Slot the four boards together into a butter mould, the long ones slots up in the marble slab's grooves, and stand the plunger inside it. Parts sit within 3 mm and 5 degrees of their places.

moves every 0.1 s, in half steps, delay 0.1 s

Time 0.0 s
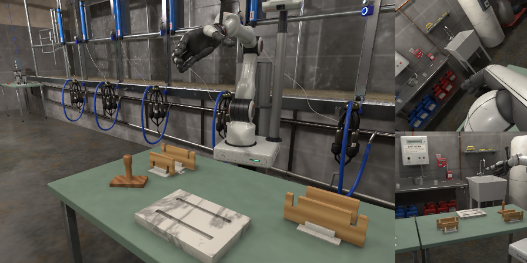C516 R504491456514537408403522494136t521485675i530648677m506649678r482650673l460647646e574481610

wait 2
Ri501500500m501500500r500485502l500497502
Ri503500500m502500500r501441491l502469509
Ri503500500m503500500r502417458l509424494
Rr503431425l510414454
Rr502469435l506447436
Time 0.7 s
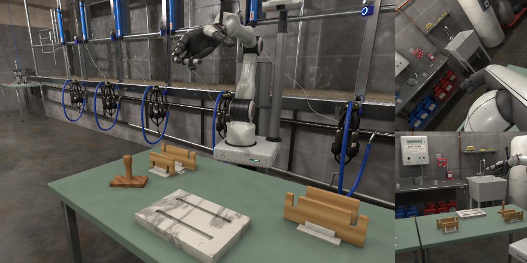C516 R504491456514537408403522494136t521485675i533648677m509649678r484562629l468568637e574481610

Rl501487452
Rr501500492l499502479
Ri501498501r501500497l501501492
R497504504503498501500t500506501i501491501m500494500
R495510507507496505500t500511502i500486501m500488500l501500498
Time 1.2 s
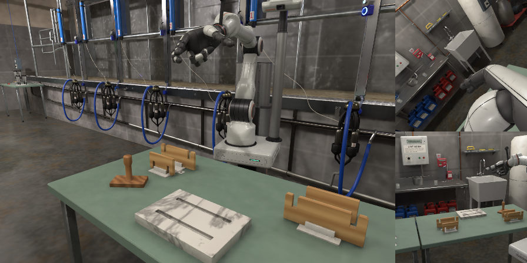C516 R504492457514538409402521494134t521488676i534641679m509646678r486557594l470555585e574481610

R491518512512492509500t500512501i500488500m500488500
R487530518518488513500t500512500i500490499m500488500
R483538523523486517500t500510500i500489500m500488500
R482540526524486519500t500511500i500488500m500488500
R482542526526486518500t500512500i500487500m500488500
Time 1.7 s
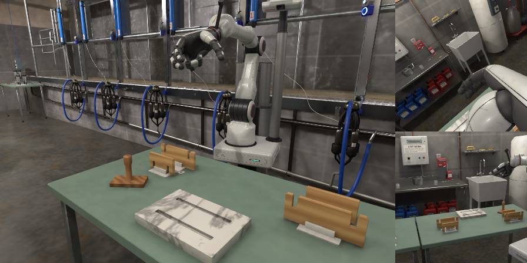C516 R501501462517555418402510486099t522505677i533624678m509627678r486557594l470555585e577481608

R482542526527484520500t500510500i500488500m500488500
R482542526527484520500t500510500i500488500m500488500
R482544526527484520500t500510500i500488500m500488500
R484544525527484520500t500510500i500488500m500488500
R484544525526486518500t500510500i500488500m500488500
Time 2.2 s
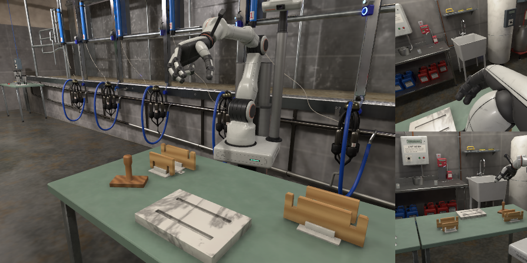C516 R496516471516578440405496470059t521523677i534602678m509605678r486557594l470555585e578480605

R484544525526486518500t500510500i500495500m500488500
R486544524527484520500t500510500i500495500m500495500
R486544524527484520500t500506500i500499500
R486546524527484520500t500508498i500493499m500495498r500501498l501500498
R486546524527484520500t500502500i500499500m500497500r499500500l501500500
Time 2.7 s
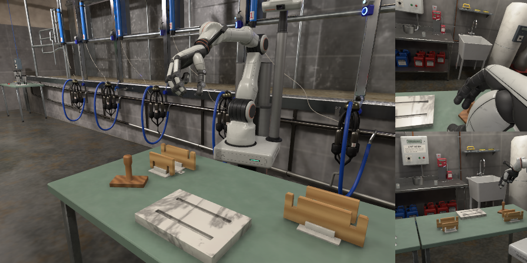C516 R492528478509591461411490456040t522535677i534595678m509597678r486557593l470555585e577479602

R486546524526486518500t500504499i500498499m500498499
R486546524526486518500t501514497i499494498m500495498r500500498l500501498
R487548523527484520500t500501500i500501500m500501500r500500501l500501500
R487550523527484520500t500502500i500500501m500499500r500501500l500500499
R487548523526486518500t499493502i501505502m500503502r500500502l500499501
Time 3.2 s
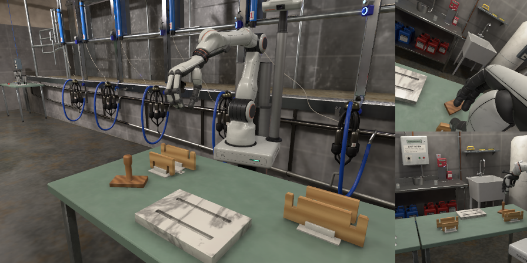C516 R488541486495599485421487440031t522541676i533593677m509594677r486557593l470556584e575478601

R488550525526486518500
R488550525527484520500i500502500
R488550525527484520500
R488550525526484518500
R488554525526484518500
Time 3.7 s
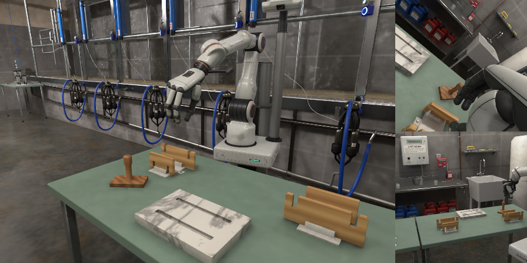C516 R483555494478597508433491427036t521538676i534595678m509595678r486557594l469555584e573477600

R488554525526484518500
R488554525524486519500
R490554524524486519500
R493546520519488514500
R494536515514492508500
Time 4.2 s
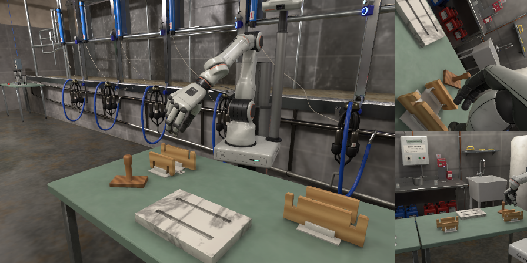C516 R479569501461588525444499417036t521538677i534595678m509595678r486557594l469555584e570476597

R496522509507496505500
hold
R500500500
hold
Rt500501500
R498508501t500505500i500495500m500495500
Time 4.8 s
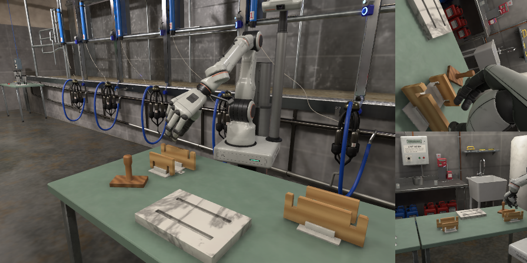C516 R479572502458587527446500416036t521538677i534595678m509595678r486557594l469555584e569475596

R496522502500502500500
R496538502498504501500t500501500i500499500m501500500
R496550500t501508498i500497499m500497499r500500498l501501499
R496554500498502501500t500501500i500499500m500499500r500501500l501500500
R496552502t500505499i500497499m500496499r500500499l501500499
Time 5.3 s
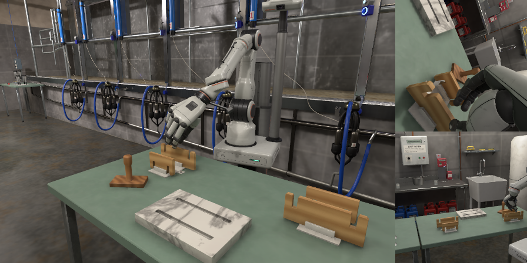C516 R478583502459587527444499417023t522546676i534590678m509590677r486557593l470556584e565474590

R499542503t501510498i499494499m500494498r500501496l500501497
R501534502t500498500i500501500m500501500r500500501l500500501
R501524502t499495501i500502501m500502501r500500502
Rl500500502
Rt500497501
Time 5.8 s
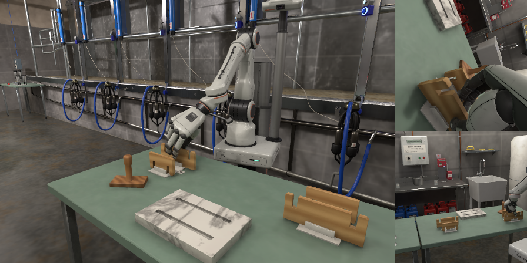C516 R478591502459587527444499417024t521544676i533590678m509589678r486557594l470555585e563473586

R500498500
Rl501500500
hold
hold
hold
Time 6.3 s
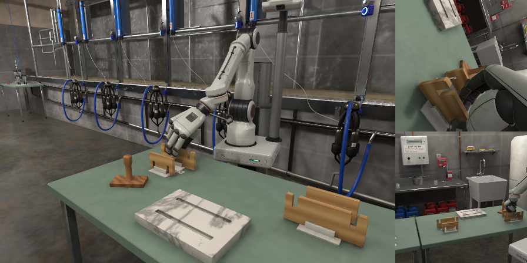C516 R478591502458587527444499417025t521543677i533590678m509589678r486557594l470556584e563473586

hold
Rt500502500i499499500m499500500
Rt502517499i497493500m497490498
Ri497492500
Rt501514499i498491499m498489498
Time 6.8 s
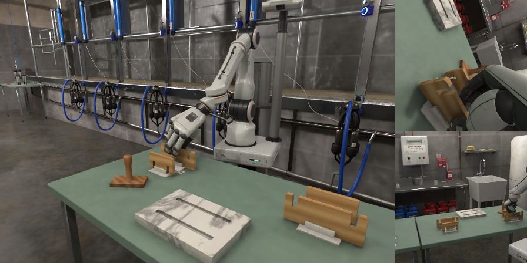C516 R478591502458587527444499417009t523554677i531584678m506583677r486557594l470556584e563473586

Rt501513497i499488497m500489497
Rt502520494i499487496m500488496
Rt502525491m501487493
Rt502529490i499489496m501486493
Rt502532488m501486492
Rt501532488
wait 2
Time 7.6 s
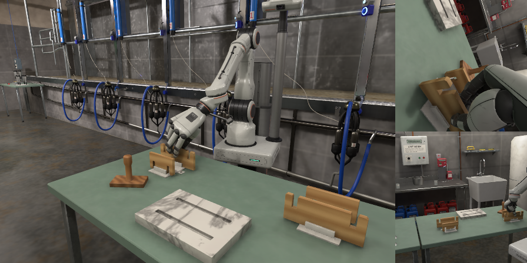C516 R478591502459587527444499417006t522554678i530582678m505580677r486557594l470556584e563473586

R498488501
R498476501
R499460498
R499452498
R499456498
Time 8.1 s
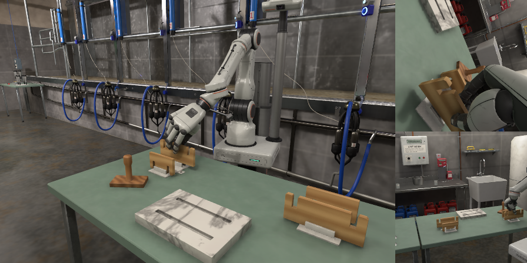C516 R478584502458587527444499417006t522554678i530583678m505579676r486557594l470556584e565474590

R500468500
R500484500
R500494500
hold
hold
R499484494
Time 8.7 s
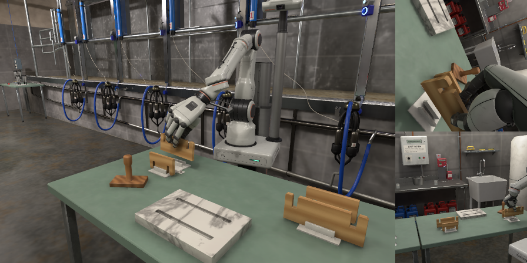C516 R478580502459587527444499417006t523554678i530583678m505579676r486557594l470556584e567474592

R500468484
R506458458
R510458431502498499500
R512466409
R514476401503498501500
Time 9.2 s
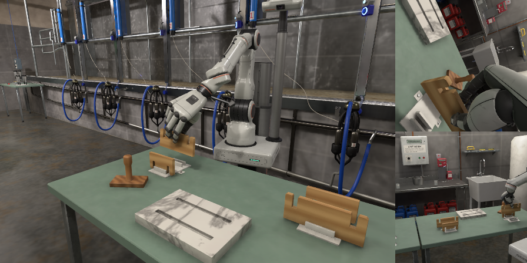C516 R479571490458587528444500417006t523554678i530583678m505579676r486557594l470556584e561473586

R514484397503498501500
R515490394502498499500
R516494396502496499500
R515496398
R514500397500498500500
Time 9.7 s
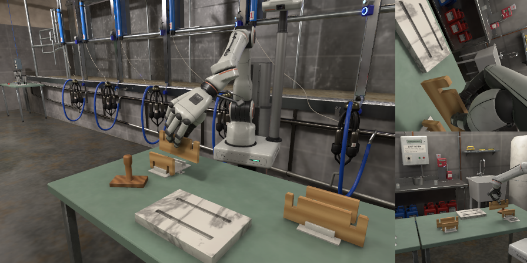C516 R483567462458586530445503416005t523554678i530583678m505579676r486557594l470556584e553474562

R514502397500496500500
R514504397
R512504397500498500500
R513508399501496502500
R514510397
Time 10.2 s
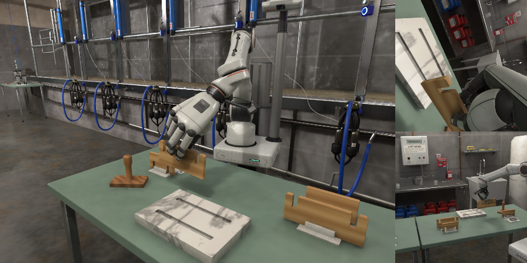C516 R487569432458585531447505416005t523554678i530583678m505579676r486557594l470556584e549482537

R515510398498496501500
R513512399500496500500
R512516402
R511520407498496501500
R508518423498496501500
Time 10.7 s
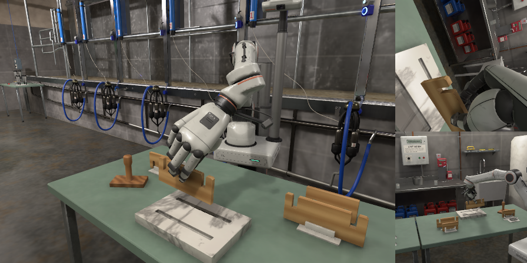C516 R491573404458585532448507415005t523554678i530583678m505579676r486557594l470556584e547500513

R507518439
R505518459498498501500
R502520474
R499512489
hold
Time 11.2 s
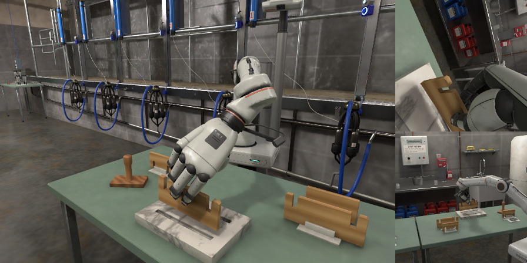C516 R493580391457584532449507414005t523554678i530583678m505579676r486557594l470556584e547513503

hold
hold
hold
R497496504
hold
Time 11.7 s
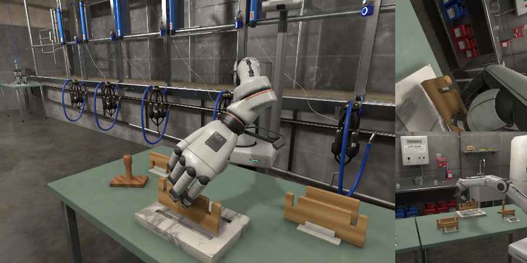C516 R493579391457584532450506414005t523554678i530583678m505579676r486557594l470556584e547512503

R497496504
hold
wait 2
R493502504498502501500
R486508508498504501500
R482510510497504499500
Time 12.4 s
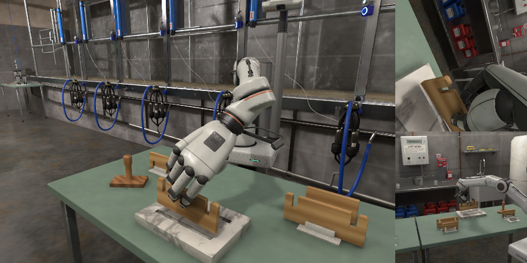C516 R491580391457584532448506414005t523554678i530583678m505579676r486557594l470556584e546512503

R483510507497504499500
hold
hold
hold
hold
hold
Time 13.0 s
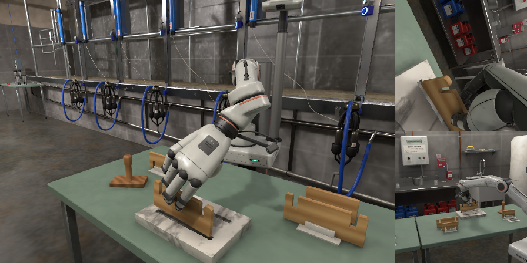C516 R489582392458585532447505415005t523554678i530583678m505579676r486557594l470556584e546512504

hold
R499500503
R499504503
R499510503
R501512502
R504508500
R505502497
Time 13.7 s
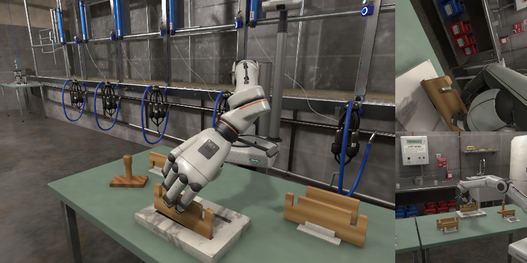C516 R490585391458585532447505415005t523554678i530583678m505579676r486557594l470556584e546512503

R501500502496500497500
R497504506494500494500
R495508507493500492500
R494508506493500492500
R496504505
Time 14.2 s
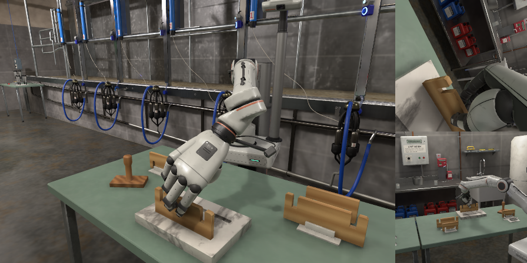C516 R489587392462588528447504415005t522554678i530583678m505579676r486557594l470556584e545510505

hold
hold
Rt498506498i499491497m501493498
R499498503t499502499i500497499m500498499
R499496503t500500499i500501500m500501500
R499492503t500501500i500502500m500502500
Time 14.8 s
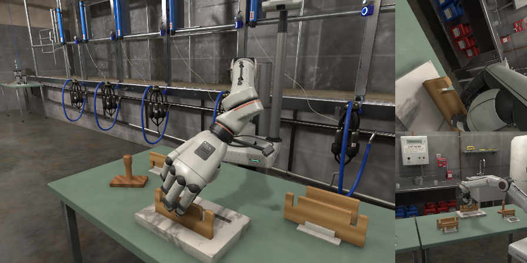C516 R489587392462588528447504415009t522551678i530583678m505580676r486557594l470556584e544510505

R499478503t500500499i500503500m500502500
R501458502t500499500i500502500m500502500
R522440502t500494499i500505500m500506500
R547432502499500498500t499487500i502510500m501513501
R576440501t499487499i502511500m503514501
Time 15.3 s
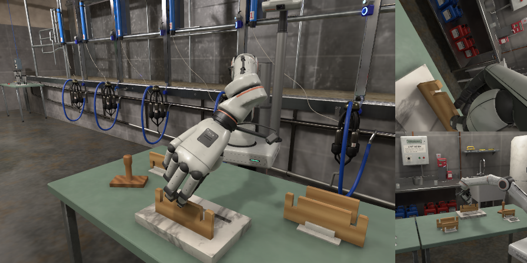C516 R496574392463589526447503415028t522543677i531592678m505591677r486557594l470556584e547507507

R595458503498500496500i503506500m503509501
R606476501498502496500t500497500i502501500m503502501
R608484502496502497500m501499500
R608492502
R607494503498500496500m500499500
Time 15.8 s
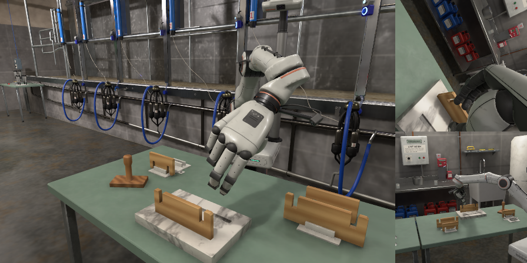C516 R522569392464590524447501415037t521537677i533596678m508596678r486557594l470556584e558502510

R608498502
R607500503498502496500
R607506503497502495500
R607508503
R607508503498500496500
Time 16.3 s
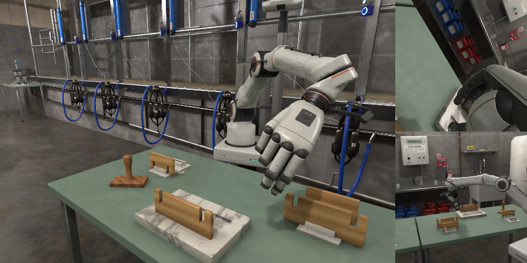C516 R553570391467592522446501416037t521537677i533596678m508595678r486557594l470556584e569504509

R604510502498500496500
R595514502497502495500
R581516501
R560516501499500498500
R539516501499500498500
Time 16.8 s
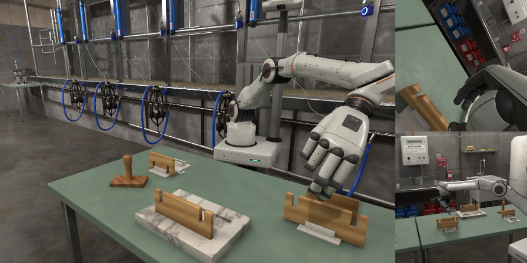C516 R577574391469593520446500416037t521537677i533596678m508595678r486557594l470556584e579511507

R518508504
hold
R499498503
hold
Rt500504500i500496500m500497500
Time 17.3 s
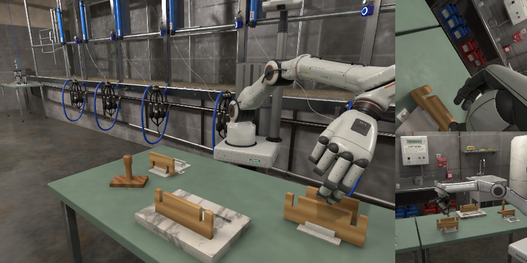C516 R580576391470593520445500416037t521537677i533596678m508595678r486557594l470556584e580511507

R493506504497502499500t500505499i500497499m500498499
R488518502497504499500t501516496i499492498m500493497r500500497l500500498
R488530502497504499500t500501500i500499500m500499500r499500500l500499500
R489538501t501509498i500495499m500495499r500500498l500500499
R494538501498502501500t499495502i501501501m500501502r500500501l500500501
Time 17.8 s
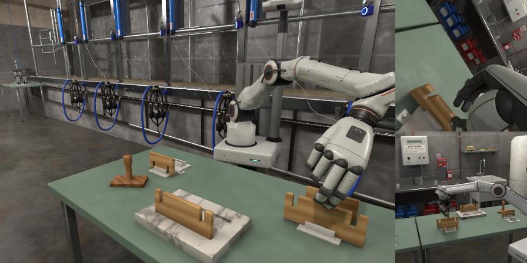C516 R578582391471594519443499418022t522546676i533590677m508590677r486557593l470555584e579511507

R496536502t500503500i500498500m500498500
R500532504t501511497i499494499m500494498r500501497l501501497
R499526503t500497500i500501500m501500500r500500501l501500501
R499512503t499493501
Rt499489503m500504502
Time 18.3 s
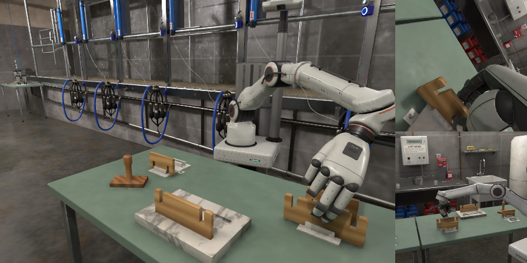C516 R577591391470594519443499418020t522547675i533589678m509588677r486557593l470556584e580513506

Rt500496501
hold
hold
hold
hold
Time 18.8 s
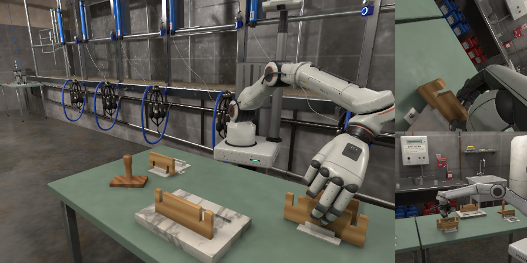C516 R577591391471594519443499418026t522543677i534590678m509590678r486557594l470556585e580512506

hold
Rt501510500i496493500m497492501
Rt501517499i497493500m497489498
Rt502516498i498492499m498488496
Rt501512498i499490498m500487494
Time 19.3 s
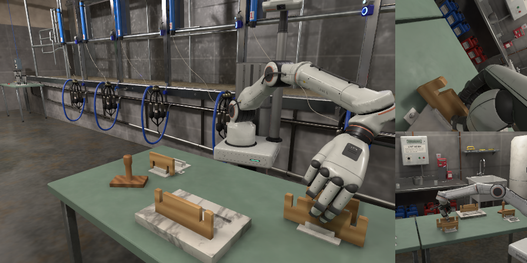C516 R577591391471594519443499418008t522553677i531583678m506582677r486557594l470556585e580512506

Rt502518496i499490498m501486493
Rt502525492i499489497m501486492
Rt502530489i499487495m501486492
Rt502532488i499485494
Rt501533487
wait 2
R498486501
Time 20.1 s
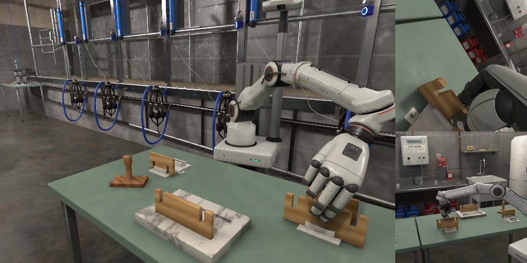C516 R578590391471594519443499418006t522553678i530581678m506579676r486557594l470556585e580512506

R498474501
R498458501
R498450501
R498454501
R499468503
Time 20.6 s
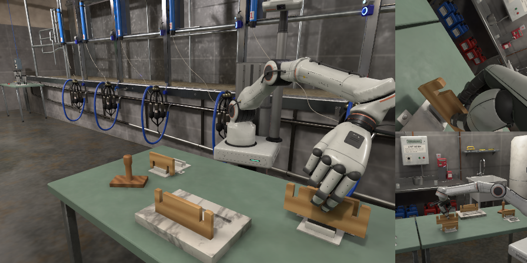C516 R577580391471594519443499418006t523553678i530581678m506579676r486557594l470556585e579511507

R499482503
hold
hold
R487490505
R471486509
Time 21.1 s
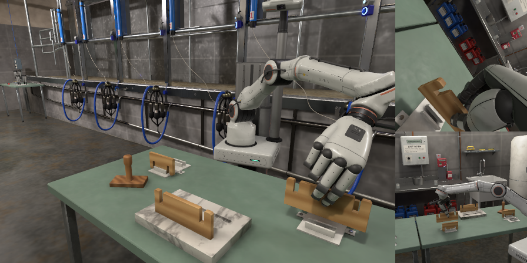C516 R576578391470594519443499418006t523553678i530581678m506579676r486557594l470556585e579510507

R444484515500500500500
R424488519502500499500
R411490521503500501500
R405492523
R403496524503500501500
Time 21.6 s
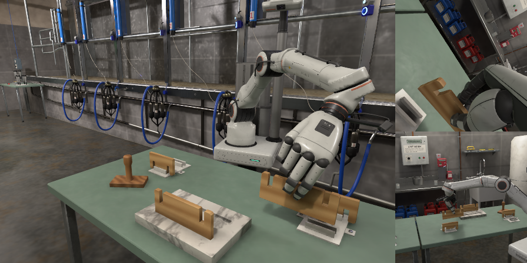C516 R556577395470593521443500418006t523553678i530581678m506579676r486557594l470556585e570501513

R402496525
R402498525
R402500524501498502500
R402502524503498501500
R402502524503500501500
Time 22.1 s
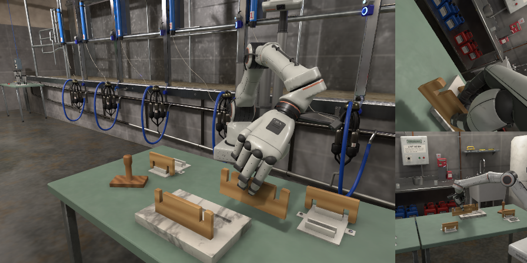C516 R529577401470593523444502417006t523553678i530581678m506579676r486557594l470556585e559494518

R403504524
R408506523501500502500
R422508520
R436508517501500502500
R454510512
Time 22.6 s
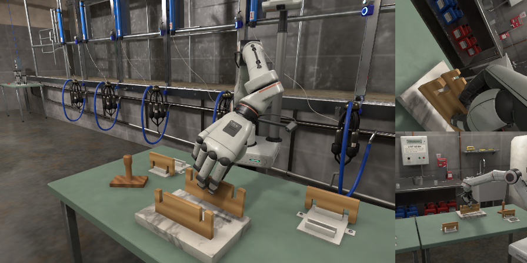C516 R506580407469592524444503417006t523553678i530581678m506579676r486557594l470556585e551492521

R468510508
R485506506
hold
hold
hold
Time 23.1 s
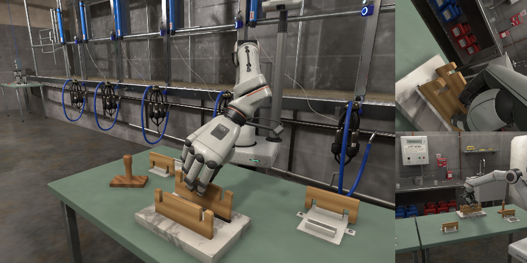C516 R502582408469592524444503417006t523553678i530581678m506579676r486557594l470556585e549492521

R497502504
R496508505
R496514505
R498514501
R502508499
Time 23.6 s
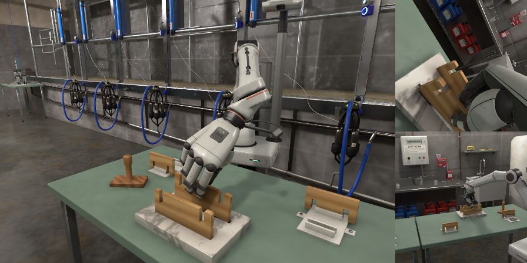C516 R501585408469592524444503417006t522553678i530581678m506579676r486557594l470556585e549493520

R505502497
R503500501496500497500
R497504504495500496500
R492506507493500492500
R491510509493500492500
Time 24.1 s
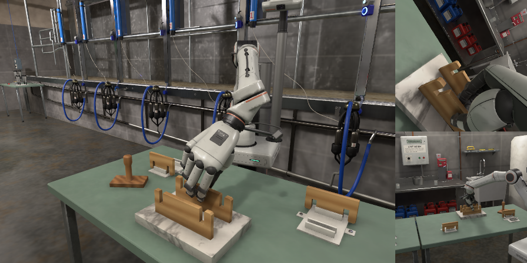C516 R502587408472593522444503417006t523553678i530581678m506579676r486557594l470556585e549492521

hold
R497500504497500499500
hold
hold
Rt498507498i499489496m500494498
Rt499502499i500496499m500498499
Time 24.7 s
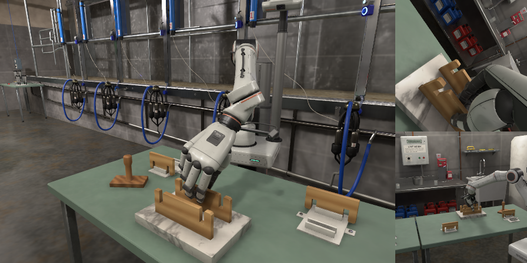C516 R502587408474594520444502417006t523553678i530581678m506579676r486557594l470556585e548492522

R497498504t500500499i500501500m500501500
R497494504t500501499i500502500m500502500
R497480504t500500499i500503500m500503500
R501462502t500499500i500502500m500502500
R517442502498500496500t500494500i500506500m500506500
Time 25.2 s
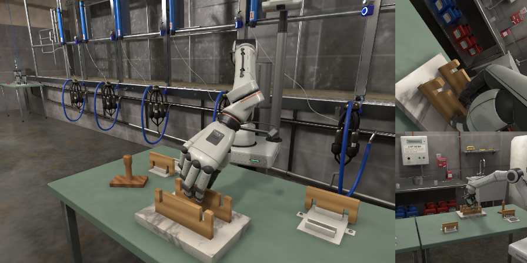C516 R501585408473594520444502417011t523550677i531584678m506582676r486557594l470556585e548491523

R538434502495500491500t499488499i501511500m501512501
R561436503491500487500t499488499i502512500m502514501
R582452503488500482500i502507500m502509501
R591468504487500480500t500497500i502501500m502502501
R595476502487500480500
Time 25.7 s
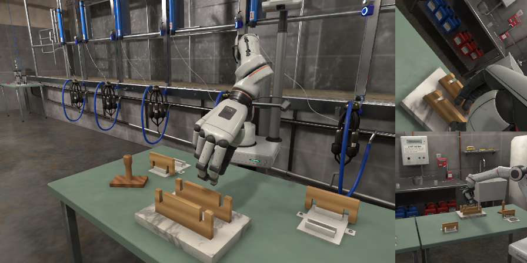C516 R520570408486598511445501417038t521537676i533596678m508596678r486557594l470556585e552484532

R596482504487500477500
R596488504487500477500t500501500
R596494504485500476500
R598496503485500476500
R596498504486500478500
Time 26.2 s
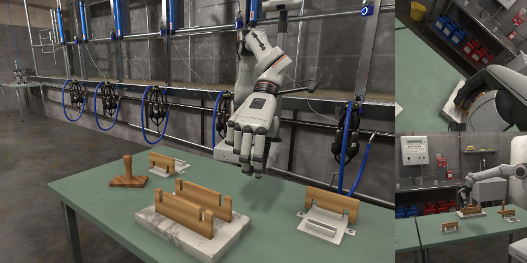C516 R548567407506600497445501416036t522538677i533595678m509595678r486557594l470556585e557480540

R596502504486500478500
R596506504485500476500
R596508504485500476500
R596514504485498476500
R596518504486498478500
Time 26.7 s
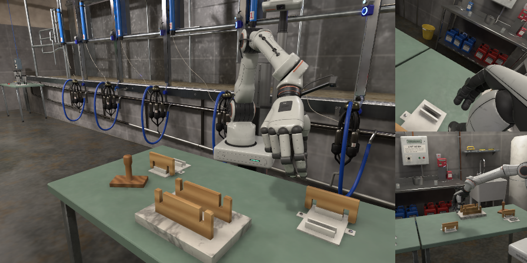C516 R573569407523596485445500416036t522538677i533595678m509595678r486557594l470556585e561478545

R584520504488500479500
R571522504490500482500
R548526503492500486500
R529524502495500491500
R513514502
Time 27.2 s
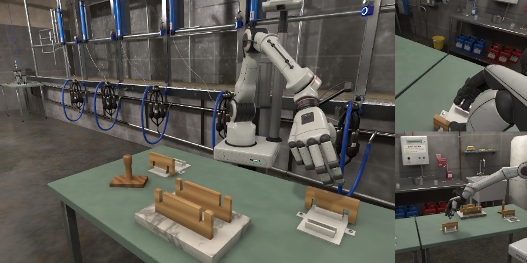C516 R593575407537590476446500416036t522538677i533595678m509595678r486557594l470556585e564479545

hold
hold
hold
R496510505497502499500t500505500i500495500m500495500
R494522506497504499500
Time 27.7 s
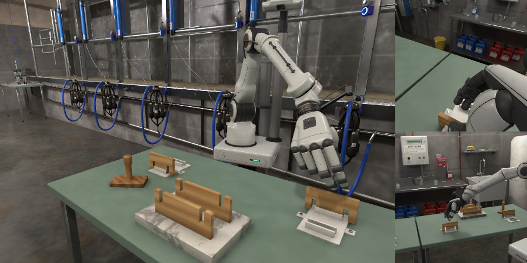C516 R594578407538589475445500416031t522540677i534592678m509592678r486557594l470556585e564479544

R495534507499504498500t500501500i500499500m500499500
R497540506499504498500t500507498i500497499m500497498r500500498l500500499
R497544504t500501500i500499500m500499500r499500500l500499500
R499538503498502501500t500505499i500497499m500497499r500500499l500500499
R497534504t501510498i499495499m500495499r500501496l500501497
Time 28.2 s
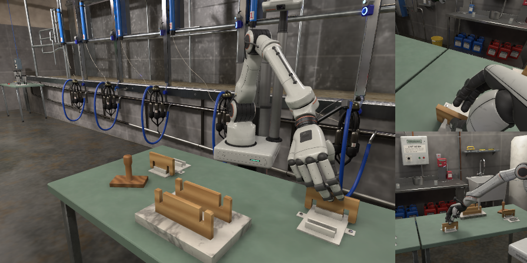C516 R593588408538589473443500418023t522545676i534589678m509589677r486557593l470555584e565480540

R499524503t501516495i499492498m500492497r500500496l501501496
R498512501t499495501i500502501m500502501r500500502l501500501
Rt499489503r500500503l500500502
Rt498487503i501505501r500500503l500500503
Rt500496502i501502501l500500501
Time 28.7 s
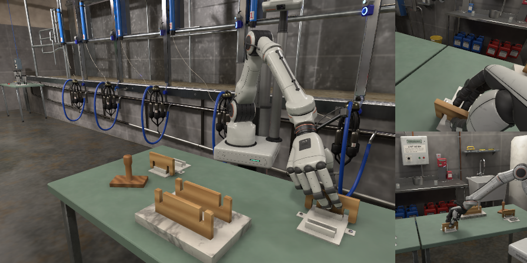C516 R593592408538589473443500418025t521543676i533589678m509589678r486557593l470556584e565481539

Rt500500501
Rt500502500i500499500
hold
R501496502
hold
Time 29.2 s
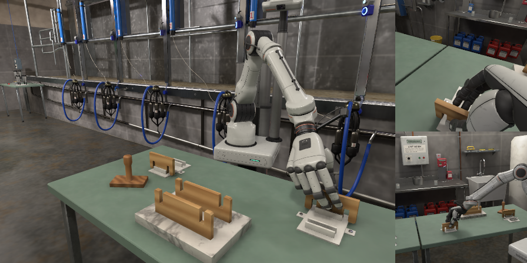C516 R593592408538589473443499418025t521544677i534589678m509589678r486557594l470556584e565481539

hold
hold
hold
hold
hold
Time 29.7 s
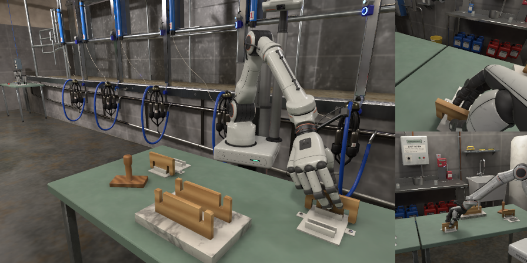C516 R593592408538589473443499418025t521544677i534589678m509589678r486557594l470556584e565481539

hold
Rt501505500i497498500m498499500
Rt502518498i496492499m497490498
hold
Rt502514498i499491499m499489498
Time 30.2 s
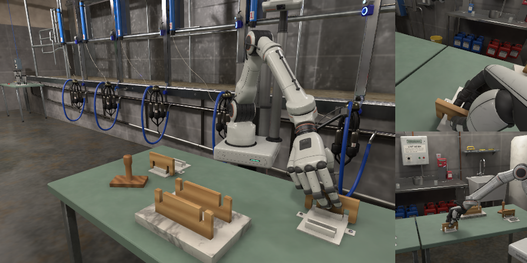C516 R593592408538589473443499418008t522555677i530585678m506583677r486557594l470556584e565481539

Rt502514496i500491498m500489496
Rt502520494i500490498m501489496
Rt502525491i499488497
Rt502528490
Rt501530489i499488496
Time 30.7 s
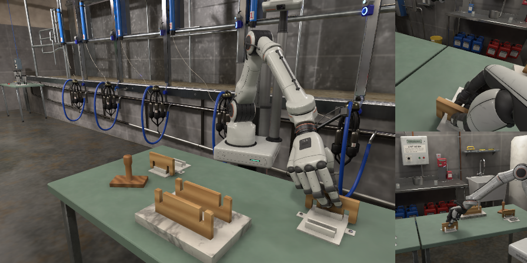C516 R593592408538588473443499418006t523555677i531584679m506581677r486557594l470556584e565481539

Rt501532488
hold
hold
R498488501
R498476501
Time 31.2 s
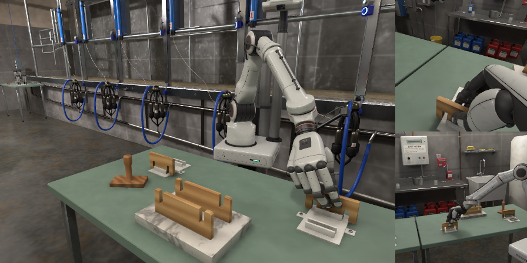C516 R593590407538589473443499418006t523557677i531586679m506583678r486557594l470556584e565481539

R499460503
R499452503
R501454502
R499470503
R499484503
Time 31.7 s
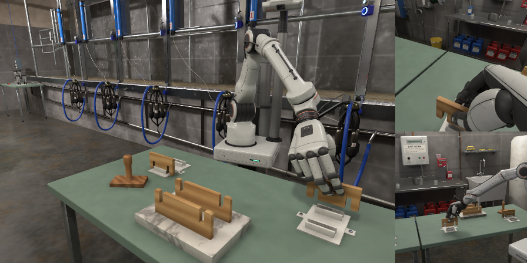C516 R593581408538589473443499418006t523557677i531586679m506583678r486557594l470556584e564479544

hold
hold
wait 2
R488494500500504500500
R476490497500512500500
R460484494501522502500
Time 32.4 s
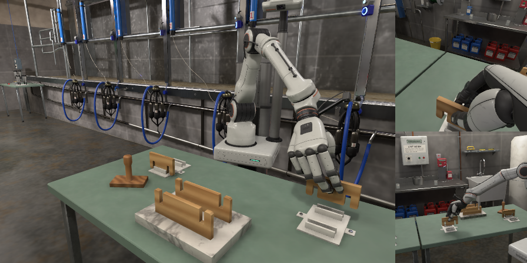C516 R591580407537589472439500420006t523557677i531586679m506583678r486557594l470556584e564479544

R448480492499528503500
R440478490499532503500
R434478488499536503500
R433476487500536504500
R434478488500536504500
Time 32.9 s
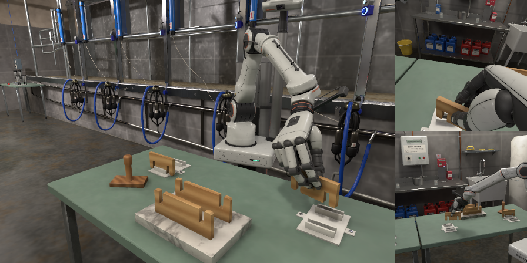C516 R574574403525589462418498442006t523557677i531586679m506583678r486557594l470556584e564479543

R434478488500536504500
R435480486500536504500
R435480486500536504500
R435480486500536504500
R433480487500538504500
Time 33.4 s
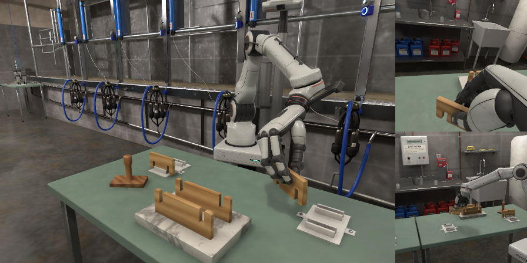C516 R555569399508590456404496473006t523557677i531586679m506583678r486557594l470556584e564482536

R435482486500538504500
R435482486500536504500
R435484486500536504500
R435484486500536504500
R434486484500536504500
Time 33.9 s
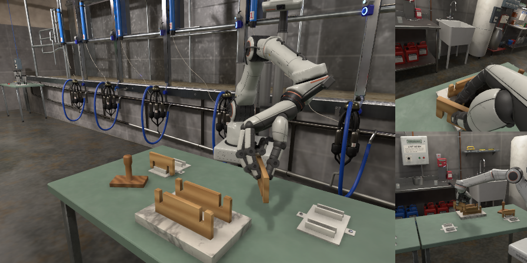C516 R534564394489590457401492511006t523557677i531586679m506583678r486557594l470556584e563490524

R434488484499536503500
R434490484499536503500
R434492484498536505500
R434496484500534504500
R439502485500532504500
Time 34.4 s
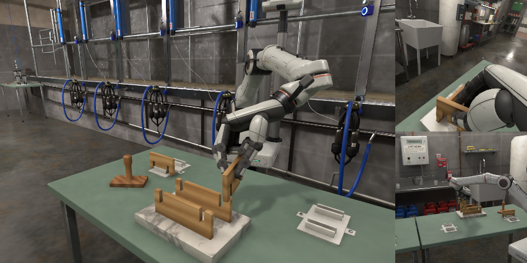C516 R518562390474589463409490540006t523557677i531586679m506583678r486557594l470556584e560505507

R445510487500530504500
R463520491499520503500
R477522495498512501500
R488512500
hold
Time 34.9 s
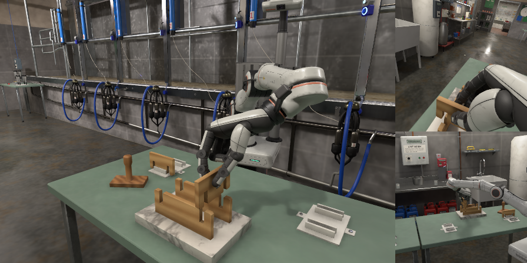C516 R508567387467589468417489555006t523557677i531586679m506583678r486557594l470556584e558522497

R499496503499500503500
R499496503
hold
hold
hold
R500508504501500502500
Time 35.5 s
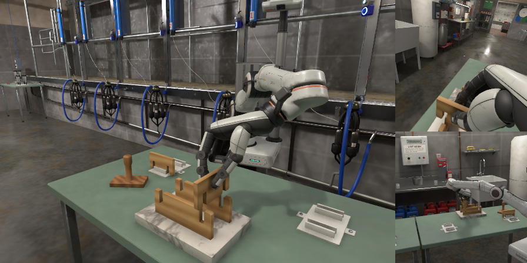C516 R508567387466588468418489555006t523557677i531586679m506583678r486557594l470556584e558522497

R502518504
R501528502501502502500
R499530503
R499534503
R500532504
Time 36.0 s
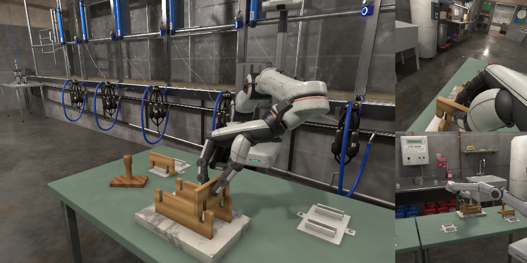C516 R508573387464588469418487556006t523557677i531586679m506583678r486557594l470556584e558524496

R500530504
R498526505
R497530504
R497532504
R499528503
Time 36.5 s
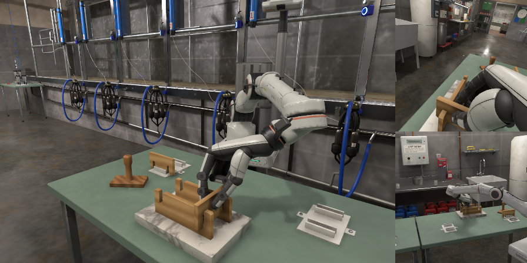C516 R508582387464588469418487556006t523557677i531586679m506583678r486557594l470556584e558524496

R499518503
R499506503
hold
hold
Rt498502499i499493498m500494498
R499496503t500499500i500499500m500499500
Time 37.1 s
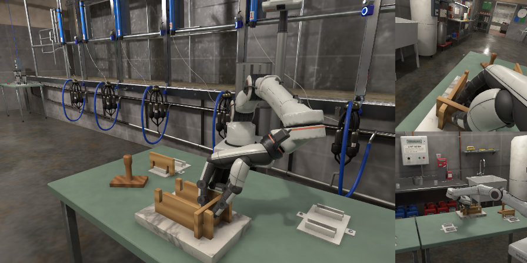C516 R508586387464588469418487556006t523557677i531586679m506583678r486557594l470556584e558525495

Ri500501500m500501500
R498492501t500500499i500502500m500502500
R498478501i500503500m500503500
R497462506500498500500t500499500i500503500m500503500
R490450524505492502500t499488500i501507499m501508500
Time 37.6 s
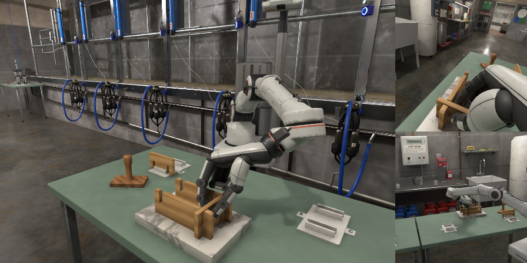C516 R508582387465588468418487555012t523554677i531589680m506586678r486557594l470556584e558523496

R478446544513484502500t499482500i501510499m502513500
R468454559519478501500t498483498i502507499
R466466567522474502500t499492499i502501499m502504499
R467478568523472501500t500499500m501498500
R466482571523472501500m501497500
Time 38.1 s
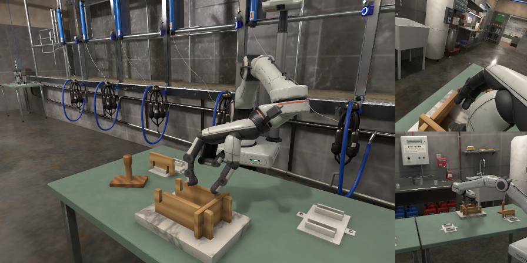C516 R502572401468592476409478536040t521535676i534596678m508598678r486557594l470556584e555500512

R466486571522474502500t500502500
R465488569522474502500
R465490569523474501500
R465490569523474501500
R468492566522474502500
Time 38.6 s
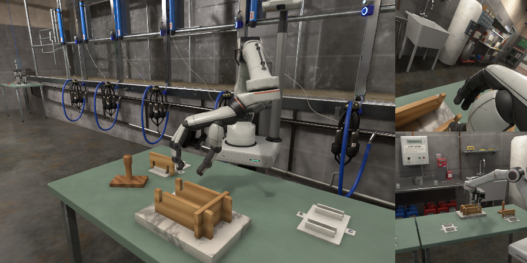C516 R493570420472595488404473506037t521538676i534596678m509595678r486557594l470556584e552486530

R467492568523472504500
R467494568522472502500
R465494569522474502500
R466496567522474502500
R469498567522474502500
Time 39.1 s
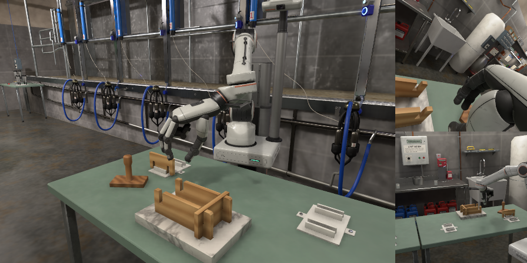C516 R483569439472596501407473474037t521538676i534596678m509595678r486557594l470556584e550478547

R467498568522474502500
R467500568522474502500
R467502568522472502500
R469502567522472502500
R469502567522474502500
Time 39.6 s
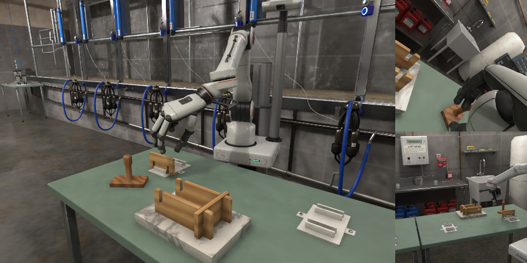C516 R473570460467593515420481443037t521538676i534596678m509595678r486557594l470556584e551474562

R470504569522474502500
R469508567522474502500
R469510567522472502500
R469514565522474502500
R474516560520478503500
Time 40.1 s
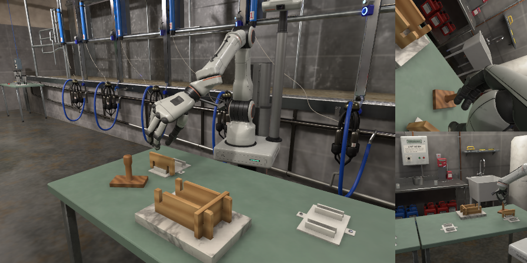C516 R465572477461589524436493423037t521538676i534596678m509595678r486557594l470556584e554473572

R480520543514484501500
R488518527509490500500
R494512515504496500500
hold
hold
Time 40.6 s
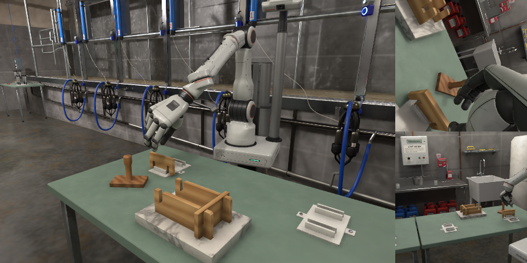C516 R461576485458586528445501416037t521538676i534596678m509595678r486557594l470556584e555472573

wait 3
R500500500
hold
R500500500
hold
hold
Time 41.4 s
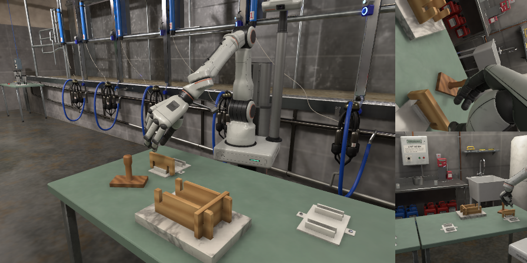C516 R461577485458586528445500416037t521538676i534596678m509595678r486557594l470556584e555472573

R503510501t500504500i500496500m500495499
R505522502498502501500
R506534503498504501500i500496500m500496500
R505540504t500499500i500501500m500500501
R502542504t500507498i499497499m500497499r500500498l501500499
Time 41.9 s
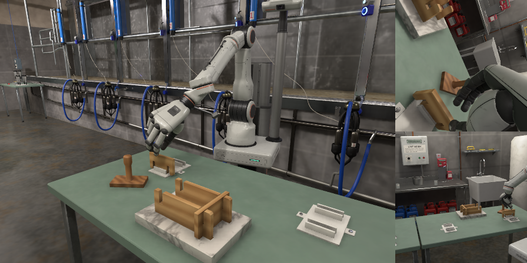C516 R462583485458586528444500417029t522541676i534592678m509591678r486557594l470556584e553473571

R501540502498500501500t500501500i500498500m500499500r500500501l501500500
R501534502t500503500i500499500m500497499r500501500
R501526502t501510498i499495499m500494498r500501497l500500498
R501514502t500499501i500500501m500501501r499500500l500500501
Rt500502500i500499500m499500500r500499500l500499500
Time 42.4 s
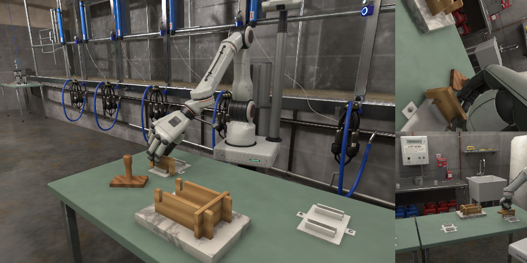C516 R462592485458586528444499417016t522549675i533587677m509586676r486558592l470556583e550473567

R500498500t499494502i501502501m500504502r500500502l500500502
Rm500502500r500500501
hold
Rt501510500i496493500m497492501
Rt502517498i497492499m497490498
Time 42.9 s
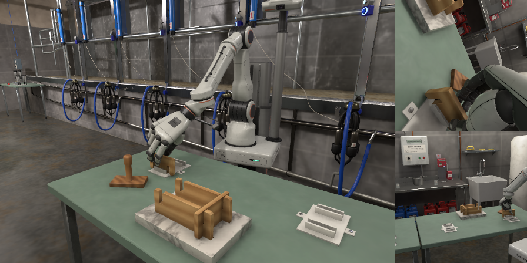C516 R462592485458586528444499417021t521546677i533588678m508588678r486557594l469556585e550473566

Ri497491499m498488497
Rt501511498i499489497m500486494
Rt502517496i499489497m500486493
Rt502526492i499490497m501486493
Rt502531489m501486492
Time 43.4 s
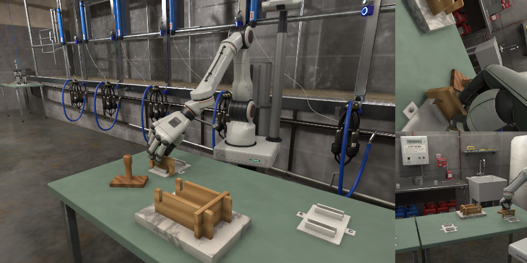C516 R462592485458586528444499417006t523552678i530581678m505578676r486557594l469556585e550473567

Rt502532488m502486492
Rt501533487
Rt501534486m502486492
hold
hold
R500488500
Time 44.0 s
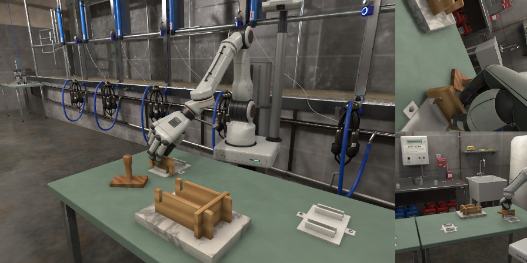C516 R462592485458586528444499417006t523554677i530582678m507580677r486557594l469556585e550473567

R500476500
R499460498
R499454498
R500456500
R501468502
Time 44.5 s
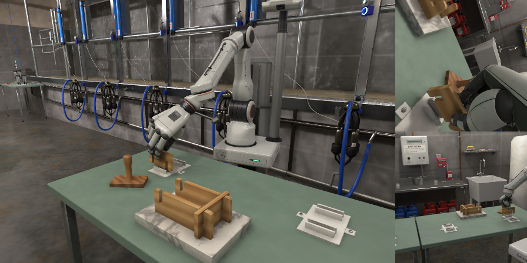C516 R462584485458586528444499417006t523555677i530583679m507580676r486557594l469556585e553473571

R500482500
hold
hold
hold
R503496494500494500500
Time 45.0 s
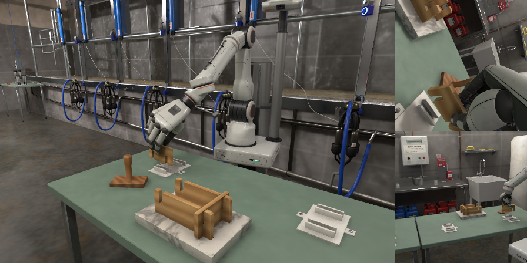C516 R462580485458586528444499417006t523555677i530583679m507580676r486557594l469556585e554473572

R506490481500488500500
R509484467500478500500
R513482457500470500500
R513478449500466500500
R514478447500464500500
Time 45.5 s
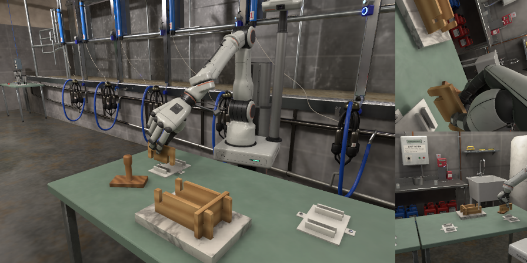C516 R465577475452586519463500407006t523555677i530583679m507580676r486557594l469556585e554473572

R514480451499466498500
R513482457499468498500
R509482458499472498500
R510484460499472498500
R510484460497472499500
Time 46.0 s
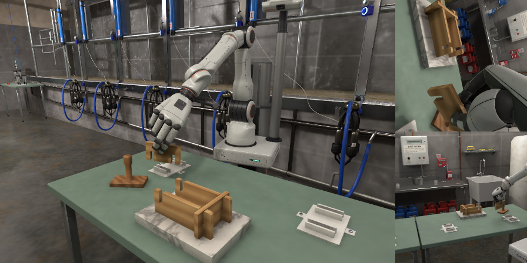C516 R468572463449586507489501401006t523555677i530583679m507580676r486557594l469556585e552473570

R510486460497472499500
R512486459499472498500
R512484455499470498500
R512482452499466498500
R514480447499464498500
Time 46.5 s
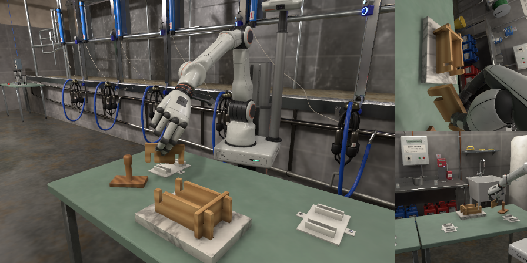C516 R471569450449586493517502401006t523555677i530583679m507580676r486557594l469556585e548474564

R515482444499462498500
R514482442499462498500
R513484445499462498500
R513484445499462498500
R513486445499462498500
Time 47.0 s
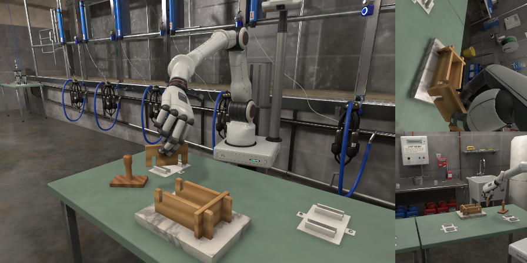C516 R475565434455586477550503413006t523555677i530583679m507580676r486557594l469556585e540477554

R513488445499462498500
R513492445499462498500
R511496446499464498500
R510502449499464498500
R511510453499468498500
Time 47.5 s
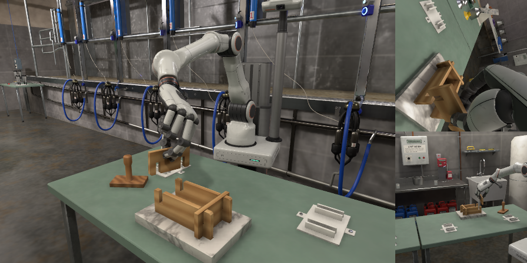C516 R479563418466587464577504436006t523555677i530583679m507580676r486557594l469556585e530485539

R507518467499476498500
R506522481499486498500
R502512495
hold
hold
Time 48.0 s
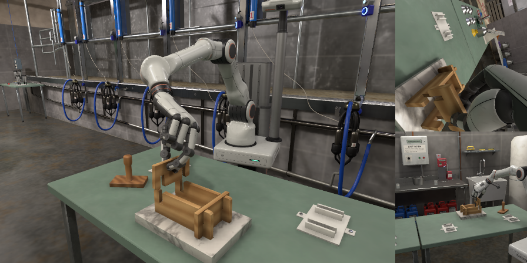C516 R481567411473587459586503449006t523555677i530583679m507580676r486557594l469556585e526490533

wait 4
R501496502
hold
hold
R501500502
R502506499502498499500
R502514499504498498500
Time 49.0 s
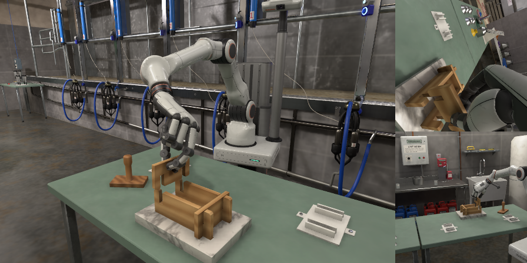C516 R481567411473587459586502449006t523555677i530583679m507580676r486557594l469556585e526491533

R501520497504498498500
R501524497503498496500
R502528499
R501530502
R502530504
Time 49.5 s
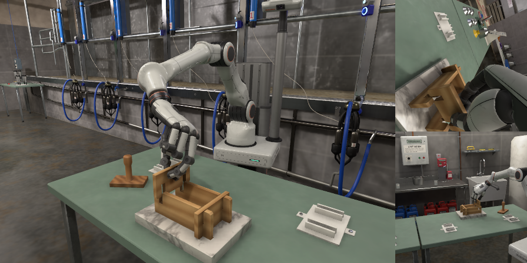C516 R481574410475589461587502450006t523555677i530583679m507580676r486557594l469556585e524493530

R499526503
R499524503
R499524503
R501530502
R501530502
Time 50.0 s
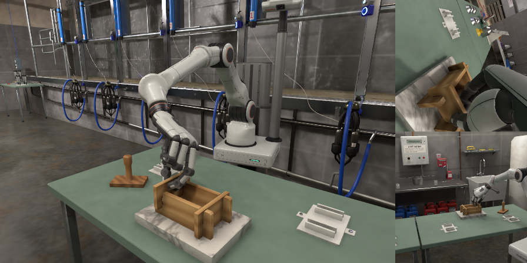C516 R481582410475589461587502450006t523555677i530583679m507580676r486557594l469556585e523495529

R501524502
R501514502
R502504504
hold
R501502502
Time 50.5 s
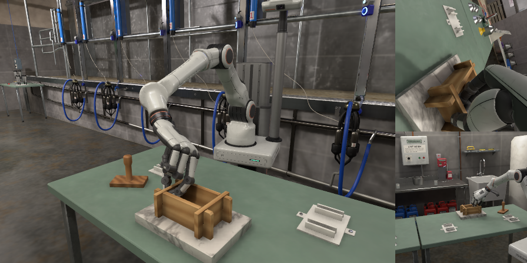C516 R481587410475588460587502450005t523555677i530583679m507580676r486557594l469556585e522495528

hold
Rt497506498i499491498m499493498
Rt499502499i500497499m500497499
R501500502t500500499i500501500m500501500
R499498503t500501500i500502500m501502500
R499494503t500500499i500503500m500503500
R501478502t500499500i500502500m500502500
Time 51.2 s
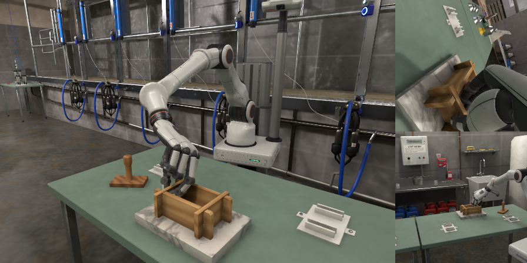C516 R481587410475589461587502450010t523552677i530585679m507582677r486557594l469556585e522495528

R498460505500502500500t500494500i500505500m500506500
R485440522499506503500t499487500i502509500m501512501
R466432542499510503500t499484499i502514499m501517501
R450440562498514501500t499483500i503514499m501519501
R437458576496516502500t499486500i502513500m501514501
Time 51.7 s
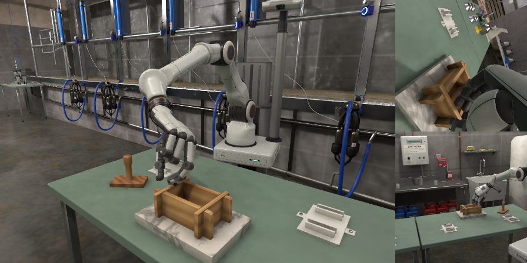C516 R476574416472588461584503445039t522538677i532598678m508598678r486557594l469556585e525489536

R433470581496518502500i501506500m501507500
R432476583496520502500m501500500
R432482583496520502500
R431484586497520504500m500499500
R431488586499520503500
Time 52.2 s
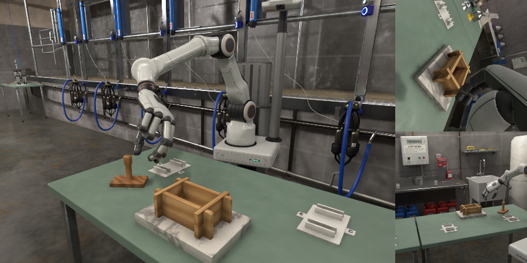C516 R455566441463585463571501430058t521527677i533606678m509606678r486557594l469556585e526482550

R432492583499520503500
R435498577497520504500
R445502569497516504500
R458508553499512503500
R474510535501508502500
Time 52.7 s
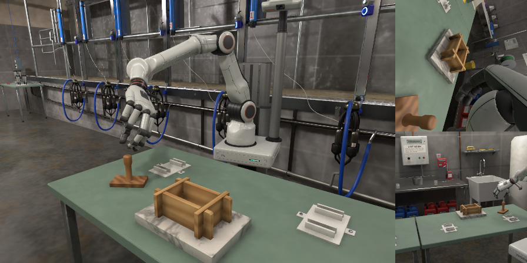C516 R439566459456584467560500420059t521526677i533606678m509606678r486557594l469556585e526480558

R488506516501506502500
hold
hold
R503500501
hold
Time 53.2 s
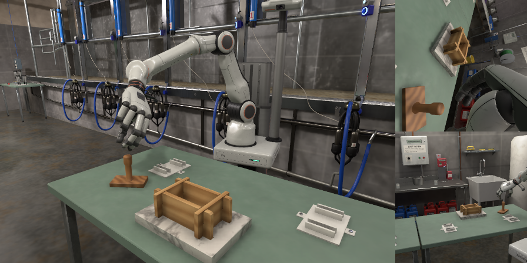C516 R436567462455583468558500418059t521526677i533606678m509606678r486557594l469556585e526480558

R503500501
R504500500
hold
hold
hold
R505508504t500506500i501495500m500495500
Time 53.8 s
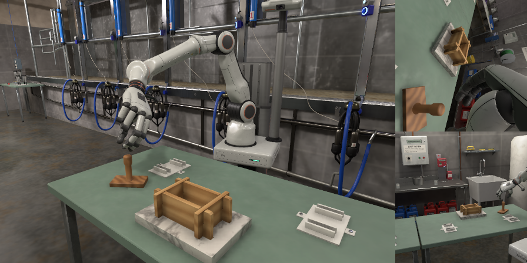C516 R437568462455583469558501418059t521526677i533606678m509606678r486557594l469556585e527480558

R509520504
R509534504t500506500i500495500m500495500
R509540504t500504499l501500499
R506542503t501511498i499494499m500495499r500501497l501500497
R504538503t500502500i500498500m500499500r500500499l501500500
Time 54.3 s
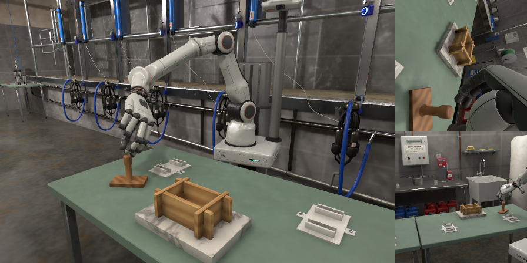C516 R439576463455583469558500418045t522534676i533600678m509600678r486557594l470556585e526480557

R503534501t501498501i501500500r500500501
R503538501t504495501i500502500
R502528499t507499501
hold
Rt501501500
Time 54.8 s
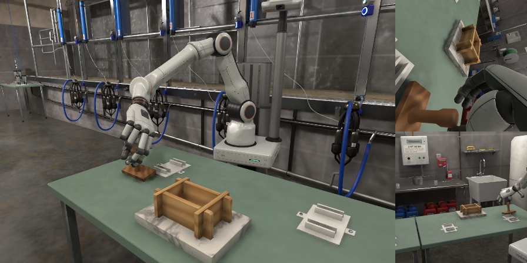C516 R439583463455583469558501418046t522532677i533599678m509599678r486557594l470556585e524481556

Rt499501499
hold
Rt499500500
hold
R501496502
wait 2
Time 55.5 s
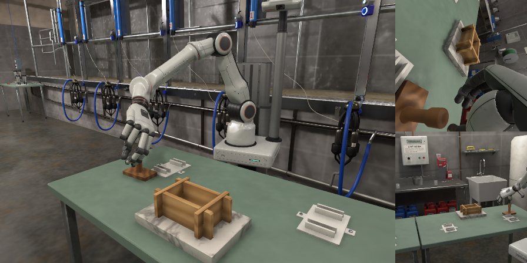C516 R439583463455583468558500418045t522533677i533599678m509599678r486557594l470556585e524481556

hold
R501482502t500494500i500506500m500506500
R504464507500502500500i500507500m500507500
R512448530501510497500
R519444551501518497500t500498500
R523446563502520499500
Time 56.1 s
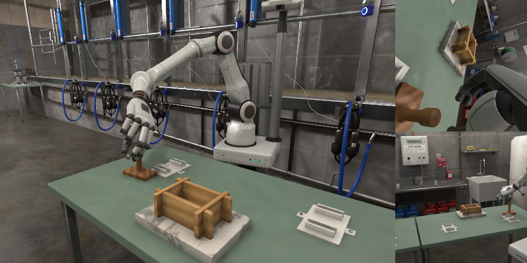C516 R440574467454584471553500415057t521527677i533606678m509606678r486557594l470556585e532477562

R525462562503520496500
R518482549503518496500
R512498534502512499500
R507506517502506499500
hold
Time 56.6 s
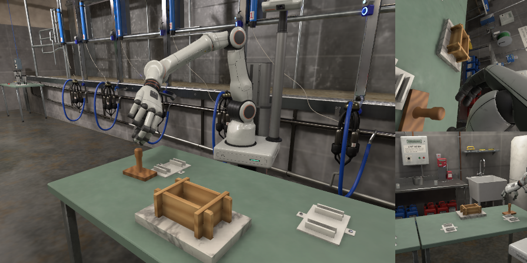C516 R444568480451585479540500408058t521527677i533606678m509606678r486557594l470556585e542474569

hold
hold
R501498502
hold
R501508502t500506500i500496500m500495500
R500524500
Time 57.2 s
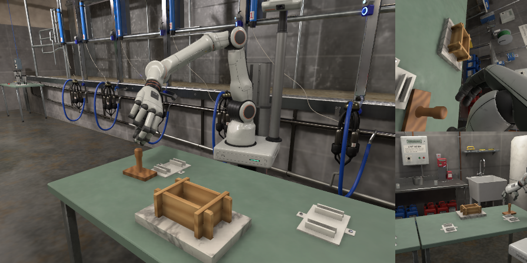C516 R444569481451585479540500408058t521527677i533606678m509606678r486557594l470556585e542474568

R500540500i500496500m500495500
R500546500t500500499i500501500m499500500
R501546502t500506499i500498500m500497499r500500499l500500499
R501542502t500501500i500499500m500499500r500499500l500499500
R501528502t500503500m500498500r500500499
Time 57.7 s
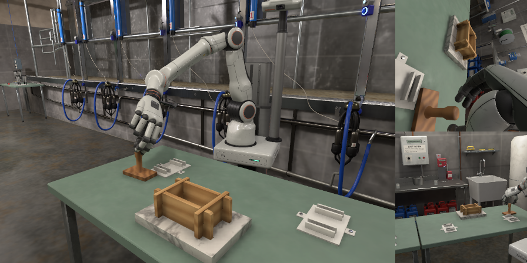C516 R444580480452585479540500408045t522535676i533602678m509600677r486557594l470556584e537475566

Rt501510498i500495499m500494499r500501497l500500497
R501500502t500499500i500501500m500500501r500501500l500501500
Rt499496501i500499501m500501501r500500501
Rm500503501l501500502
Rt500503501i500496501m500494500
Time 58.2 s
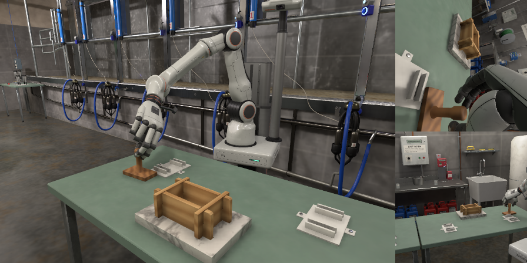C516 R444583480451585479540500408043t521535676i533600678m509599678r486557593l469556584e537475566

Rt500505500i500494500m500494500
Rt500506500i500493500m500494500
Rt500505500i500493500m500494500
Rt500505500i500493500m500494500
Rt500504500i500493500m500494500
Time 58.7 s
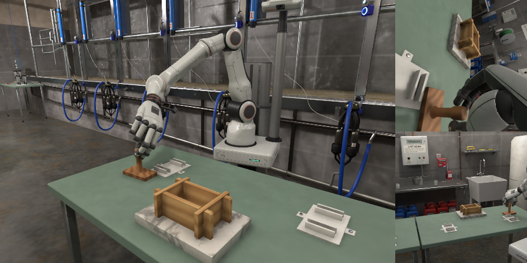C516 R444583480452585479540500408028t522542677i533591679m509590678r486557594l470556585e537475566

Rt500501499i500493499m500494499
Rt501508498i500496498m500496498r500500499l500500499
Rt501518495i499493497m500494497r500500496l500500496
Rt502526493i498491497m499492496l501500496
R501492502t502523493i498490497m499491496r500500496l501501496
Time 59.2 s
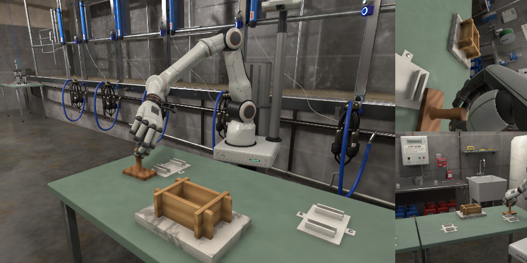C516 R444583480452585479540500408022t522544676i534587678m509587678r486557591l470556582e537475566

R501482502t502523493i498488497m499489496r500500496l501501496
R500468500i498488496m500489495r500500496
R502456499r500501496l501501497
R503454501r500501496l500501497
R501462502
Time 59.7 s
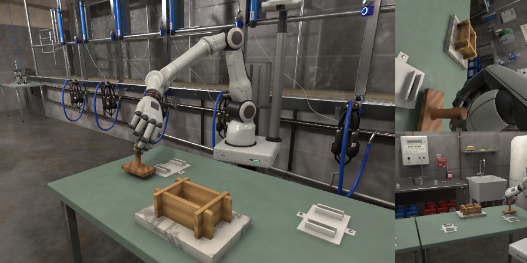C516 R444574480451585479540500408021t522545676i534587678m509587678r486558584l470557576e540474567

R501476502r499501496l500501497
hold
hold
Rr500502498l500501498
hold
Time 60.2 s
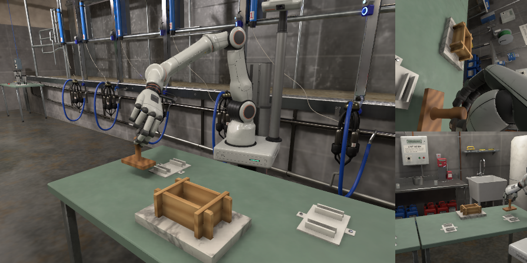C516 R444572480452585479540500408021t522545676i534587678m509587678r486560580l469559572e541474568

hold
R507486492
R514472481
R527464462499502503500
R543462445
R553462430499502503500
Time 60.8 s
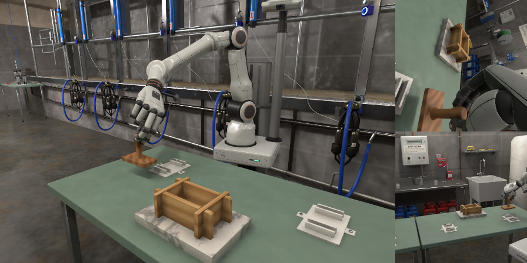C516 R448566474451585480539500408021t522545676i534587678m509587678r486560579l469559572e545474568

R556462423
R560466422499502503500
R559468420497502504500
R560472419
R560474419497500504500
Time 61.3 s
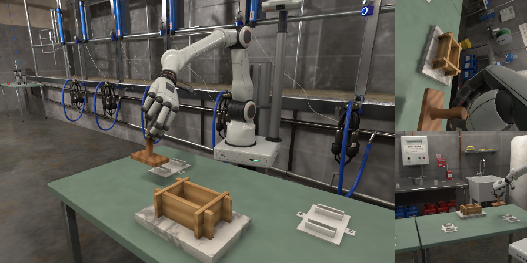C516 R464557453448583481536502407021t522545676i534587678m509587678r486560579l469559572e548473566

R559478420497502504500
R560478419
R560480419496500502500
R560482419497500504500
R560488419497502504500
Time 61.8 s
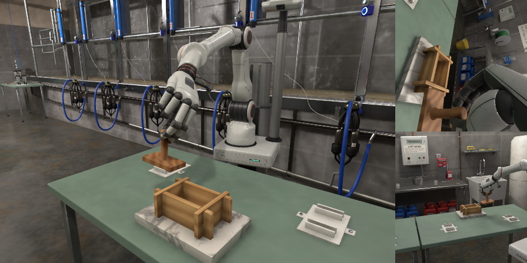C516 R480552430445582482534502406021t522545676i534587678m509587678r486560579l469559572e547475559

R560490419
R559494420496500502500
R556500423497500504500
R548508437497500504500
R537512452496500502500
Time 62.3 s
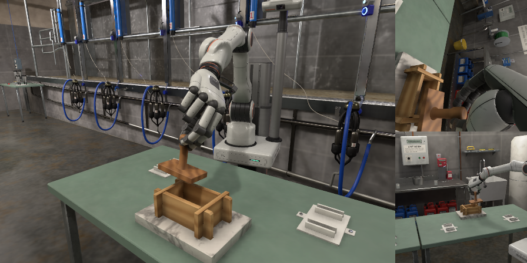C516 R496551406442580482532502405021t522545676i534587678m509587678r486560579l469559572e547479545

R522520470
R512522484498500501500
R504516495
hold
hold
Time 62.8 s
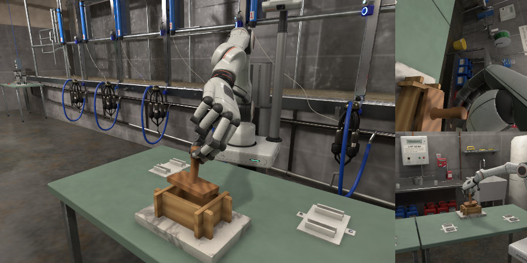C516 R500555401442579482532502405021t522545676i534587678m509587678r486560579l469559572e548480541

hold
hold
R497498504
R496498505
hold
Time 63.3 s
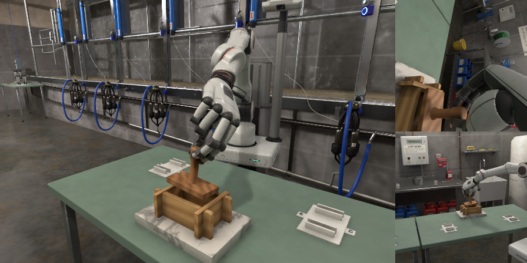C516 R499555401442579482532502405021t522545676i534587678m509587678r486560579l469559572e548480541

hold
hold
R498502505497500499500
R497508506495500498500
R497514506
R498516505
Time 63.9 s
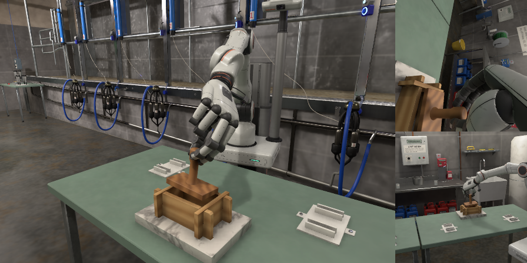C516 R499557402443579480532499405021t522545676i534587678m509587678r486560579l469559572e547480542

R504510503
R505504502
R500502500502500495500
R490506499505500488500
R485506497507500487500
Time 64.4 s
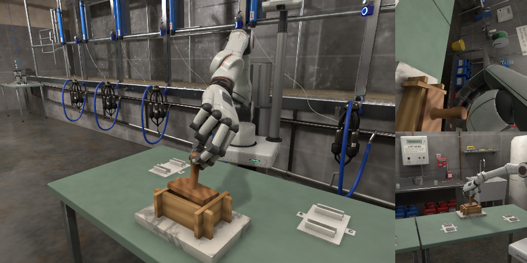C516 R499560402445581481532499405021t522545676i534587678m509587678r486560579l469559572e546481540

R485506497505500488500
R485506497503500489500
R487510498503500489500
R496528500
R499544503499500498500
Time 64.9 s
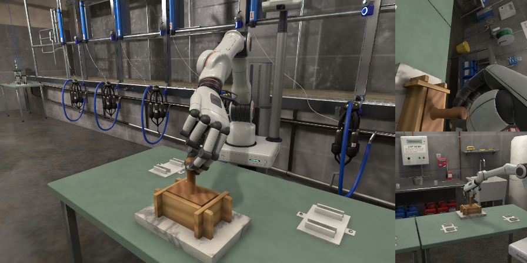C516 R496563400454587485532500405021t522545676i534587678m509587678r486560579l469559572e543484536

R500554504
R499550503
R499534503
R499518503
R501506502
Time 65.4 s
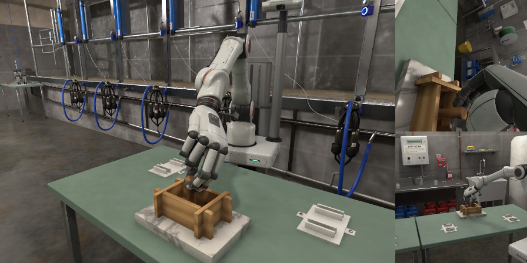C516 R496576401454587484532500405021t522545676i533587678m509587678r486560579l469559572e542485533

R501500502
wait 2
Rt501511497i499494498m500495498
R499498503t500501500i500499500m500499500
Rt500499500i500501500m500501500
R499496503t500499500i500502500m500502500
R499494503t500498500i500502500m500502500
R498490501t500498500i500503500m500502500
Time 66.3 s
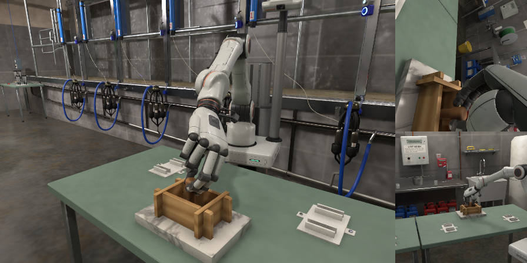C516 R496576401454587484532500405027t521541677i534590678m509589678r486560579l469559572e542485533

R498478501t500492500i500508500m500509500r500500504l501498505
R499464503t500488500i500513500m500514500r500498505l500498504
R503442510t500484500i500516500m500517500r500497510l501497508
R507428521t500489500r500498507l500499504
R516422541r500500505
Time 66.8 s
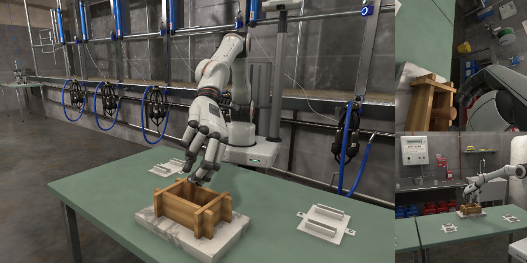C516 R497562404454587484532500405062t521525677i534608678m509608678r486557589l469556580e544482538

R521428559r500500503l500500502
R522442565r500500503
R520458562r500500503l501500502
R514480547l501500502
R511496533l501500502
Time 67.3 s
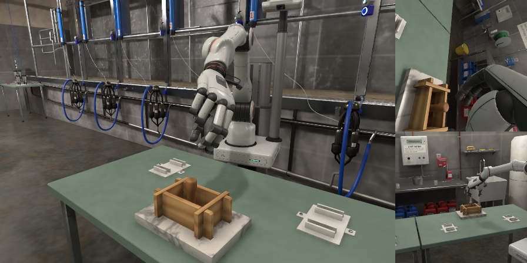C516 R502551417453587483532499405064t521524677i534609678m509609678r486557593l470556582e549476554

R505504518l500500502
Rl500499502
hold
hold
hold
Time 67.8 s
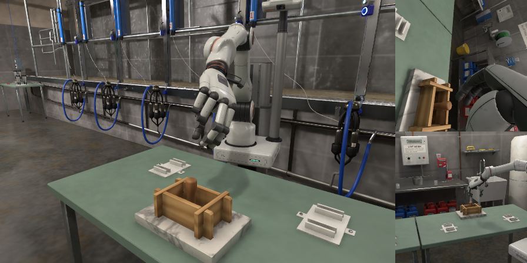C516 R503551419454587484532500405064t521524677i534609678m509609678r486557593l470555585e550475556

hold
hold
hold
hold
hold
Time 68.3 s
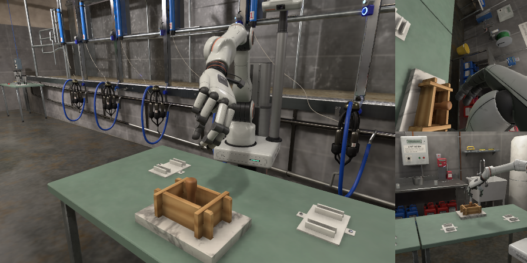C516 R503551419454587484532500405064t521524677i534609678m509609678r486557593l470555585e550475555

hold
hold
hold
hold
hold
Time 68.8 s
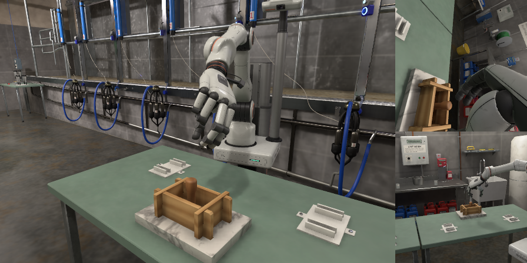C516 R503551419454587484532500405064t521524677i534609678m509609678r486557593l470555585e550475555

done
